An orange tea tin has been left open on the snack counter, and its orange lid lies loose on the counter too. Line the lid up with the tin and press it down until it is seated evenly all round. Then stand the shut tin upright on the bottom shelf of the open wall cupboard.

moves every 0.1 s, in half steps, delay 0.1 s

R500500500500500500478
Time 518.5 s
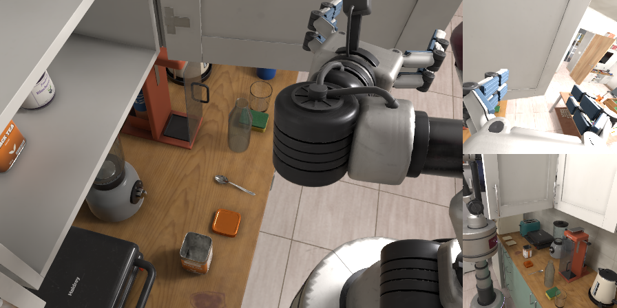C557 R552591357548526584587494451120e602573287

R500506500500502500500
R499516498500508500500
R497540497498518501500
R491566494497530503500
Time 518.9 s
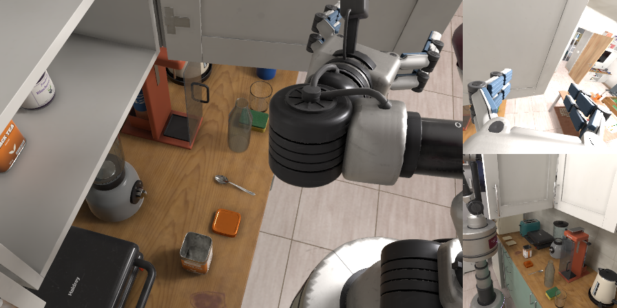C557 R552595357553526581584494447103e598572287

R490586491497538503500
R488592489497542503500
R490592489497544505500
R491590487497544505500
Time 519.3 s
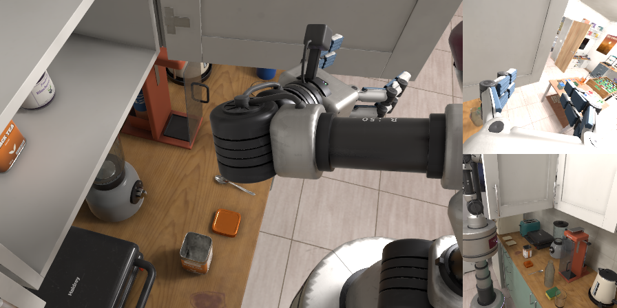C557 R550612355572529563567495426098e580569291

R489590487497544505500
R487588486497542505500
R487586485499542506500
R487582485499542506500
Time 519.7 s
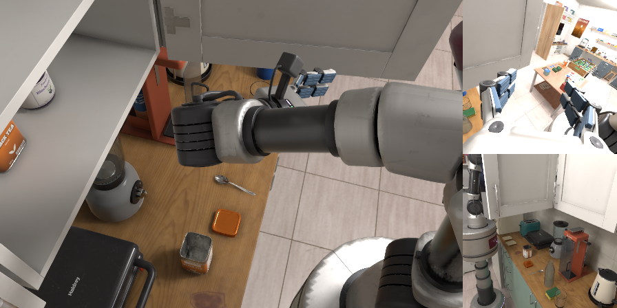C557 R548629352586532539543496410098e560571299

R488580483499542504500
R483576484499542504500
R484572482499542504500
R482568481499542506500
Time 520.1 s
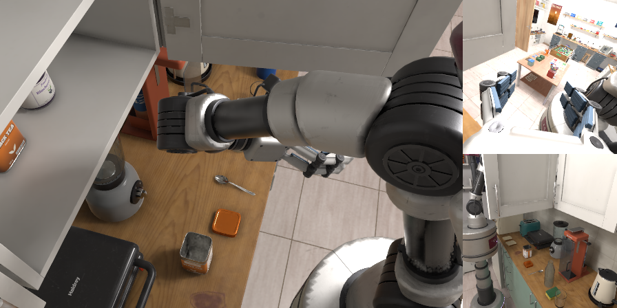C557 R545645348593534513515497401098e546577309

R482566481499542504500
R480566481501542504500
R480564481501542504500
R480560483501542504500
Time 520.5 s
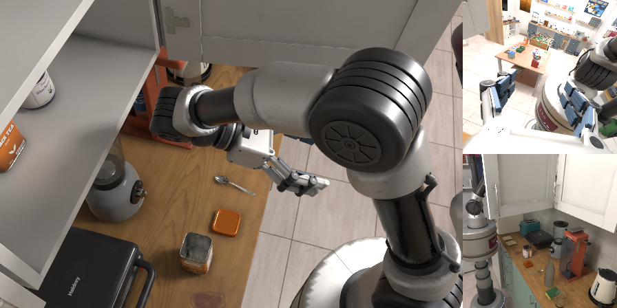C557 R541657345592536486486497401098e537584318

R480560481501542502500
R478560482501544502500
R476560482501544504500
R476556482501542504500
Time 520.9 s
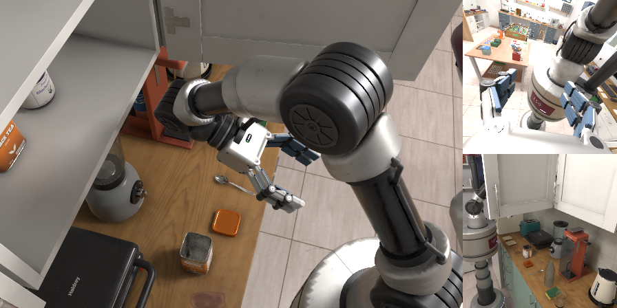C557 R536669341583538460458497409098e532591328

R478556482501542502500
R476558482501542502500
R475556486503542503500
R475556486503542503500
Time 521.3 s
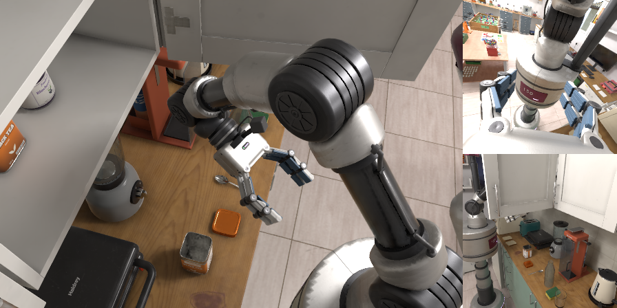C557 R532680338568540439434498425098e530598337

R475554486503544503500
R475556486503544503500
R474554489503544503500
R474554489503542503500
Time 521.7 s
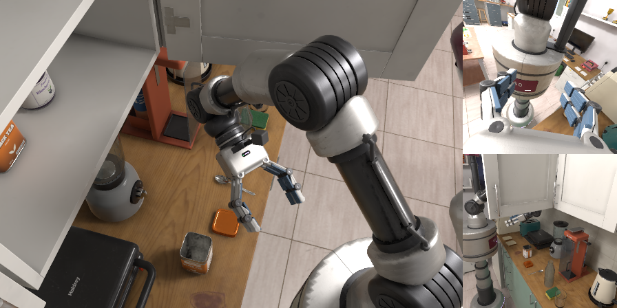C557 R527691335547542422415498447098e532603344

R473552491504542501500
R473550493504542501500
R474548498504544501500
R475548500504544501500
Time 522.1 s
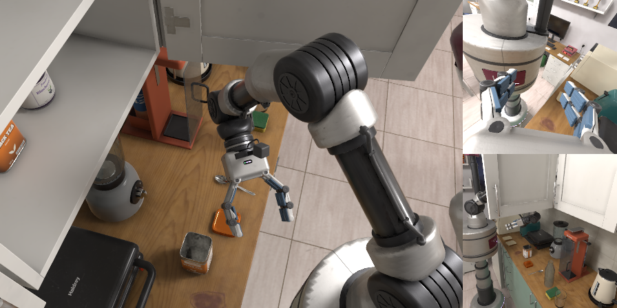C557 R521701333523544413403498474098e535607351

R477546502504544501500
R476544504504542501500
R476542506504542501500
R477542511504542501500
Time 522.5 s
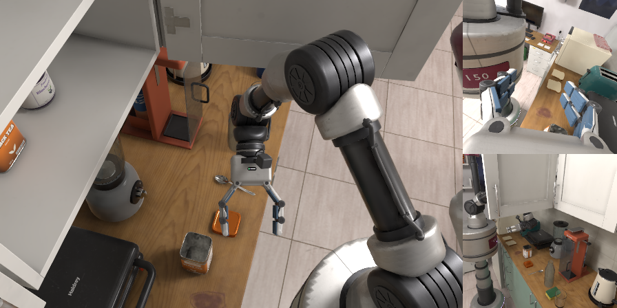C557 R516710334497546411400498503098e540610356

R476542513504544499500
R477540517504544499500
R479538519504542499500
R481538520504542499500
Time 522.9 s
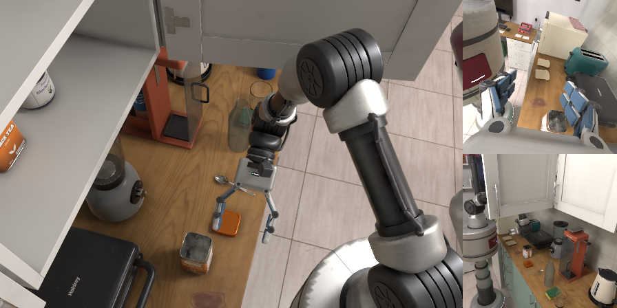C557 R512718337471548417405499532098e545613361

R480538522504542499500
R480536524505544497500
R479536526505544497500
R481536526503544497500
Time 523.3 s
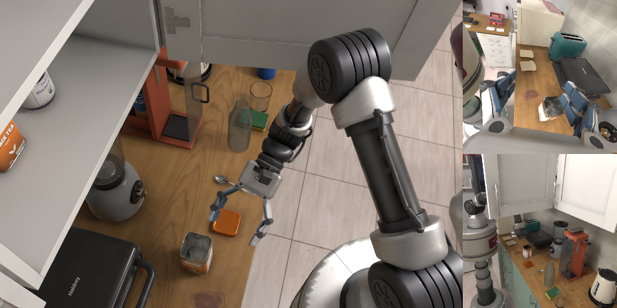C557 R508726342449550430419499558098e549615364

R486530521502532499500
R493514513502516499500
hold
hold
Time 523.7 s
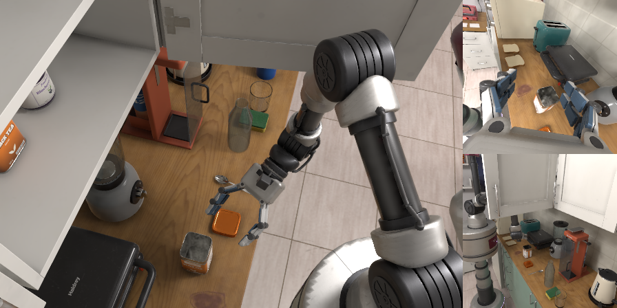C557 R506729345440552439428499569098e551616366

R500500498
R500504502500504500500
R493516513500518498500
R486530523503532497500
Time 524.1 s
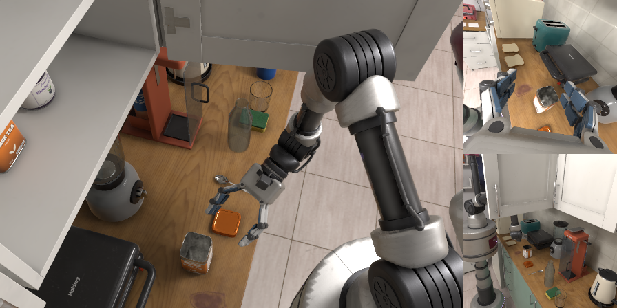C557 R505731346438552442431499572098e551617366

R485538529503540497500
R486540532503542495500
R487542534503544495500
R489544536503544495500
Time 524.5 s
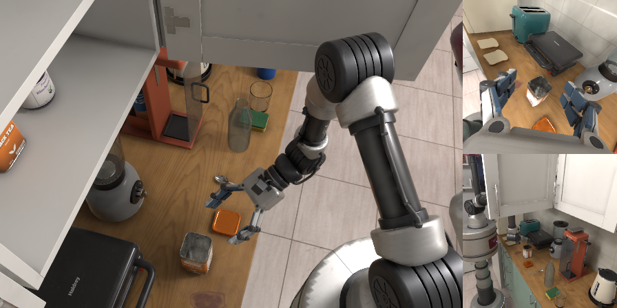C557 R502738352426555462454499589098e552621369

R490546539503542495500
R492548541502542492500
R494554542501542494500
R498558543501542494500
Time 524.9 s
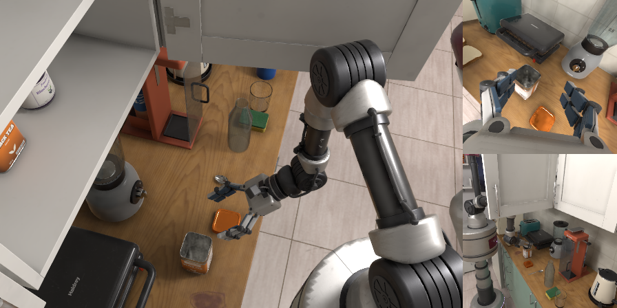C557 R501748360420559485481499598098e551628371

R503568548503544497500
R506574551502544499500
R508586551500542502500
R509586548499538506500
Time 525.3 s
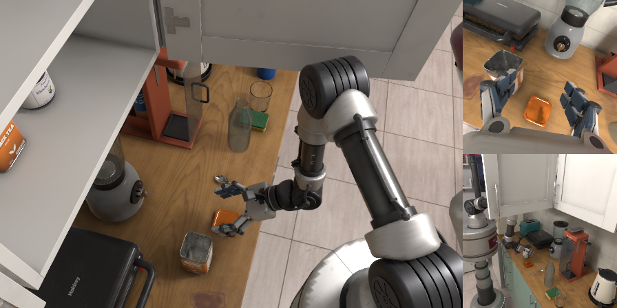C557 R502762369420559509510499600098e549643375

R508570535499530506500
R505544520499520504500
R502518509
hold
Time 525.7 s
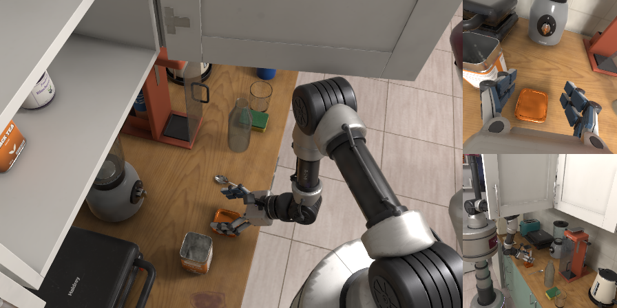C557 R503773374420557520524500597098e549655376

hold
hold
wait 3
R503506497
R506514493
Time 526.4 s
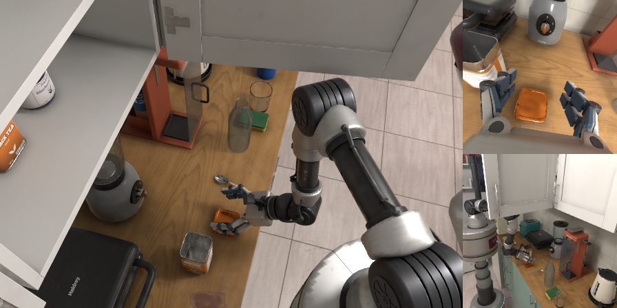C557 R503773374420557520524500597098e549655376

R508532492
R505546495
R503550497
R502540499500502498460
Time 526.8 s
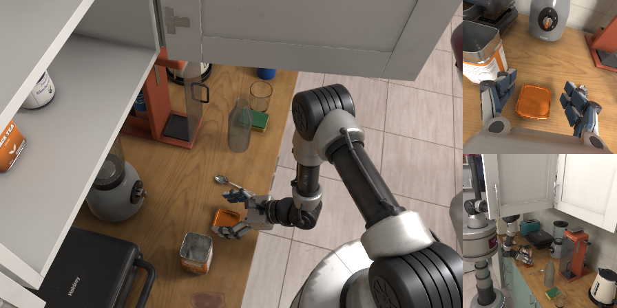C557 R504779373420557520524500597098e550663376

R502528500500502498460
R500516500500500500460
R500506500500500500463
hold
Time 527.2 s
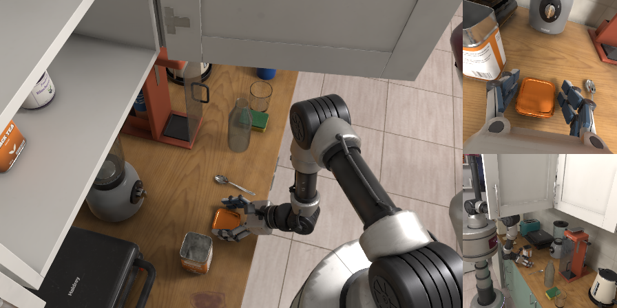C557 R504784373421557520525500597081e550667376

R500500500
hold
hold
R500490500
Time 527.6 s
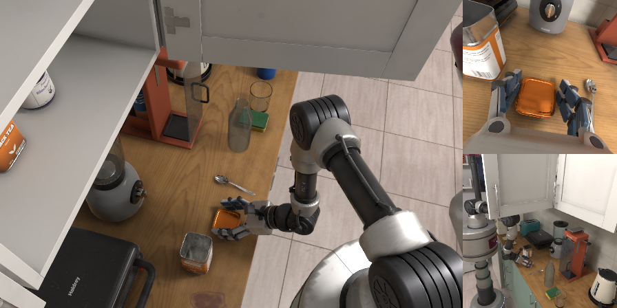C557 R504784373421558520525500597081e550667376

R500476500
R497444497500502500500
R496418493500504500500
R496396483500504500500
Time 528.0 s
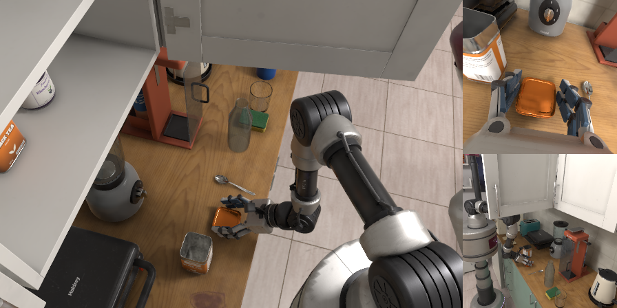C557 R504777372421558521526500597081e548658376

R499394471500504500500
R501396455500500502500
R501406447500496502500
R499432452500494502500
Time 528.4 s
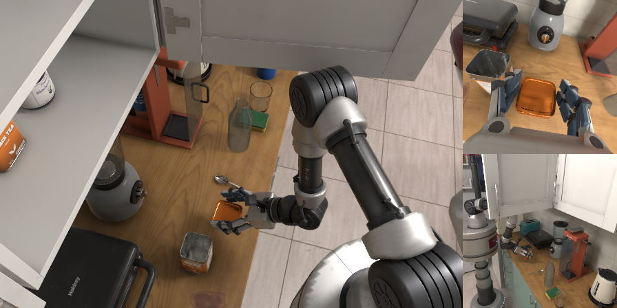C557 R504757366422558523528500596081e546639372

R498458467
R498484483500496502500
hold
hold
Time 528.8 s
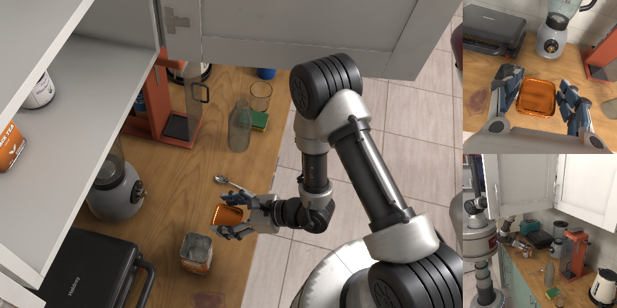C557 R504749360421558520525500597081e545635371

hold
hold
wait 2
R488500491500500502500
R474502479497500505500
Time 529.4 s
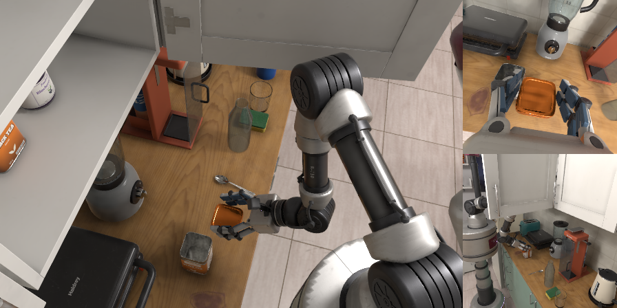C557 R504749360421557520525500597081e544635371

R452504461493500511500
R435506447492500517500
R426506441491500518500
R433508444492500517500
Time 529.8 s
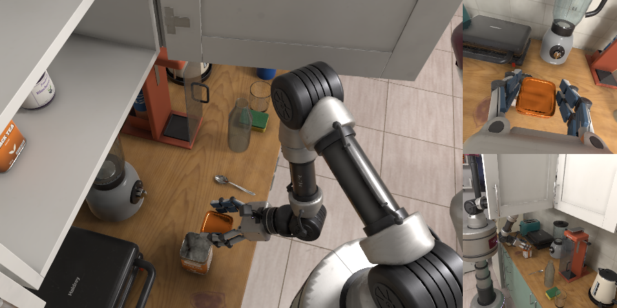C557 R494750352416552518524507597081e529642365

R456510462493500511500
R478512482
R493516496
R498518500
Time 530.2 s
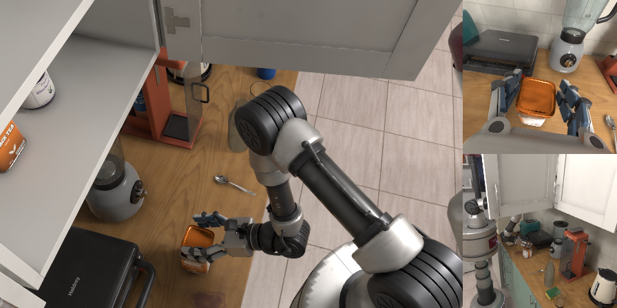C557 R486752346413547516524512596081e521647360

R495516497
R491510494
R491510494504500493500
R493514496510500486500
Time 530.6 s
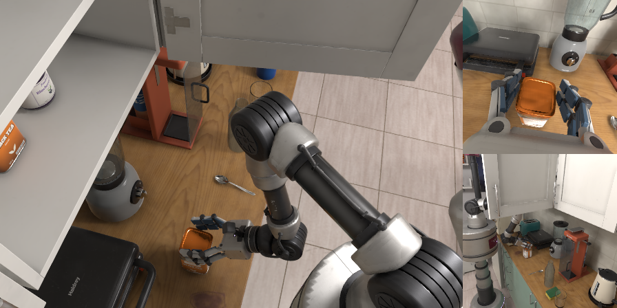C557 R485755345413547516524511596081e519649358

R495518497514500479500
R495520497512500478500
R497518497508500483500
R500516500
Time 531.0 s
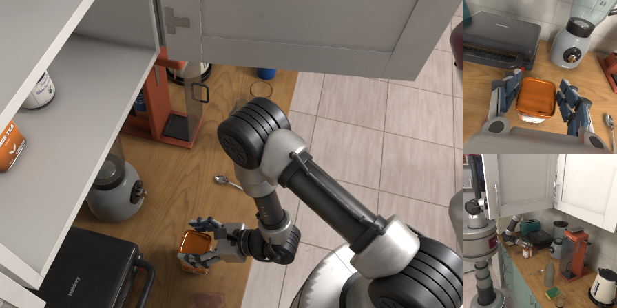C557 R483759344420557520525501597081e513646351

R502510500
hold
hold
R500510500
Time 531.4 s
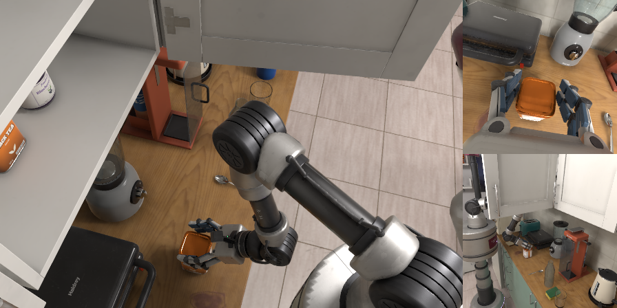C557 R483760344421557520525500597081e512646351

R500518500
R500526500
R500532500
hold
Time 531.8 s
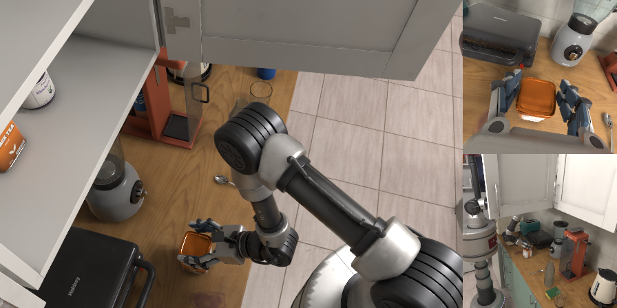C557 R484761344420556521525500597082e513649351

hold
R500508500
R500498500
R500488500
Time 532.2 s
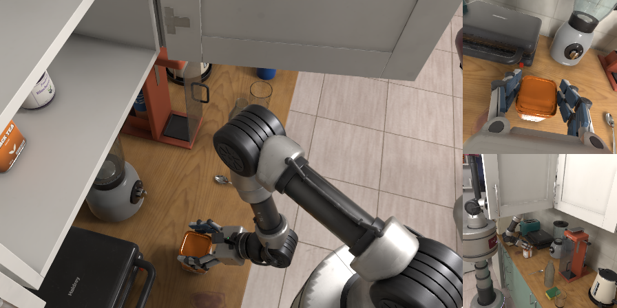C557 R483762344420557521525500597081e512649351

R500480498
R499478498
R500486500
R500492502
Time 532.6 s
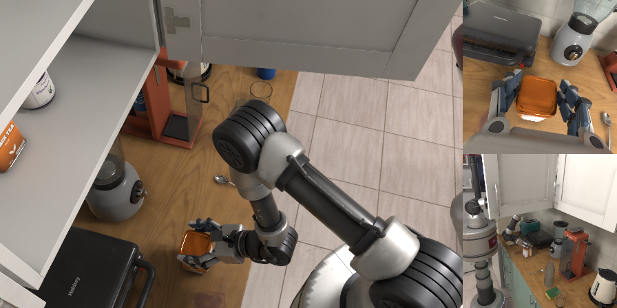C557 R483758344421558520525499597081e512645351

hold
hold
hold
hold
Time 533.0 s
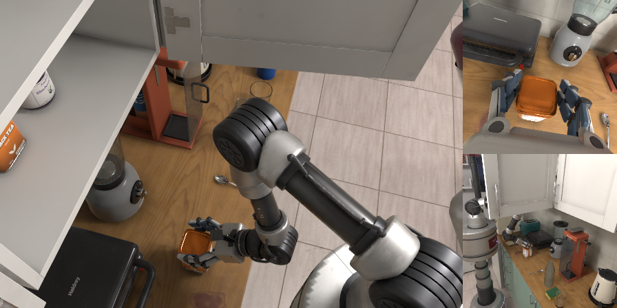C557 R483758344421558520525499597081e513644351

R500502500
R500506500
R500512498
R500516500
R500516500
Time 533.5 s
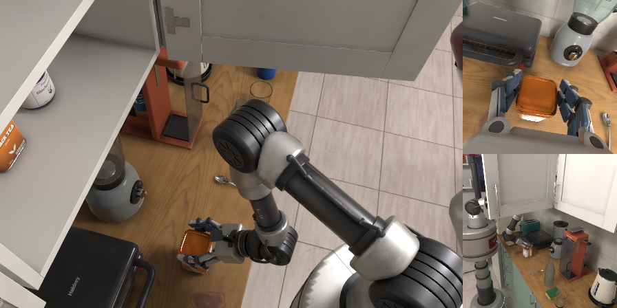C557 R483760344421558520525499597081e512647351

R500514500500500500511
hold
hold
hold
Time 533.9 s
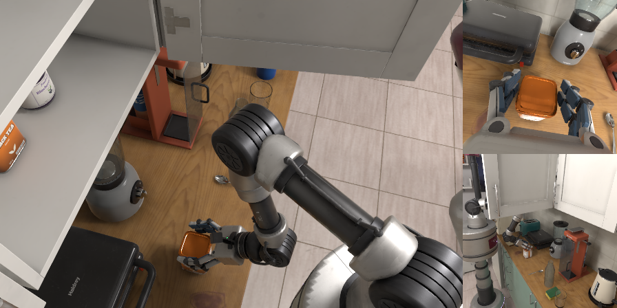C557 R483762344421557520525499597090e512648351

R500502500
R502514500
R504530499500500502500
R506556499501500504500
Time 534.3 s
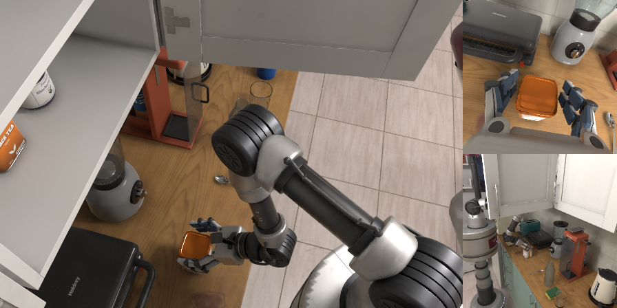C557 R483764344421558520525499597092e512651352

R506574499502500507500
R506580499502500507500
R506572499501500506460
R504548499501500502460
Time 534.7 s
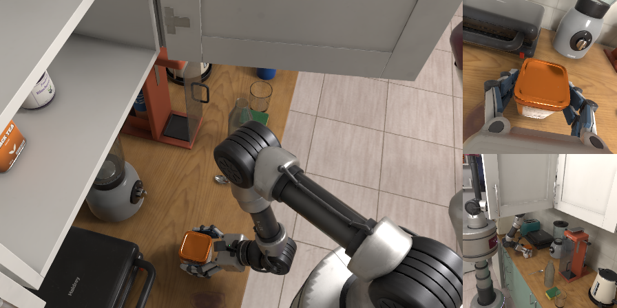C557 R484777344418554521525499597092e514669353

R502524499500500500460
R500506500500500500460
R500502500500500500466
hold
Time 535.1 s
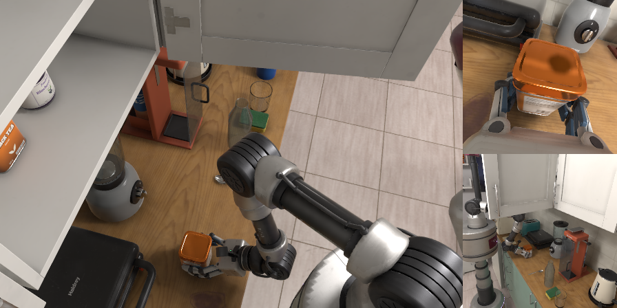C557 R485782344418553521524500597073e515672353

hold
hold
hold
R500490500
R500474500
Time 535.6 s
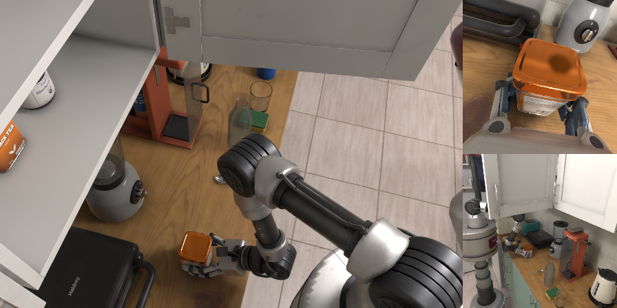C557 R485782344418553521524500597073e515672353

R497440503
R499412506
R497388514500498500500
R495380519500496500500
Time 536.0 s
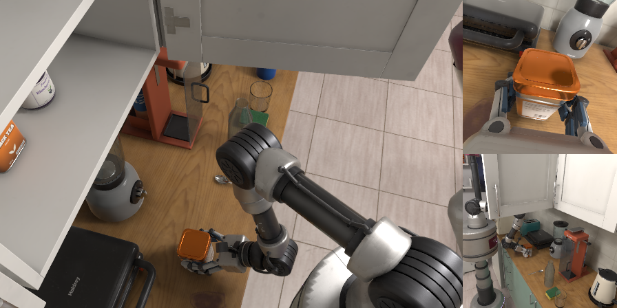C557 R485770345418553521524499597074e514657354

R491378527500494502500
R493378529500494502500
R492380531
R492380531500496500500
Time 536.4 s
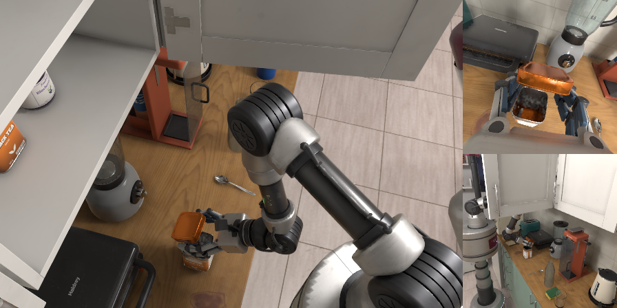C557 R484746350417553518521500598074e522629355

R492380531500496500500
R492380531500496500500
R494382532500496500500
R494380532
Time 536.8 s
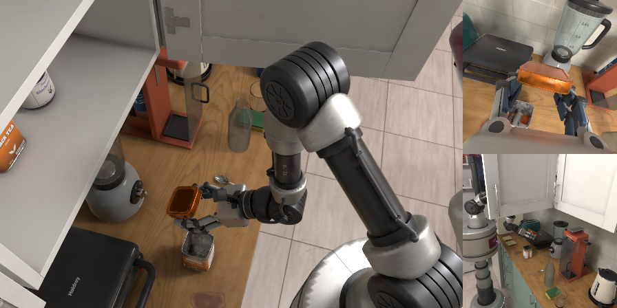C557 R482722356417554516519500598066e535603347

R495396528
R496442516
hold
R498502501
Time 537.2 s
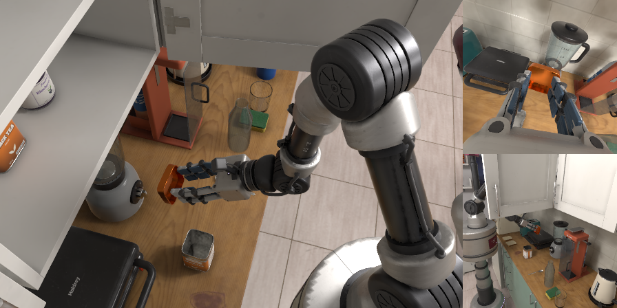C557 R482706360417554515518500598045e544590338

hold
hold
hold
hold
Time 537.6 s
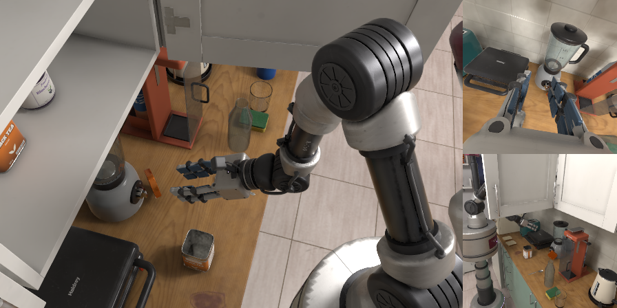C557 R482706360417554515518500598045e544591338

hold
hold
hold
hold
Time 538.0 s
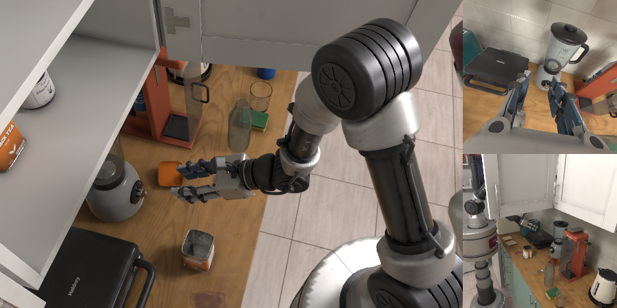C557 R481706360417554515518500598045e543591338

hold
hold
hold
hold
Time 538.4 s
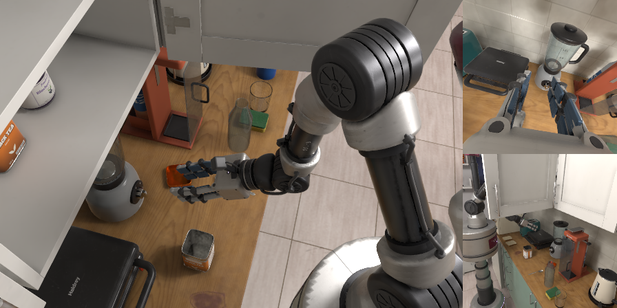C557 R481706360417554515518500598045e543591338

R499504504501496496540
R498508510504492493540
R493518519505484487540
R489530526509476482540
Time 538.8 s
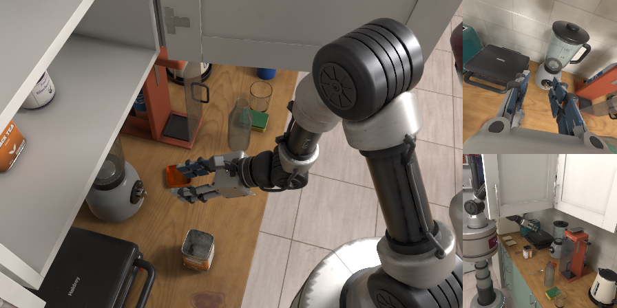C557 R481707362419557512512497599056e544591339

R488536532512470476540
R489538534513470474533
R489536534514470475500
R491538535514470475500
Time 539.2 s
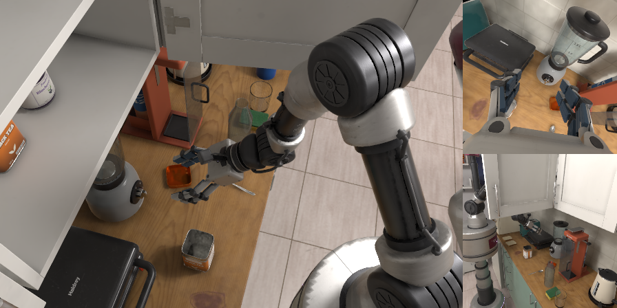C557 R479715368428569501491489599090e542594342

R489538534516470475500
R489538534516472475500
R489538534518472476500
R490538533518472476500
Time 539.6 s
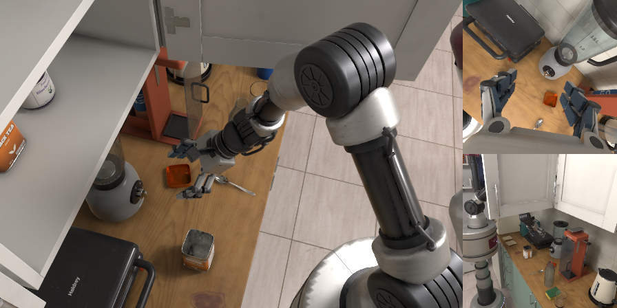C557 R477722375441580496469481593097e538599345

R492540533518472476500
R489540534518472476500
R490540533520472476500
R490540533520472476500
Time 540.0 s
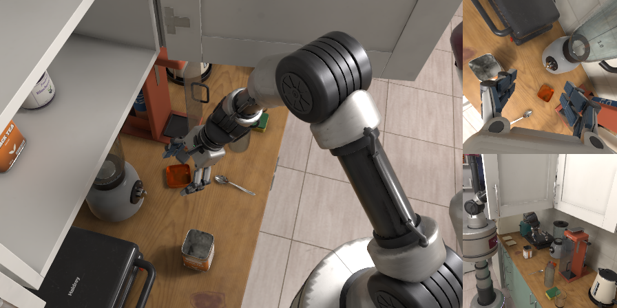C557 R475730382455589497448477582097e533605347

R490542533520472476500
R492542533522472477500
R492542533522472479500
R492540531522472479500
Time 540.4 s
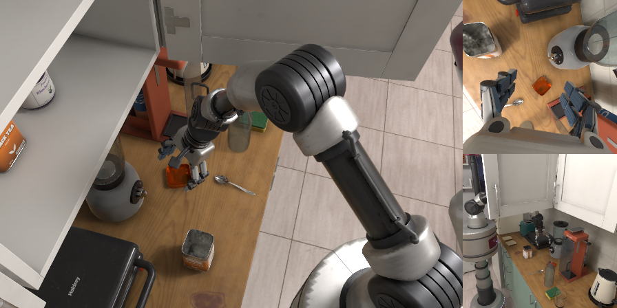C557 R473739388470595503430476567097e526613349

R492540531524474479500
R490542531524474479500
R490542531526472480500
R492542531526472480500
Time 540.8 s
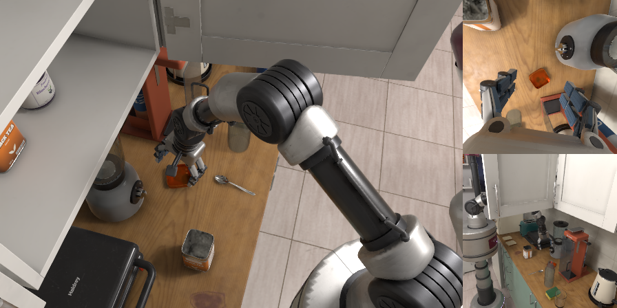C557 R471747394482598513416478549097e520621349

R494542532526472480500
R492542531526474480500
R492542531525474481500
R493544529527472482500
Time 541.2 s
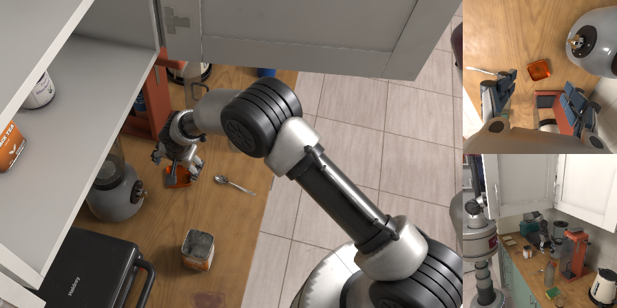C557 R469755401491596527406483529097e514631348

R495544530527472484500
R495544530527470484500
R495544530526470486500
R495544530526470486500
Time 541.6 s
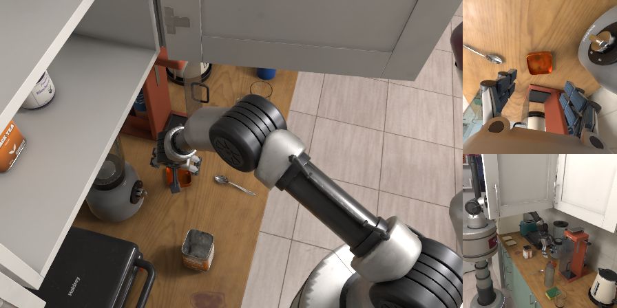C557 R468764407494590542401491507097e510641347

R497542530526470488500
R497540528526472488500
R497530520519478490500
R497518512514486495500
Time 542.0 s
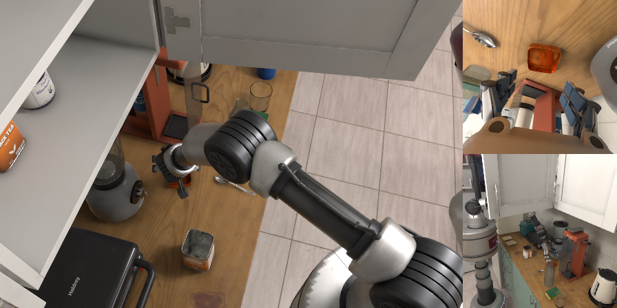C557 R467771412492583555401499488097e509651347

R499506506
hold
hold
hold
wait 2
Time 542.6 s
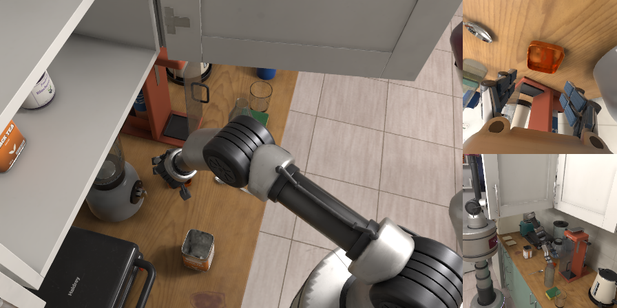C557 R467772413491582557401500485097e508652347

hold
R500508500500498498500
R500518500
R500538498
R500550500500498500500
R500552498
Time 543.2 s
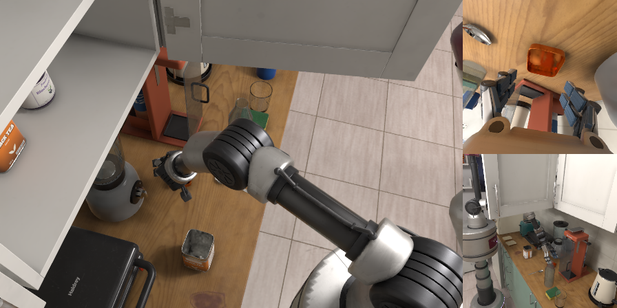C557 R467777412491582557401500485097e508658347

R500540500500498500460
R498526500500500500460
R500516500500500500460
R500506500500500502465
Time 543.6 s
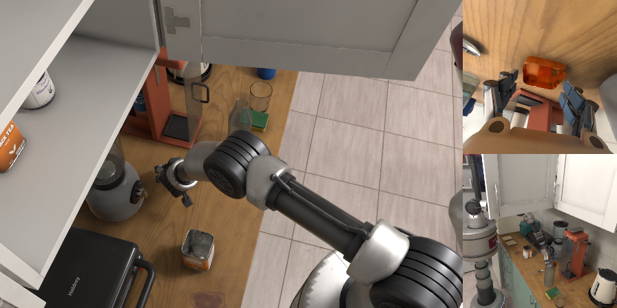C557 R467784412491582557401501484086e508664347

hold
hold
hold
R500492500
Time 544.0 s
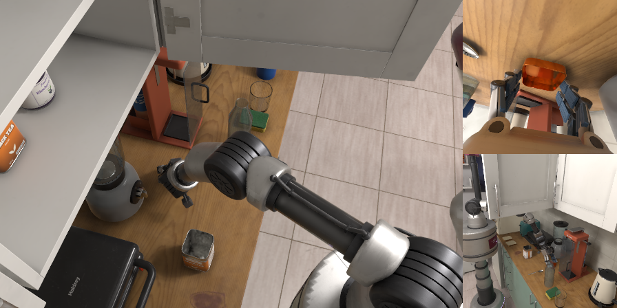C557 R467785412491582557401500484081e509664347

R500480500
R500462498494506501500
R506456493487512501500
R511466488481520503500
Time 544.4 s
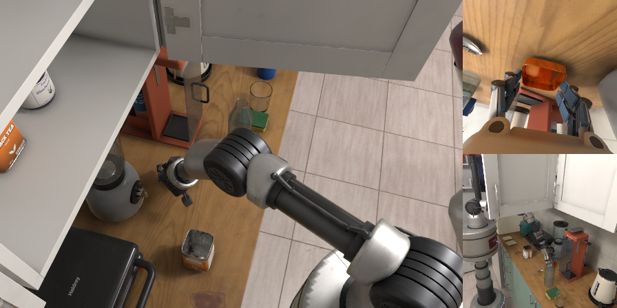C557 R467780412492583555401499486081e509657348

R516484483474526506500
R519494482469530507500
R517496482467528508500
R517496482467528508500
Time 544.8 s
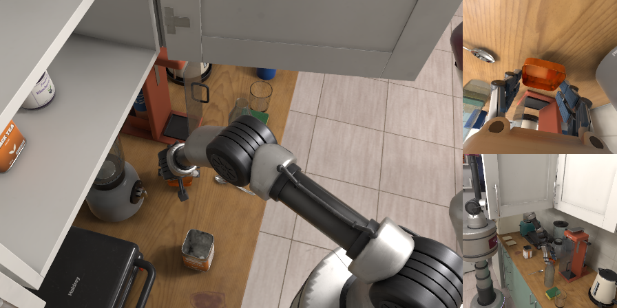C557 R470777409497591541400495504081e511653350

R517496482467526510500
R517496482466526512500
R519496482466524512500
R517496482466524514500
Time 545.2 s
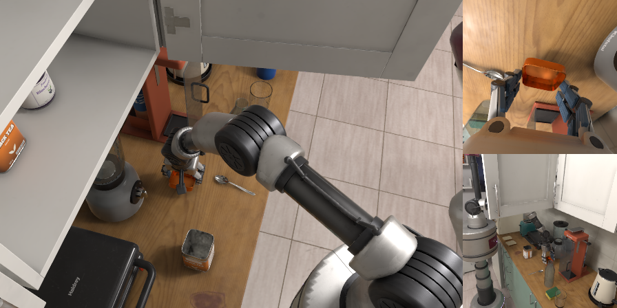C557 R473776405495598520403491523081e515651355

R517498482466522514500
R517498482465522516500
R519498482465522516500
R518500484465522518500
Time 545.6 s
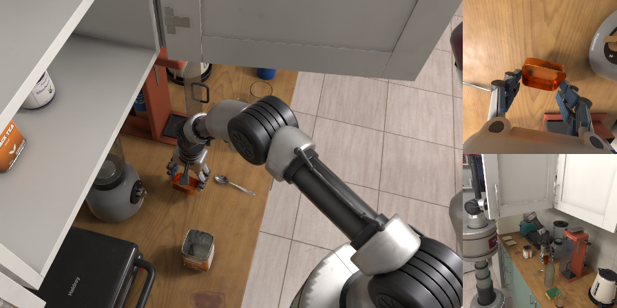C557 R477775401487599499409489540081e521651360

R518500484465520518500
R516502483467520519500
R517502482466520520500
R519502482466520520500
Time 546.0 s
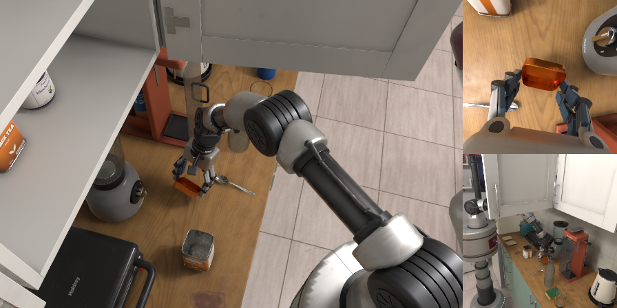C557 R480775398474594479417489555081e529655366

R519502482466518520500
R519504482468518521500
R519506482468518521500
R519504482468520523500
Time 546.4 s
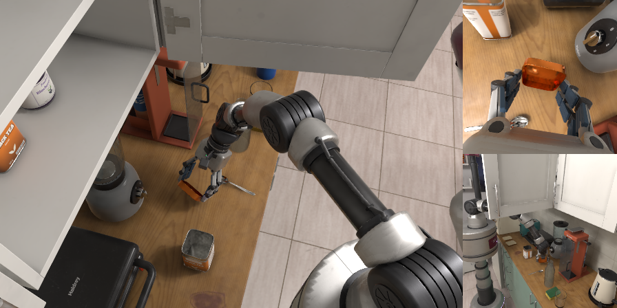C557 R483776394458583464426492567081e537661371

R519504480468520523500
R519504480470520523500
R519506482470518521500
R515518487477514517500
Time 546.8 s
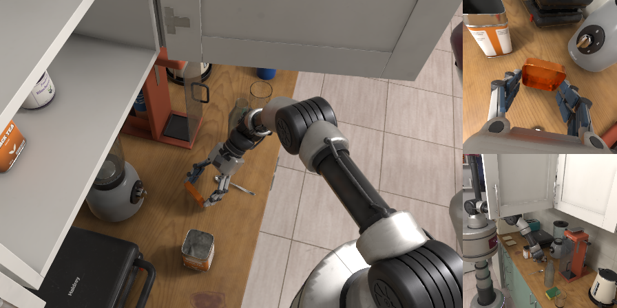C557 R487776391440566455437497578081e545670374

R511532490485510511500
R503538495
R500534498498502501500
R500522500
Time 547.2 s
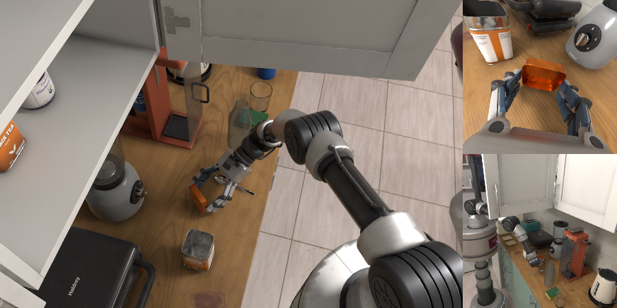C557 R489782389434558452442500581081e548681373

R502514500
hold
hold
hold
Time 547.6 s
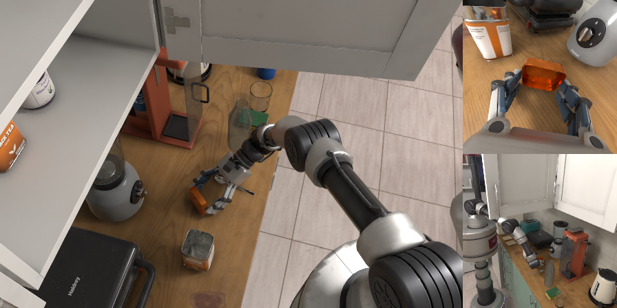C557 R489784389433557452442500581081e549683372

R500504500500500498517
hold
hold
hold
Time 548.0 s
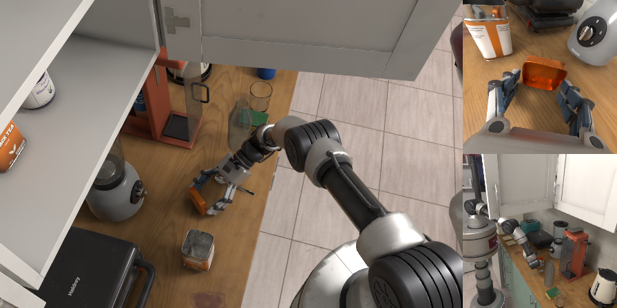C557 R489785389434557452442501581093e549683372

R500500500
hold
hold
hold
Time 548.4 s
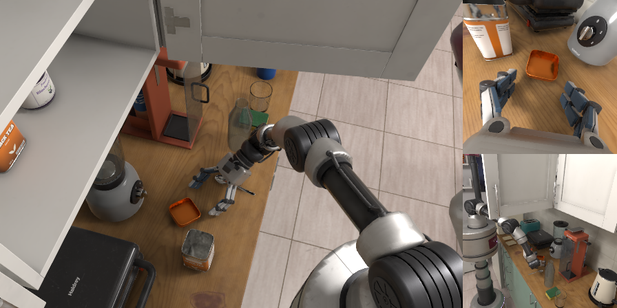C557 R489785389434558452442501581098e549683372

hold
hold
hold
R495498497
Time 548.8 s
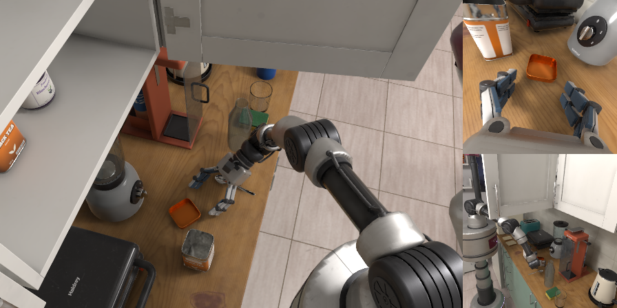C557 R489785389434558452442501581098e549683372

R488498491500498500500
R475496484
R467494475500496500500
R464496472
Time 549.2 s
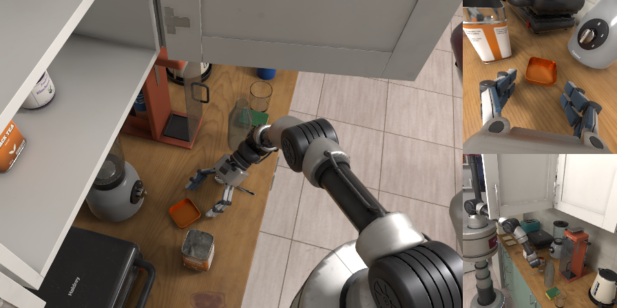C557 R485784386434558451441501580098e546681371

R466500477
R470504480500498500500
R474504481500498500478
R479504485
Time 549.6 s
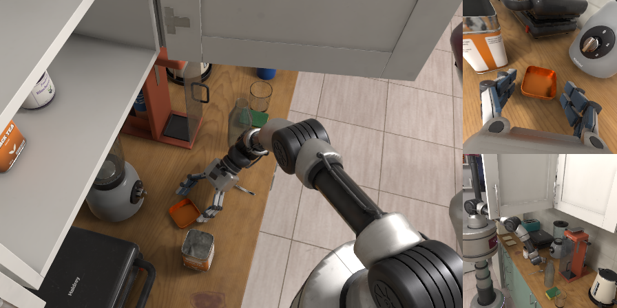C557 R479784382435558450439501580097e541681370

R488502491
hold
R498500500
hold
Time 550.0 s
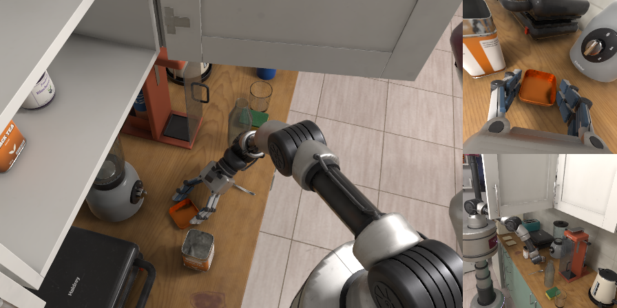C557 R477784381435558450439501580081e540681369

hold
R500500500500500500493
R502496500500500500504
R502490500
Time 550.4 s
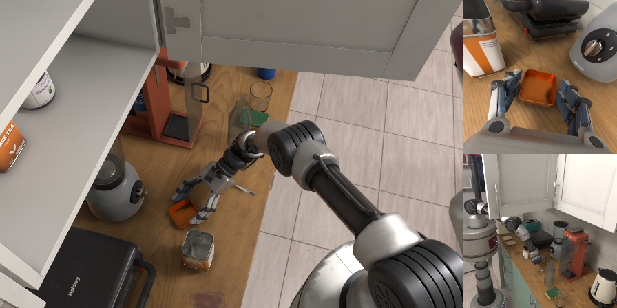C557 R477784381435558450439501580081e540681369

R499478504505498497500
R496466509511494490500
R492460517516490483500
R490466522522488477500
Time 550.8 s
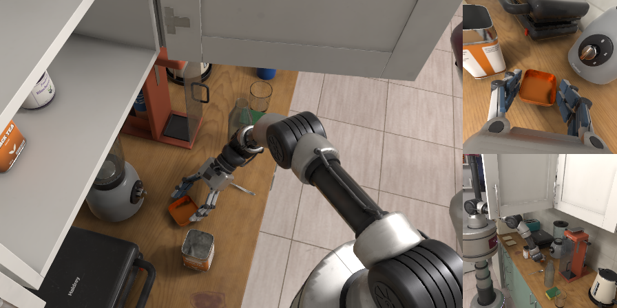C557 R476779382440564452437499578081e537671370

R492474525527486474500
R492478525528486472500
R492482525530486472500
R492484525530486472500
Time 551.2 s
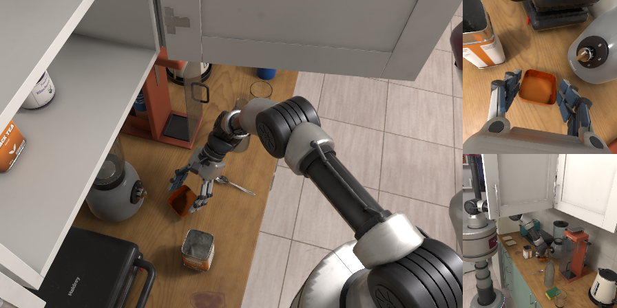C557 R475774387457582461430497571081e531659367

R492488523529486474500
R494488523531488475500
R495492521531488475500
R495492521533488475500
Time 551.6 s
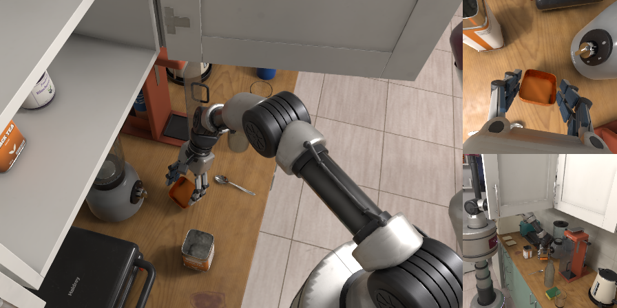C557 R474772392475594476423496564081e524652362

R495494521533486475500
R494494523532486477500
R496494524532488477500
R497496522532488477500
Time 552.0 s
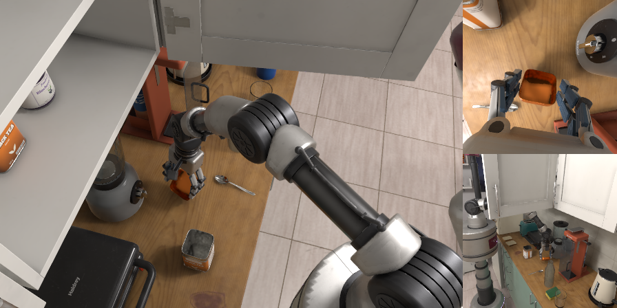C557 R473770397492600496417495556081e518649357

R497498520534486478500
R497500520536486480500
R497500520536486480500
R499502520536486480500
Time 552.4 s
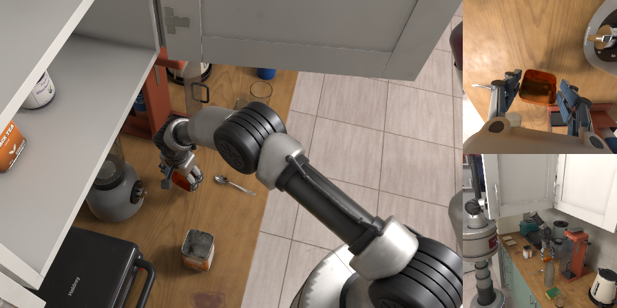C557 R472770401505598519412495547081e512648350

R499502520534486480500
R502504519535486482500
R502506519535486482500
R502508517537484484500
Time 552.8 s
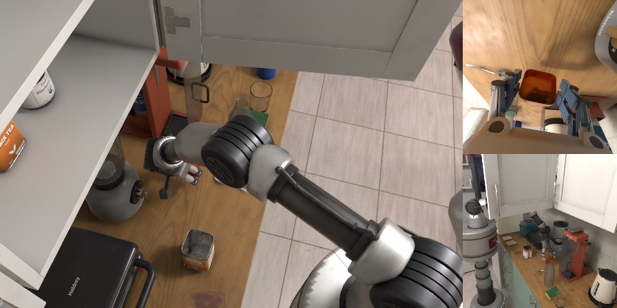C557 R472770405513590542407496537081e507651345

R503510519537484484500
R506512518537484484500
R504514517536484486500
R506516516538484487500
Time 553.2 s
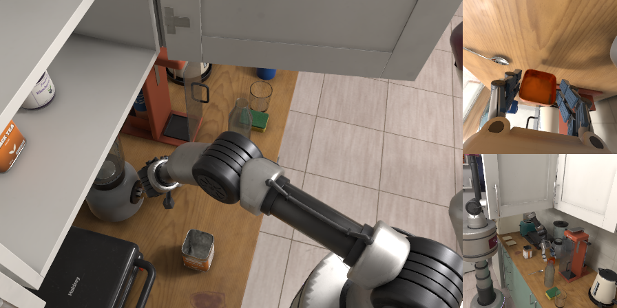C557 R472772408515575564403498526081e503658340

R506520516538482489500
R509522515535482490500
R507526512531484493500
R507528506522490495500
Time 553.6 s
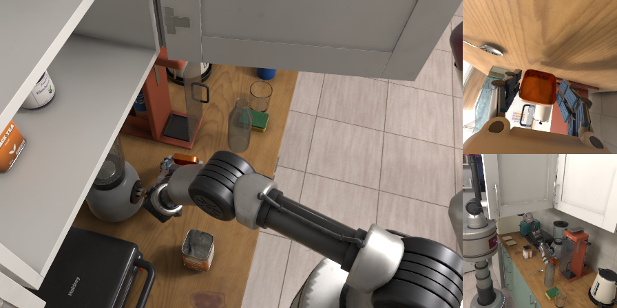C557 R473776411511558581401500514081e502669337

R503528503511494497500
R502520500
R501510502
R502504500500500500500
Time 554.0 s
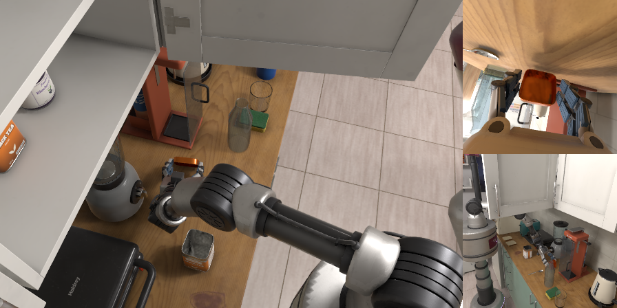C557 R473780411510553584401500511081e503675336

hold
hold
R500502498
R499502494498500500500
R500506484494500501500
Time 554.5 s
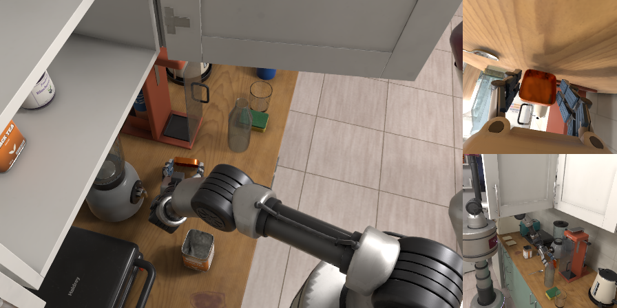C557 R473780411510553584401500511081e503675336

R498508477489500501500
R498510473487502501500
R497512472485500501500
R498514473479500503500
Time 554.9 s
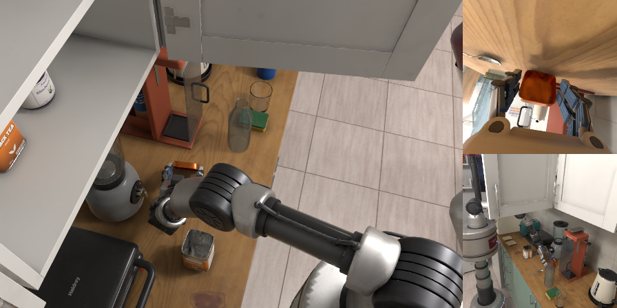C557 R472781407510558581401500512082e501672335

R498512477470500503500
R498510481464500504500
R498508483458500504500
R500510484455500505500
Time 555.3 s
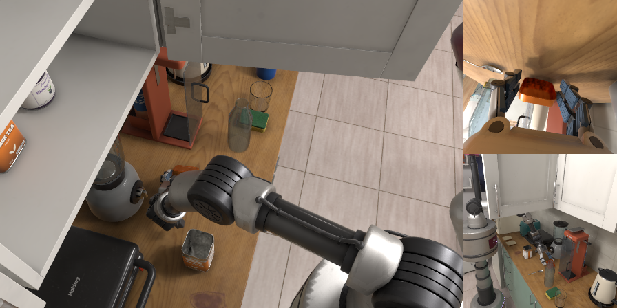C557 R472783403508572568401501511082e502665338

R499508485455500505500
R501508488458500504500
R500508492458500504500
R499510494458502504500
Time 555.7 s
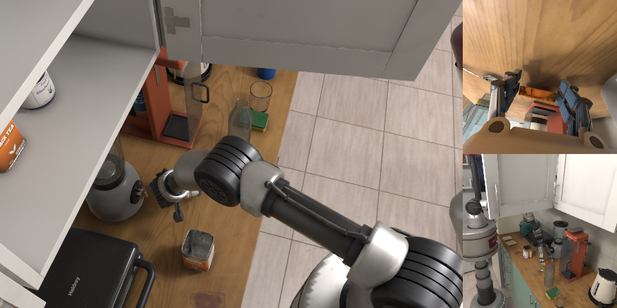C557 R472784400506589546401501511082e506659344

R501510496457502506500
R501510496458500504500
R501510496460500504500
R499510494468500504500
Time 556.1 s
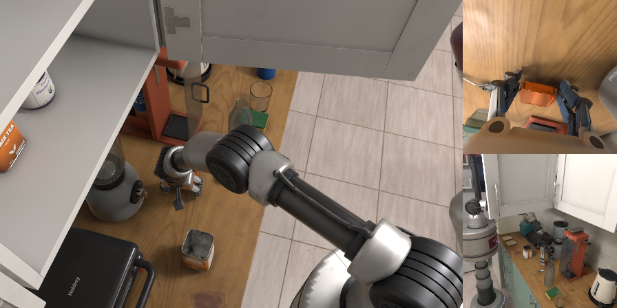C557 R472786399503598520401501512081e511663351

R499506496479500503500
hold
hold
hold
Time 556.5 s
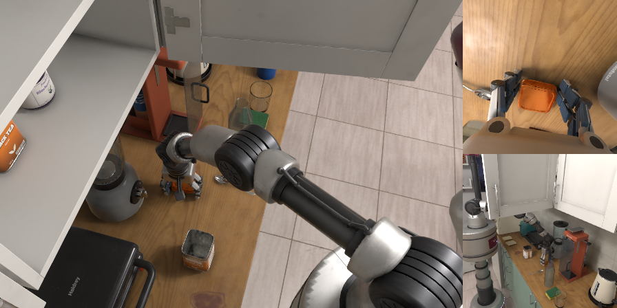C557 R471787398501600507401500512081e513666353

R502502499498498500516
hold
hold
hold
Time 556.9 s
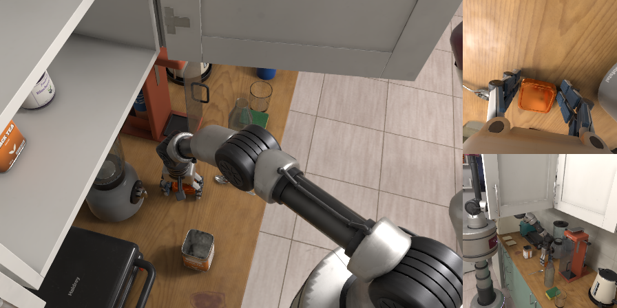C557 R472787398501600507401501511092e514666353

hold
hold
hold
R500490500
R500478500500502500500
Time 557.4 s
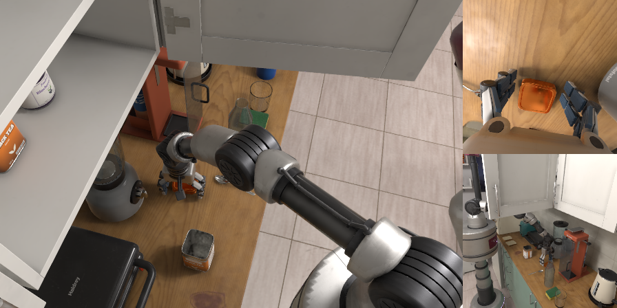C557 R472787398501600507401501511097e514666353

R498460501497508503500
R500454500493514504500
R502462500488522507500
R504480499484530508500
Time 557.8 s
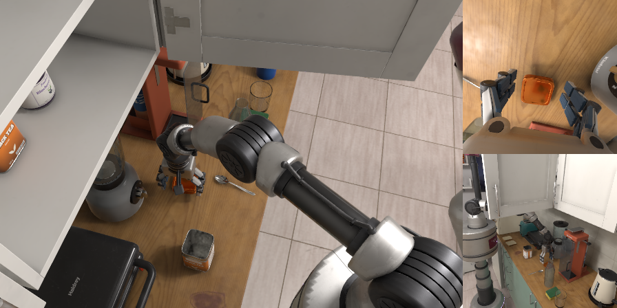C557 R472779398499600503402498519097e515658354

R504492501481534510500
R504496501479536511500
R502494500480536514500
R504494501480536514500
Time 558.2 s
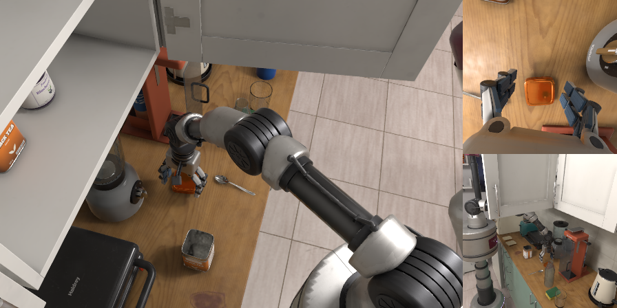C557 R472777398490599491410495543097e519659358

R503494503480534514500
R503494503480534516500
R501494504481534518500
R501494504481534518500
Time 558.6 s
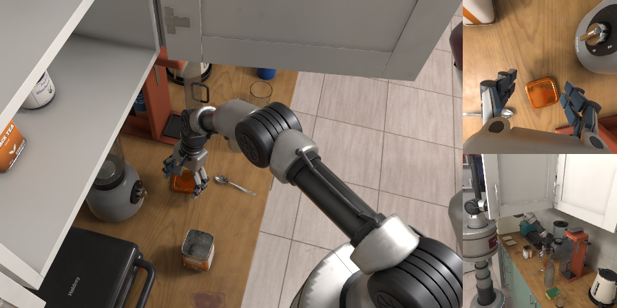C557 R473776398477596481423494563097e524659362

R501494506483534518500
R500496508483534518500
R500494508485534519500
R500496508485534521500
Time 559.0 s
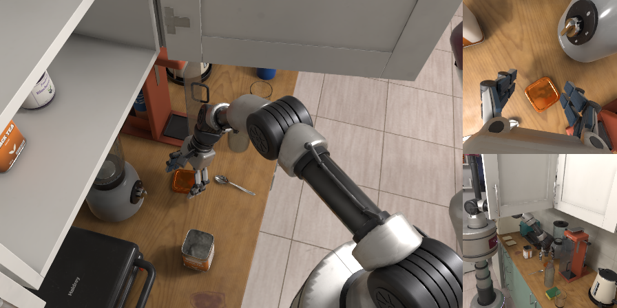C557 R473775400461589478441494581097e529659366

R500494510486534521500
R499496512486534521500
R497494512488534522500
R497496512488534522500
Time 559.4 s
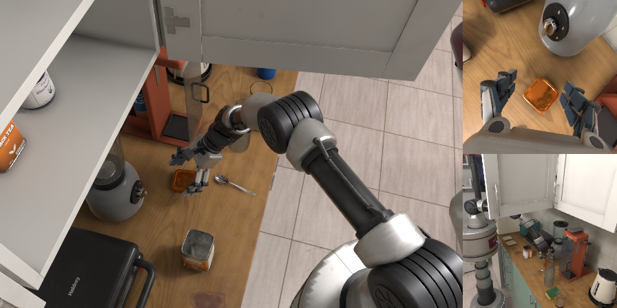C557 R472774402443580482462494592097e534658369

R497496512490534522500
R499496514490536522500
R497494514492536523500
R496494516492536523500
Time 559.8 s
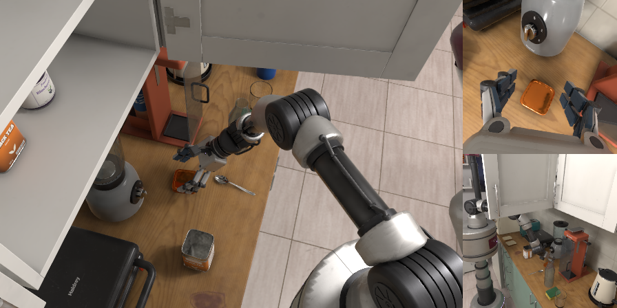C557 R472773404429570492486497599097e537658371

R496494516494534523500
R499494514495532521500
R500496510498526516500
R501496506500518510500
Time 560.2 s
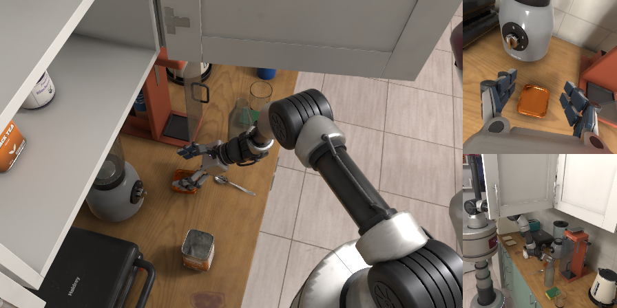C557 R471772407420559507508500600097e538660372

R499498504
hold
hold
hold
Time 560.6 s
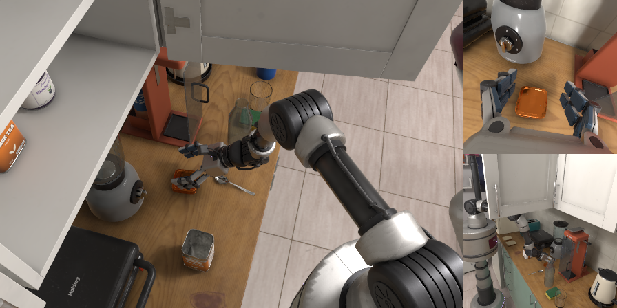C557 R471772408419558510511500599097e538660372

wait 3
R499508498
R499516498
R499536494498498501500
R499548496500496502500
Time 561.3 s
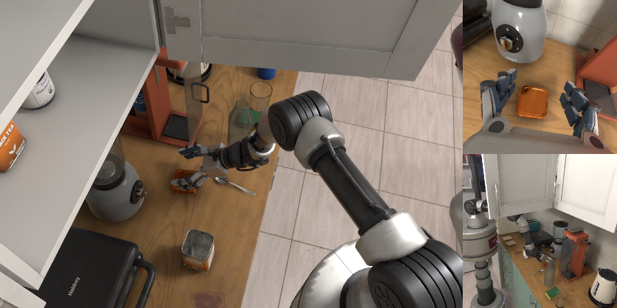C557 R471774407419558509511500599097e538663371

R499552494
R499542498500498500460
R500528498500500500460
R500516500500500500460
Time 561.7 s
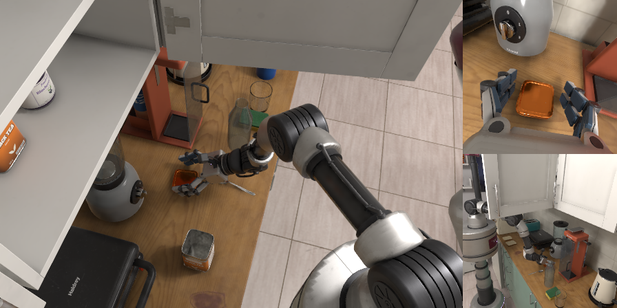C557 R471783406418557507509500600096e539672371

R500506500500500500462
hold
hold
hold
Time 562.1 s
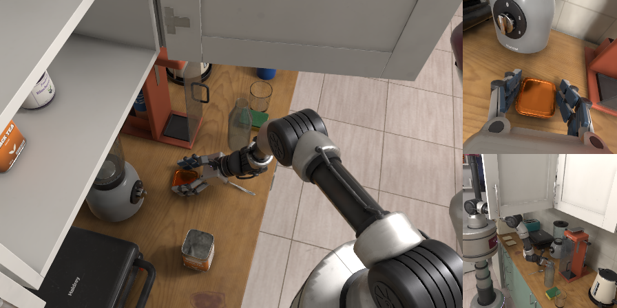C557 R471784406418557507509500600081e539673370

hold
R500490500
R502476499
R503446495500504500500
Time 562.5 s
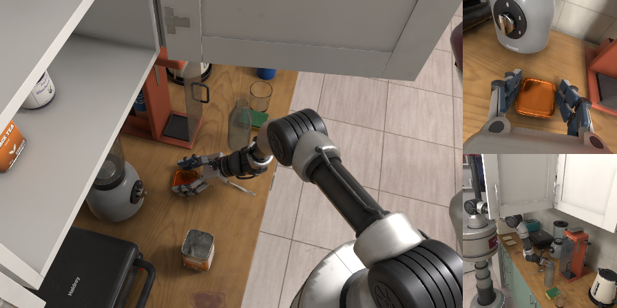C557 R471783406418557507509500600081e539671371

R510424484500506500500
R522410462500512500500
R535414441500514500500
R549422428500516500500
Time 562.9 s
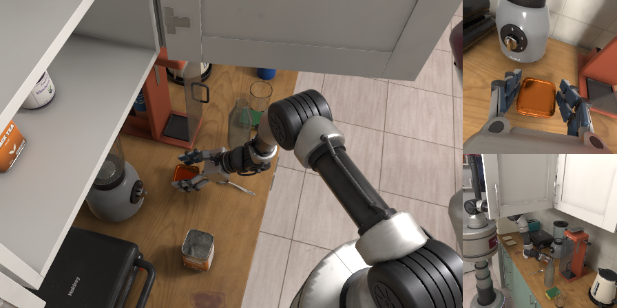C557 R474769402419557513515500599081e537651371

R556428425500514500500
R561432427498514500500
R560438430498512500500
R546454447500508502500
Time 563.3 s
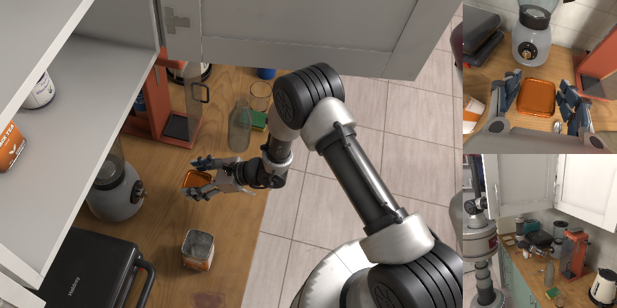C557 R485754387421558521526500597081e539634368

R529472468500504502500
R512488486
hold
hold
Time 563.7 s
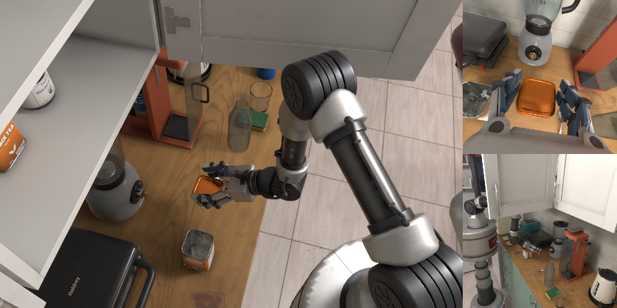C557 R490749381421557523528500596081e540630368

hold
hold
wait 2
R499500485500500502500
R498502467497500503500
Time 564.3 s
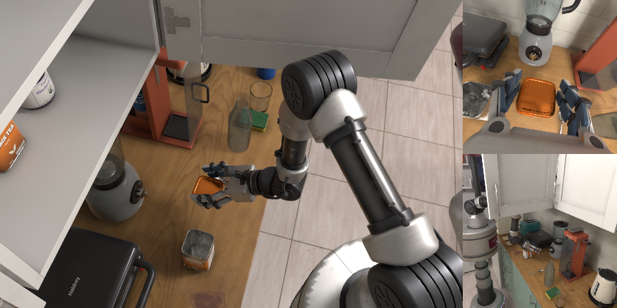C557 R490749381421557523528501596081e540630368

R495504435496500507500
R492504414493500511500
R492502399493500513500
R490504397492500515500
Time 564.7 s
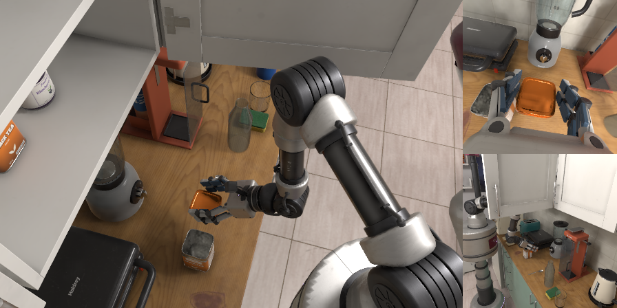C557 R489750366418553521528506596081e534635366

R490504401494500515500
R491508409495500513500
R492510440496500507500
R493512469
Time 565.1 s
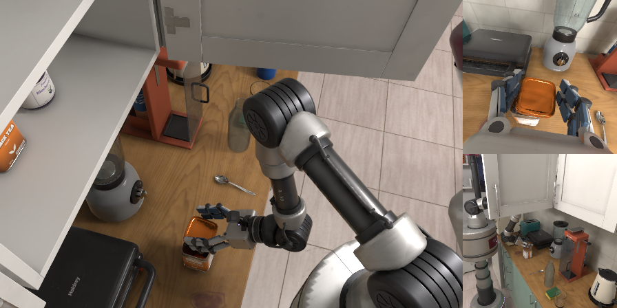C557 R488751348414547520528511595081e523645361

R496516493
R499518498500498502500
R497516497
R491510496500500500500
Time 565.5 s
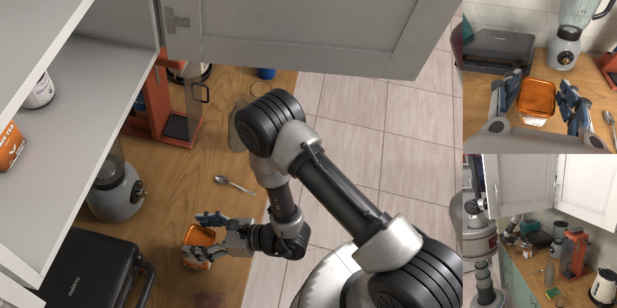C557 R487754347413546519527512595081e522649360

R489510493504500491500
R491514496508500483500
R493518496512500478500
R497520497512500478500
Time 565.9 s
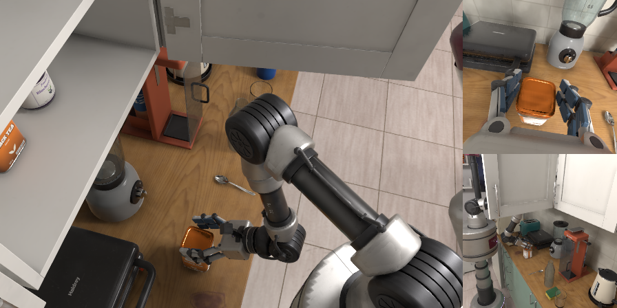C557 R485757346418553521528505596081e516647355

R499518498508500485500
R500516500
hold
hold
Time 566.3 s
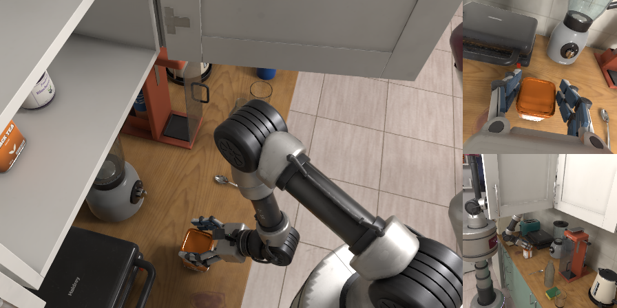C557 R485760346421557523528500596081e513647352

R500502500
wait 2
R500510500
R500518500
R500524500
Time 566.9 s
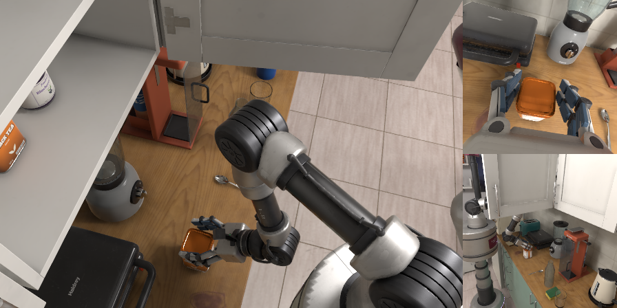C557 R485760346421556523528500596081e513647352

R500530500
R498532500
R498524500
R498510500
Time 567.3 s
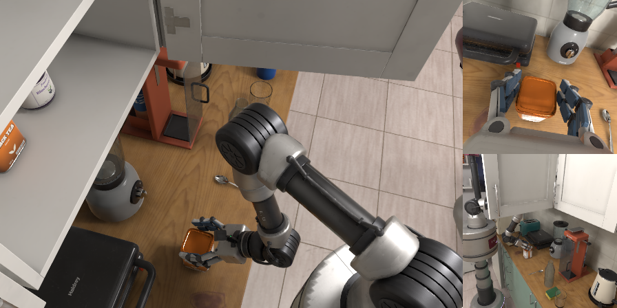C557 R485761346420555523528500596081e513650353

R500498500
R500488500
R500480498
R498478500
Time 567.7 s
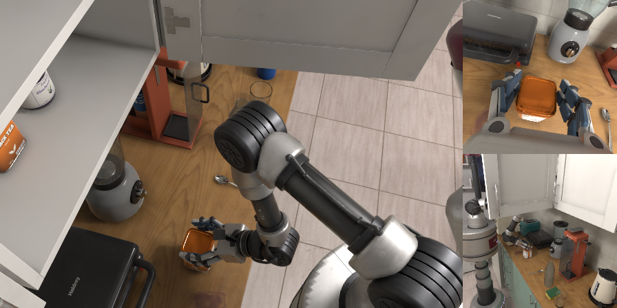C557 R485760346421557523528500596081e513646352

R500486500
hold
hold
R500496500
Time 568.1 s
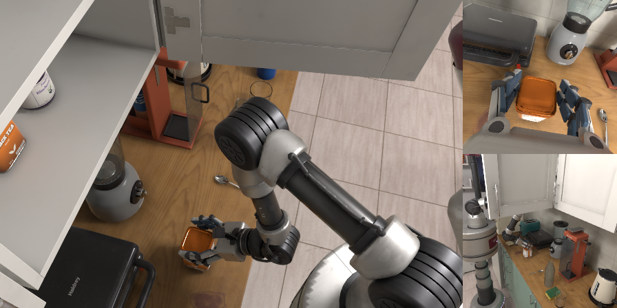C557 R485758346421557523528500596081e513645352

hold
R500498500
hold
hold
R500504500
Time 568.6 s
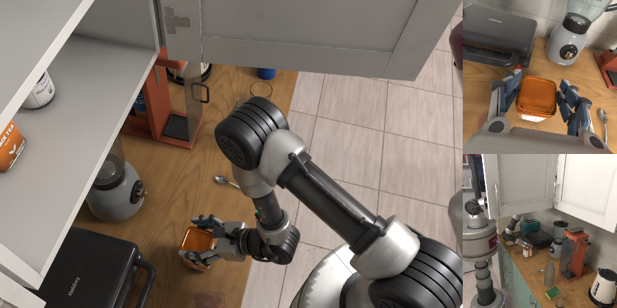C557 R485758346421557523528500596081e514645352

R500508500
R500514500
R500514500
R502514499
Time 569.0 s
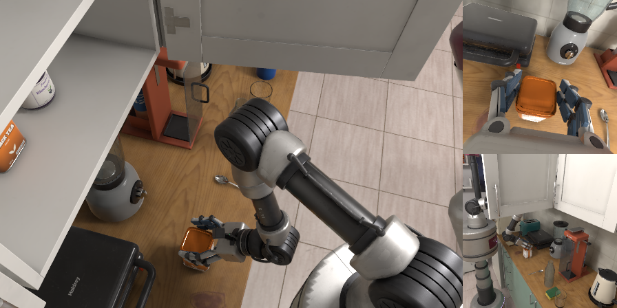C557 R485760346421557523528500596081e513647352

R500510498500500498511
R500506500
hold
hold
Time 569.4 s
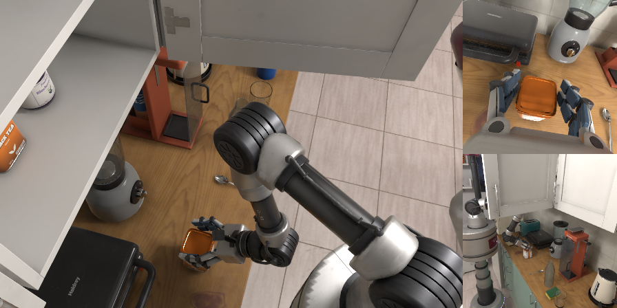C557 R485761346422558523528500596090e513648352

R502504500
R502516499500500502500
R502534499
R505562497501500504500
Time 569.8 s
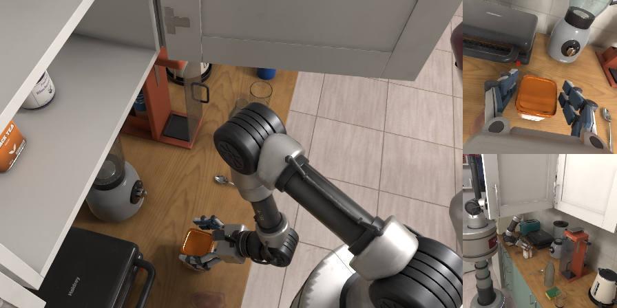C557 R485763346421557523528500596092e513652352

R506578499502500507500
R509584498502500507500
R506568499501502504460
R502542499501502502460
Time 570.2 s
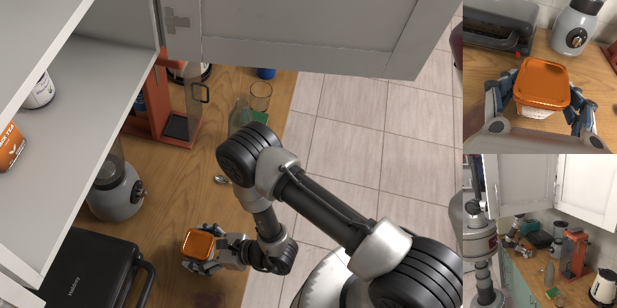C557 R486778346419554524528500596092e515670353

R500520498500500500460
R500506498500500500460
R500502500500500500465
R500500500
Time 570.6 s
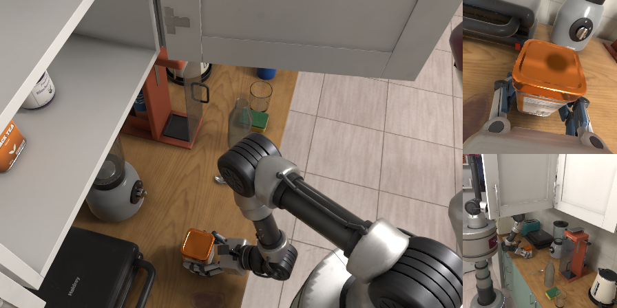C557 R486782346419553524529500596073e515673353

hold
hold
hold
R500490500
R500474500
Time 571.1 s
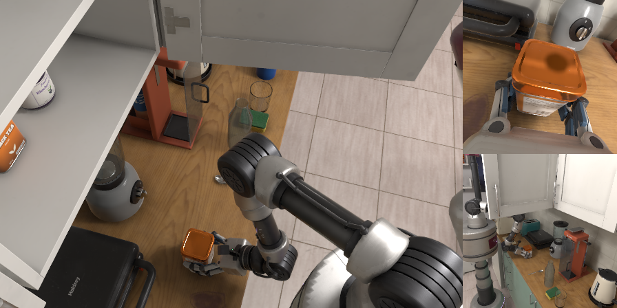C557 R486782346419553524529500596073e515672353

R499440504500498500500
R499410506
R497386514500496500500
R493380519500494500500
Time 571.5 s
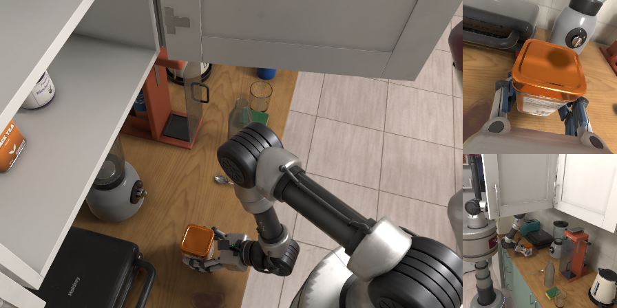C557 R486769346419554523528500596073e515657355

R491378527500494502500
R491380529500494502500
R493380529500494502500
R492378531
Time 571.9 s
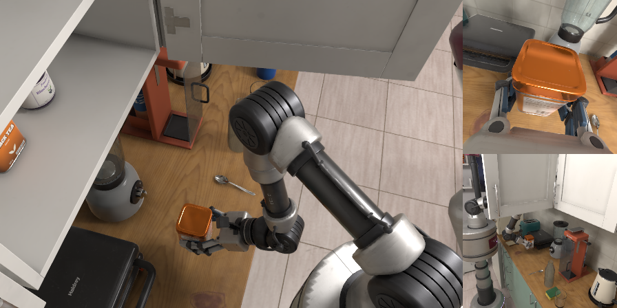C557 R485746351418554520524500597073e523629356

R492380531502496500500
R492380531502496500500
R493378529
R495380530500496502500
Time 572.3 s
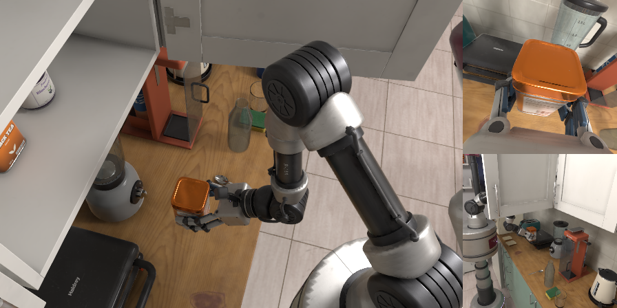C557 R483722357418554518521500598073e536603347

R492378531
R493380529
R493380529500498500500
R493378527
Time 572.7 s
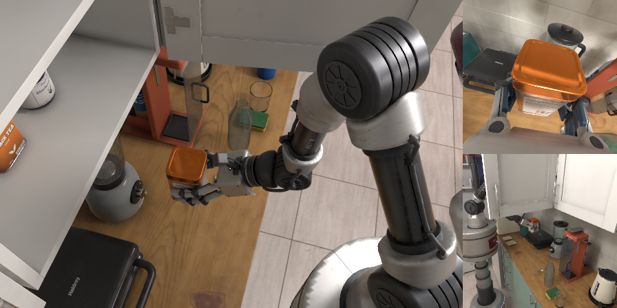C557 R482699363417553516519500598073e550583332

R493378527
R493378527501502502500
R493380527501504502500
R494380525
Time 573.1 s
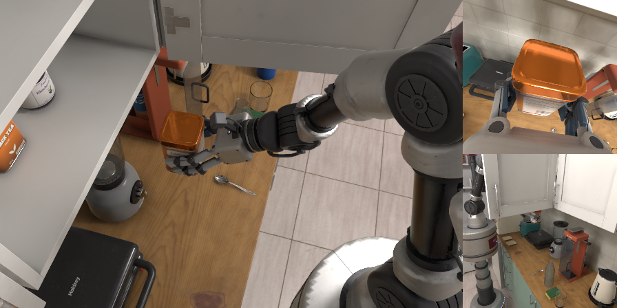C557 R481675368417553516519500598073e562574315

R492378525500504500500
R492378523500506500500
R492380523500506502500
R493384521500506502500
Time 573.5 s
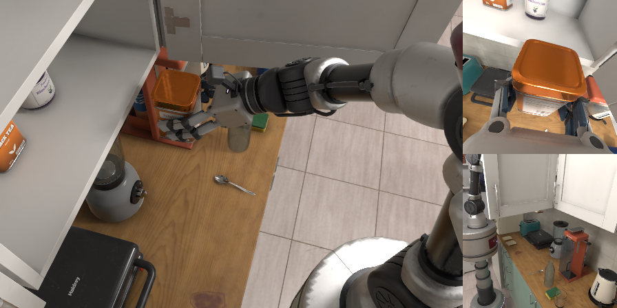C557 R479651373418554519522500598073e570570303

R496414516
R498446510500504500500
R499478504
hold
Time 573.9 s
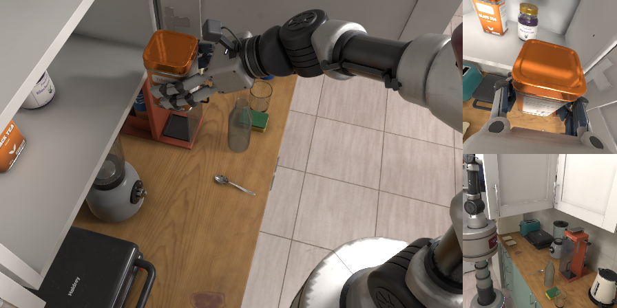C557 R479636376418554521525500597073e573570299

hold
R489500501
R476498506
R447498514
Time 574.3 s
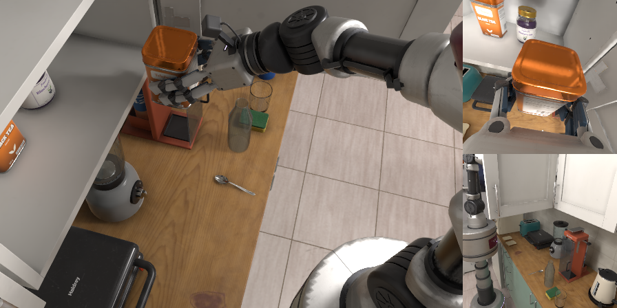C557 R477635376418553521525500597073e572570300

R422500522
R404502524
R401500525
R405498524
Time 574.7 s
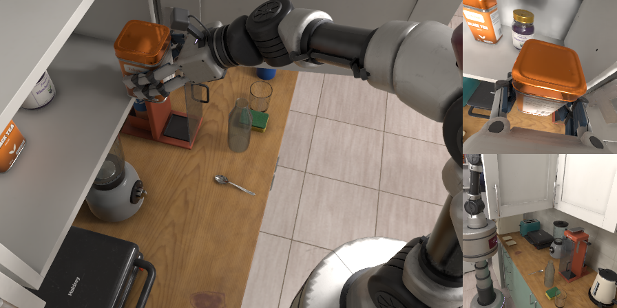C557 R462636380418554521525500597073e563572309

R412498522
R430502518
R450506512
R473510508
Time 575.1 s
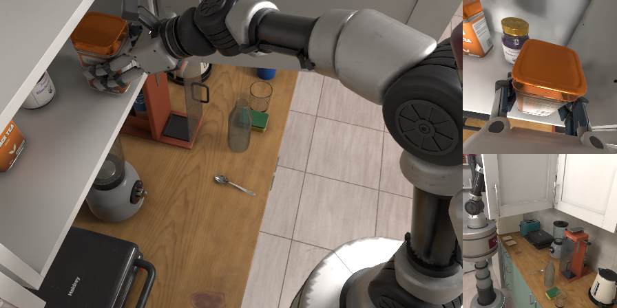C557 R446636384418554521525500597073e553576316

R491512504
R500512500
R502512499
hold
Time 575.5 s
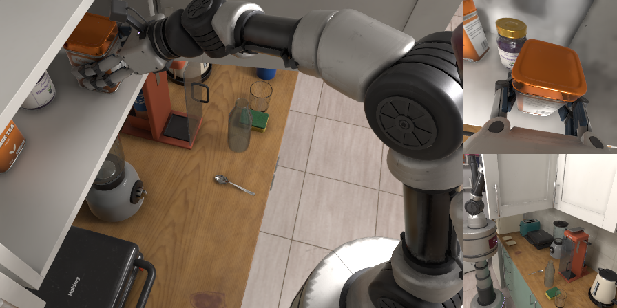C557 R444637385418553521525500597073e552577317

hold
R498512500500500500521
hold
hold
R500500500
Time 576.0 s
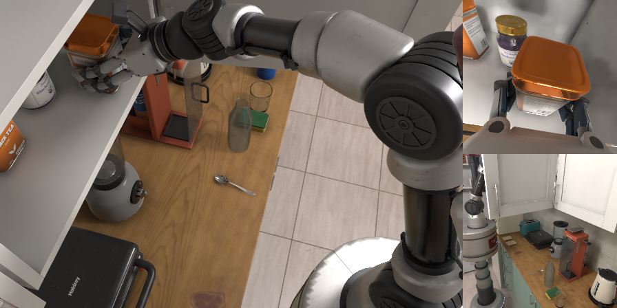C557 R444639385418553521525500597082e552577317

hold
hold
R502500500
R511500499
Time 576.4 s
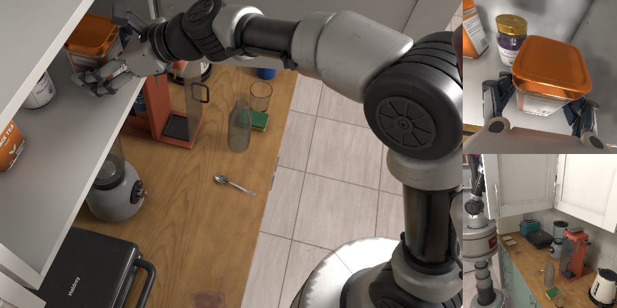C557 R444639385418553521525500597094e552577317

R526498494
R557496485
R584494477
R599492473
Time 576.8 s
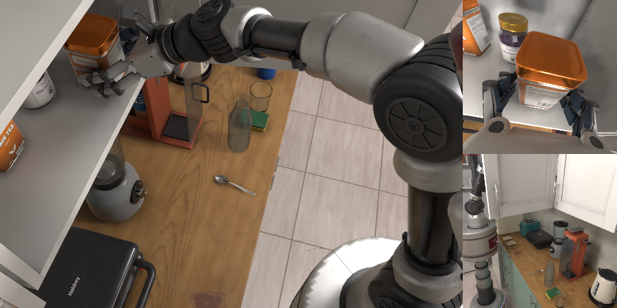C557 R451639383418553522525500597094e558574313

R601492473
R597494474499498498500
R590496477
R568496484
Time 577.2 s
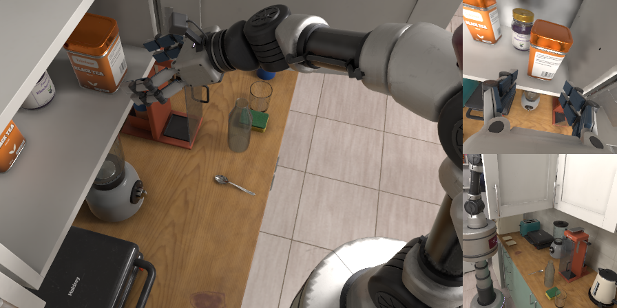C557 R471637378418553521525500597094e570570303

R542498490
R517500496
hold
hold
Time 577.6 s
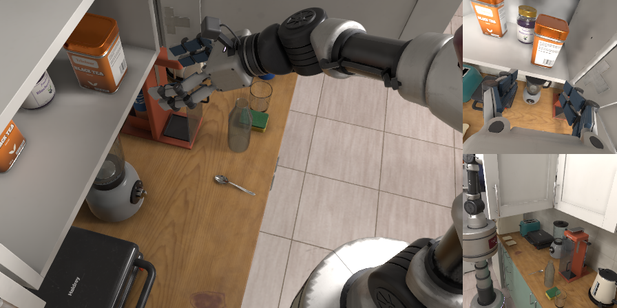C557 R478636376418553521525500597094e573570300

hold
hold
hold
R500500500
hold
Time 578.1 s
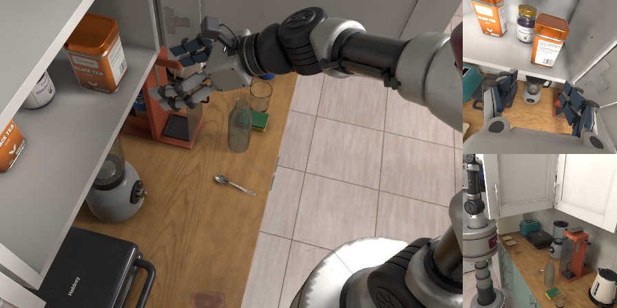C557 R478636376418554521525500597094e573570300

hold
hold
hold
hold
hold
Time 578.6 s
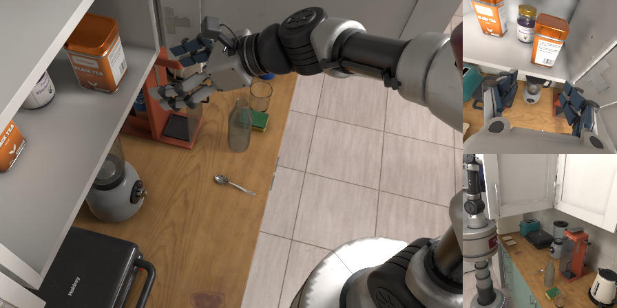C557 R478636376418554521525500597094e573570300

hold
hold
hold
hold
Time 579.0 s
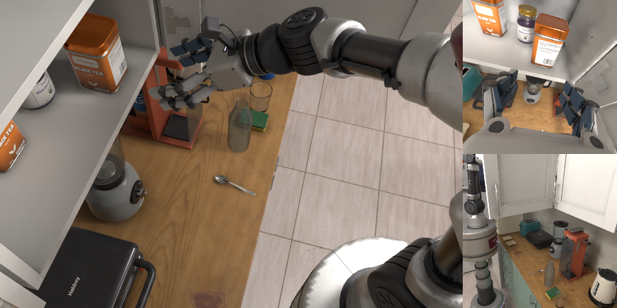C557 R478636376418554521525500597094e573570300

done
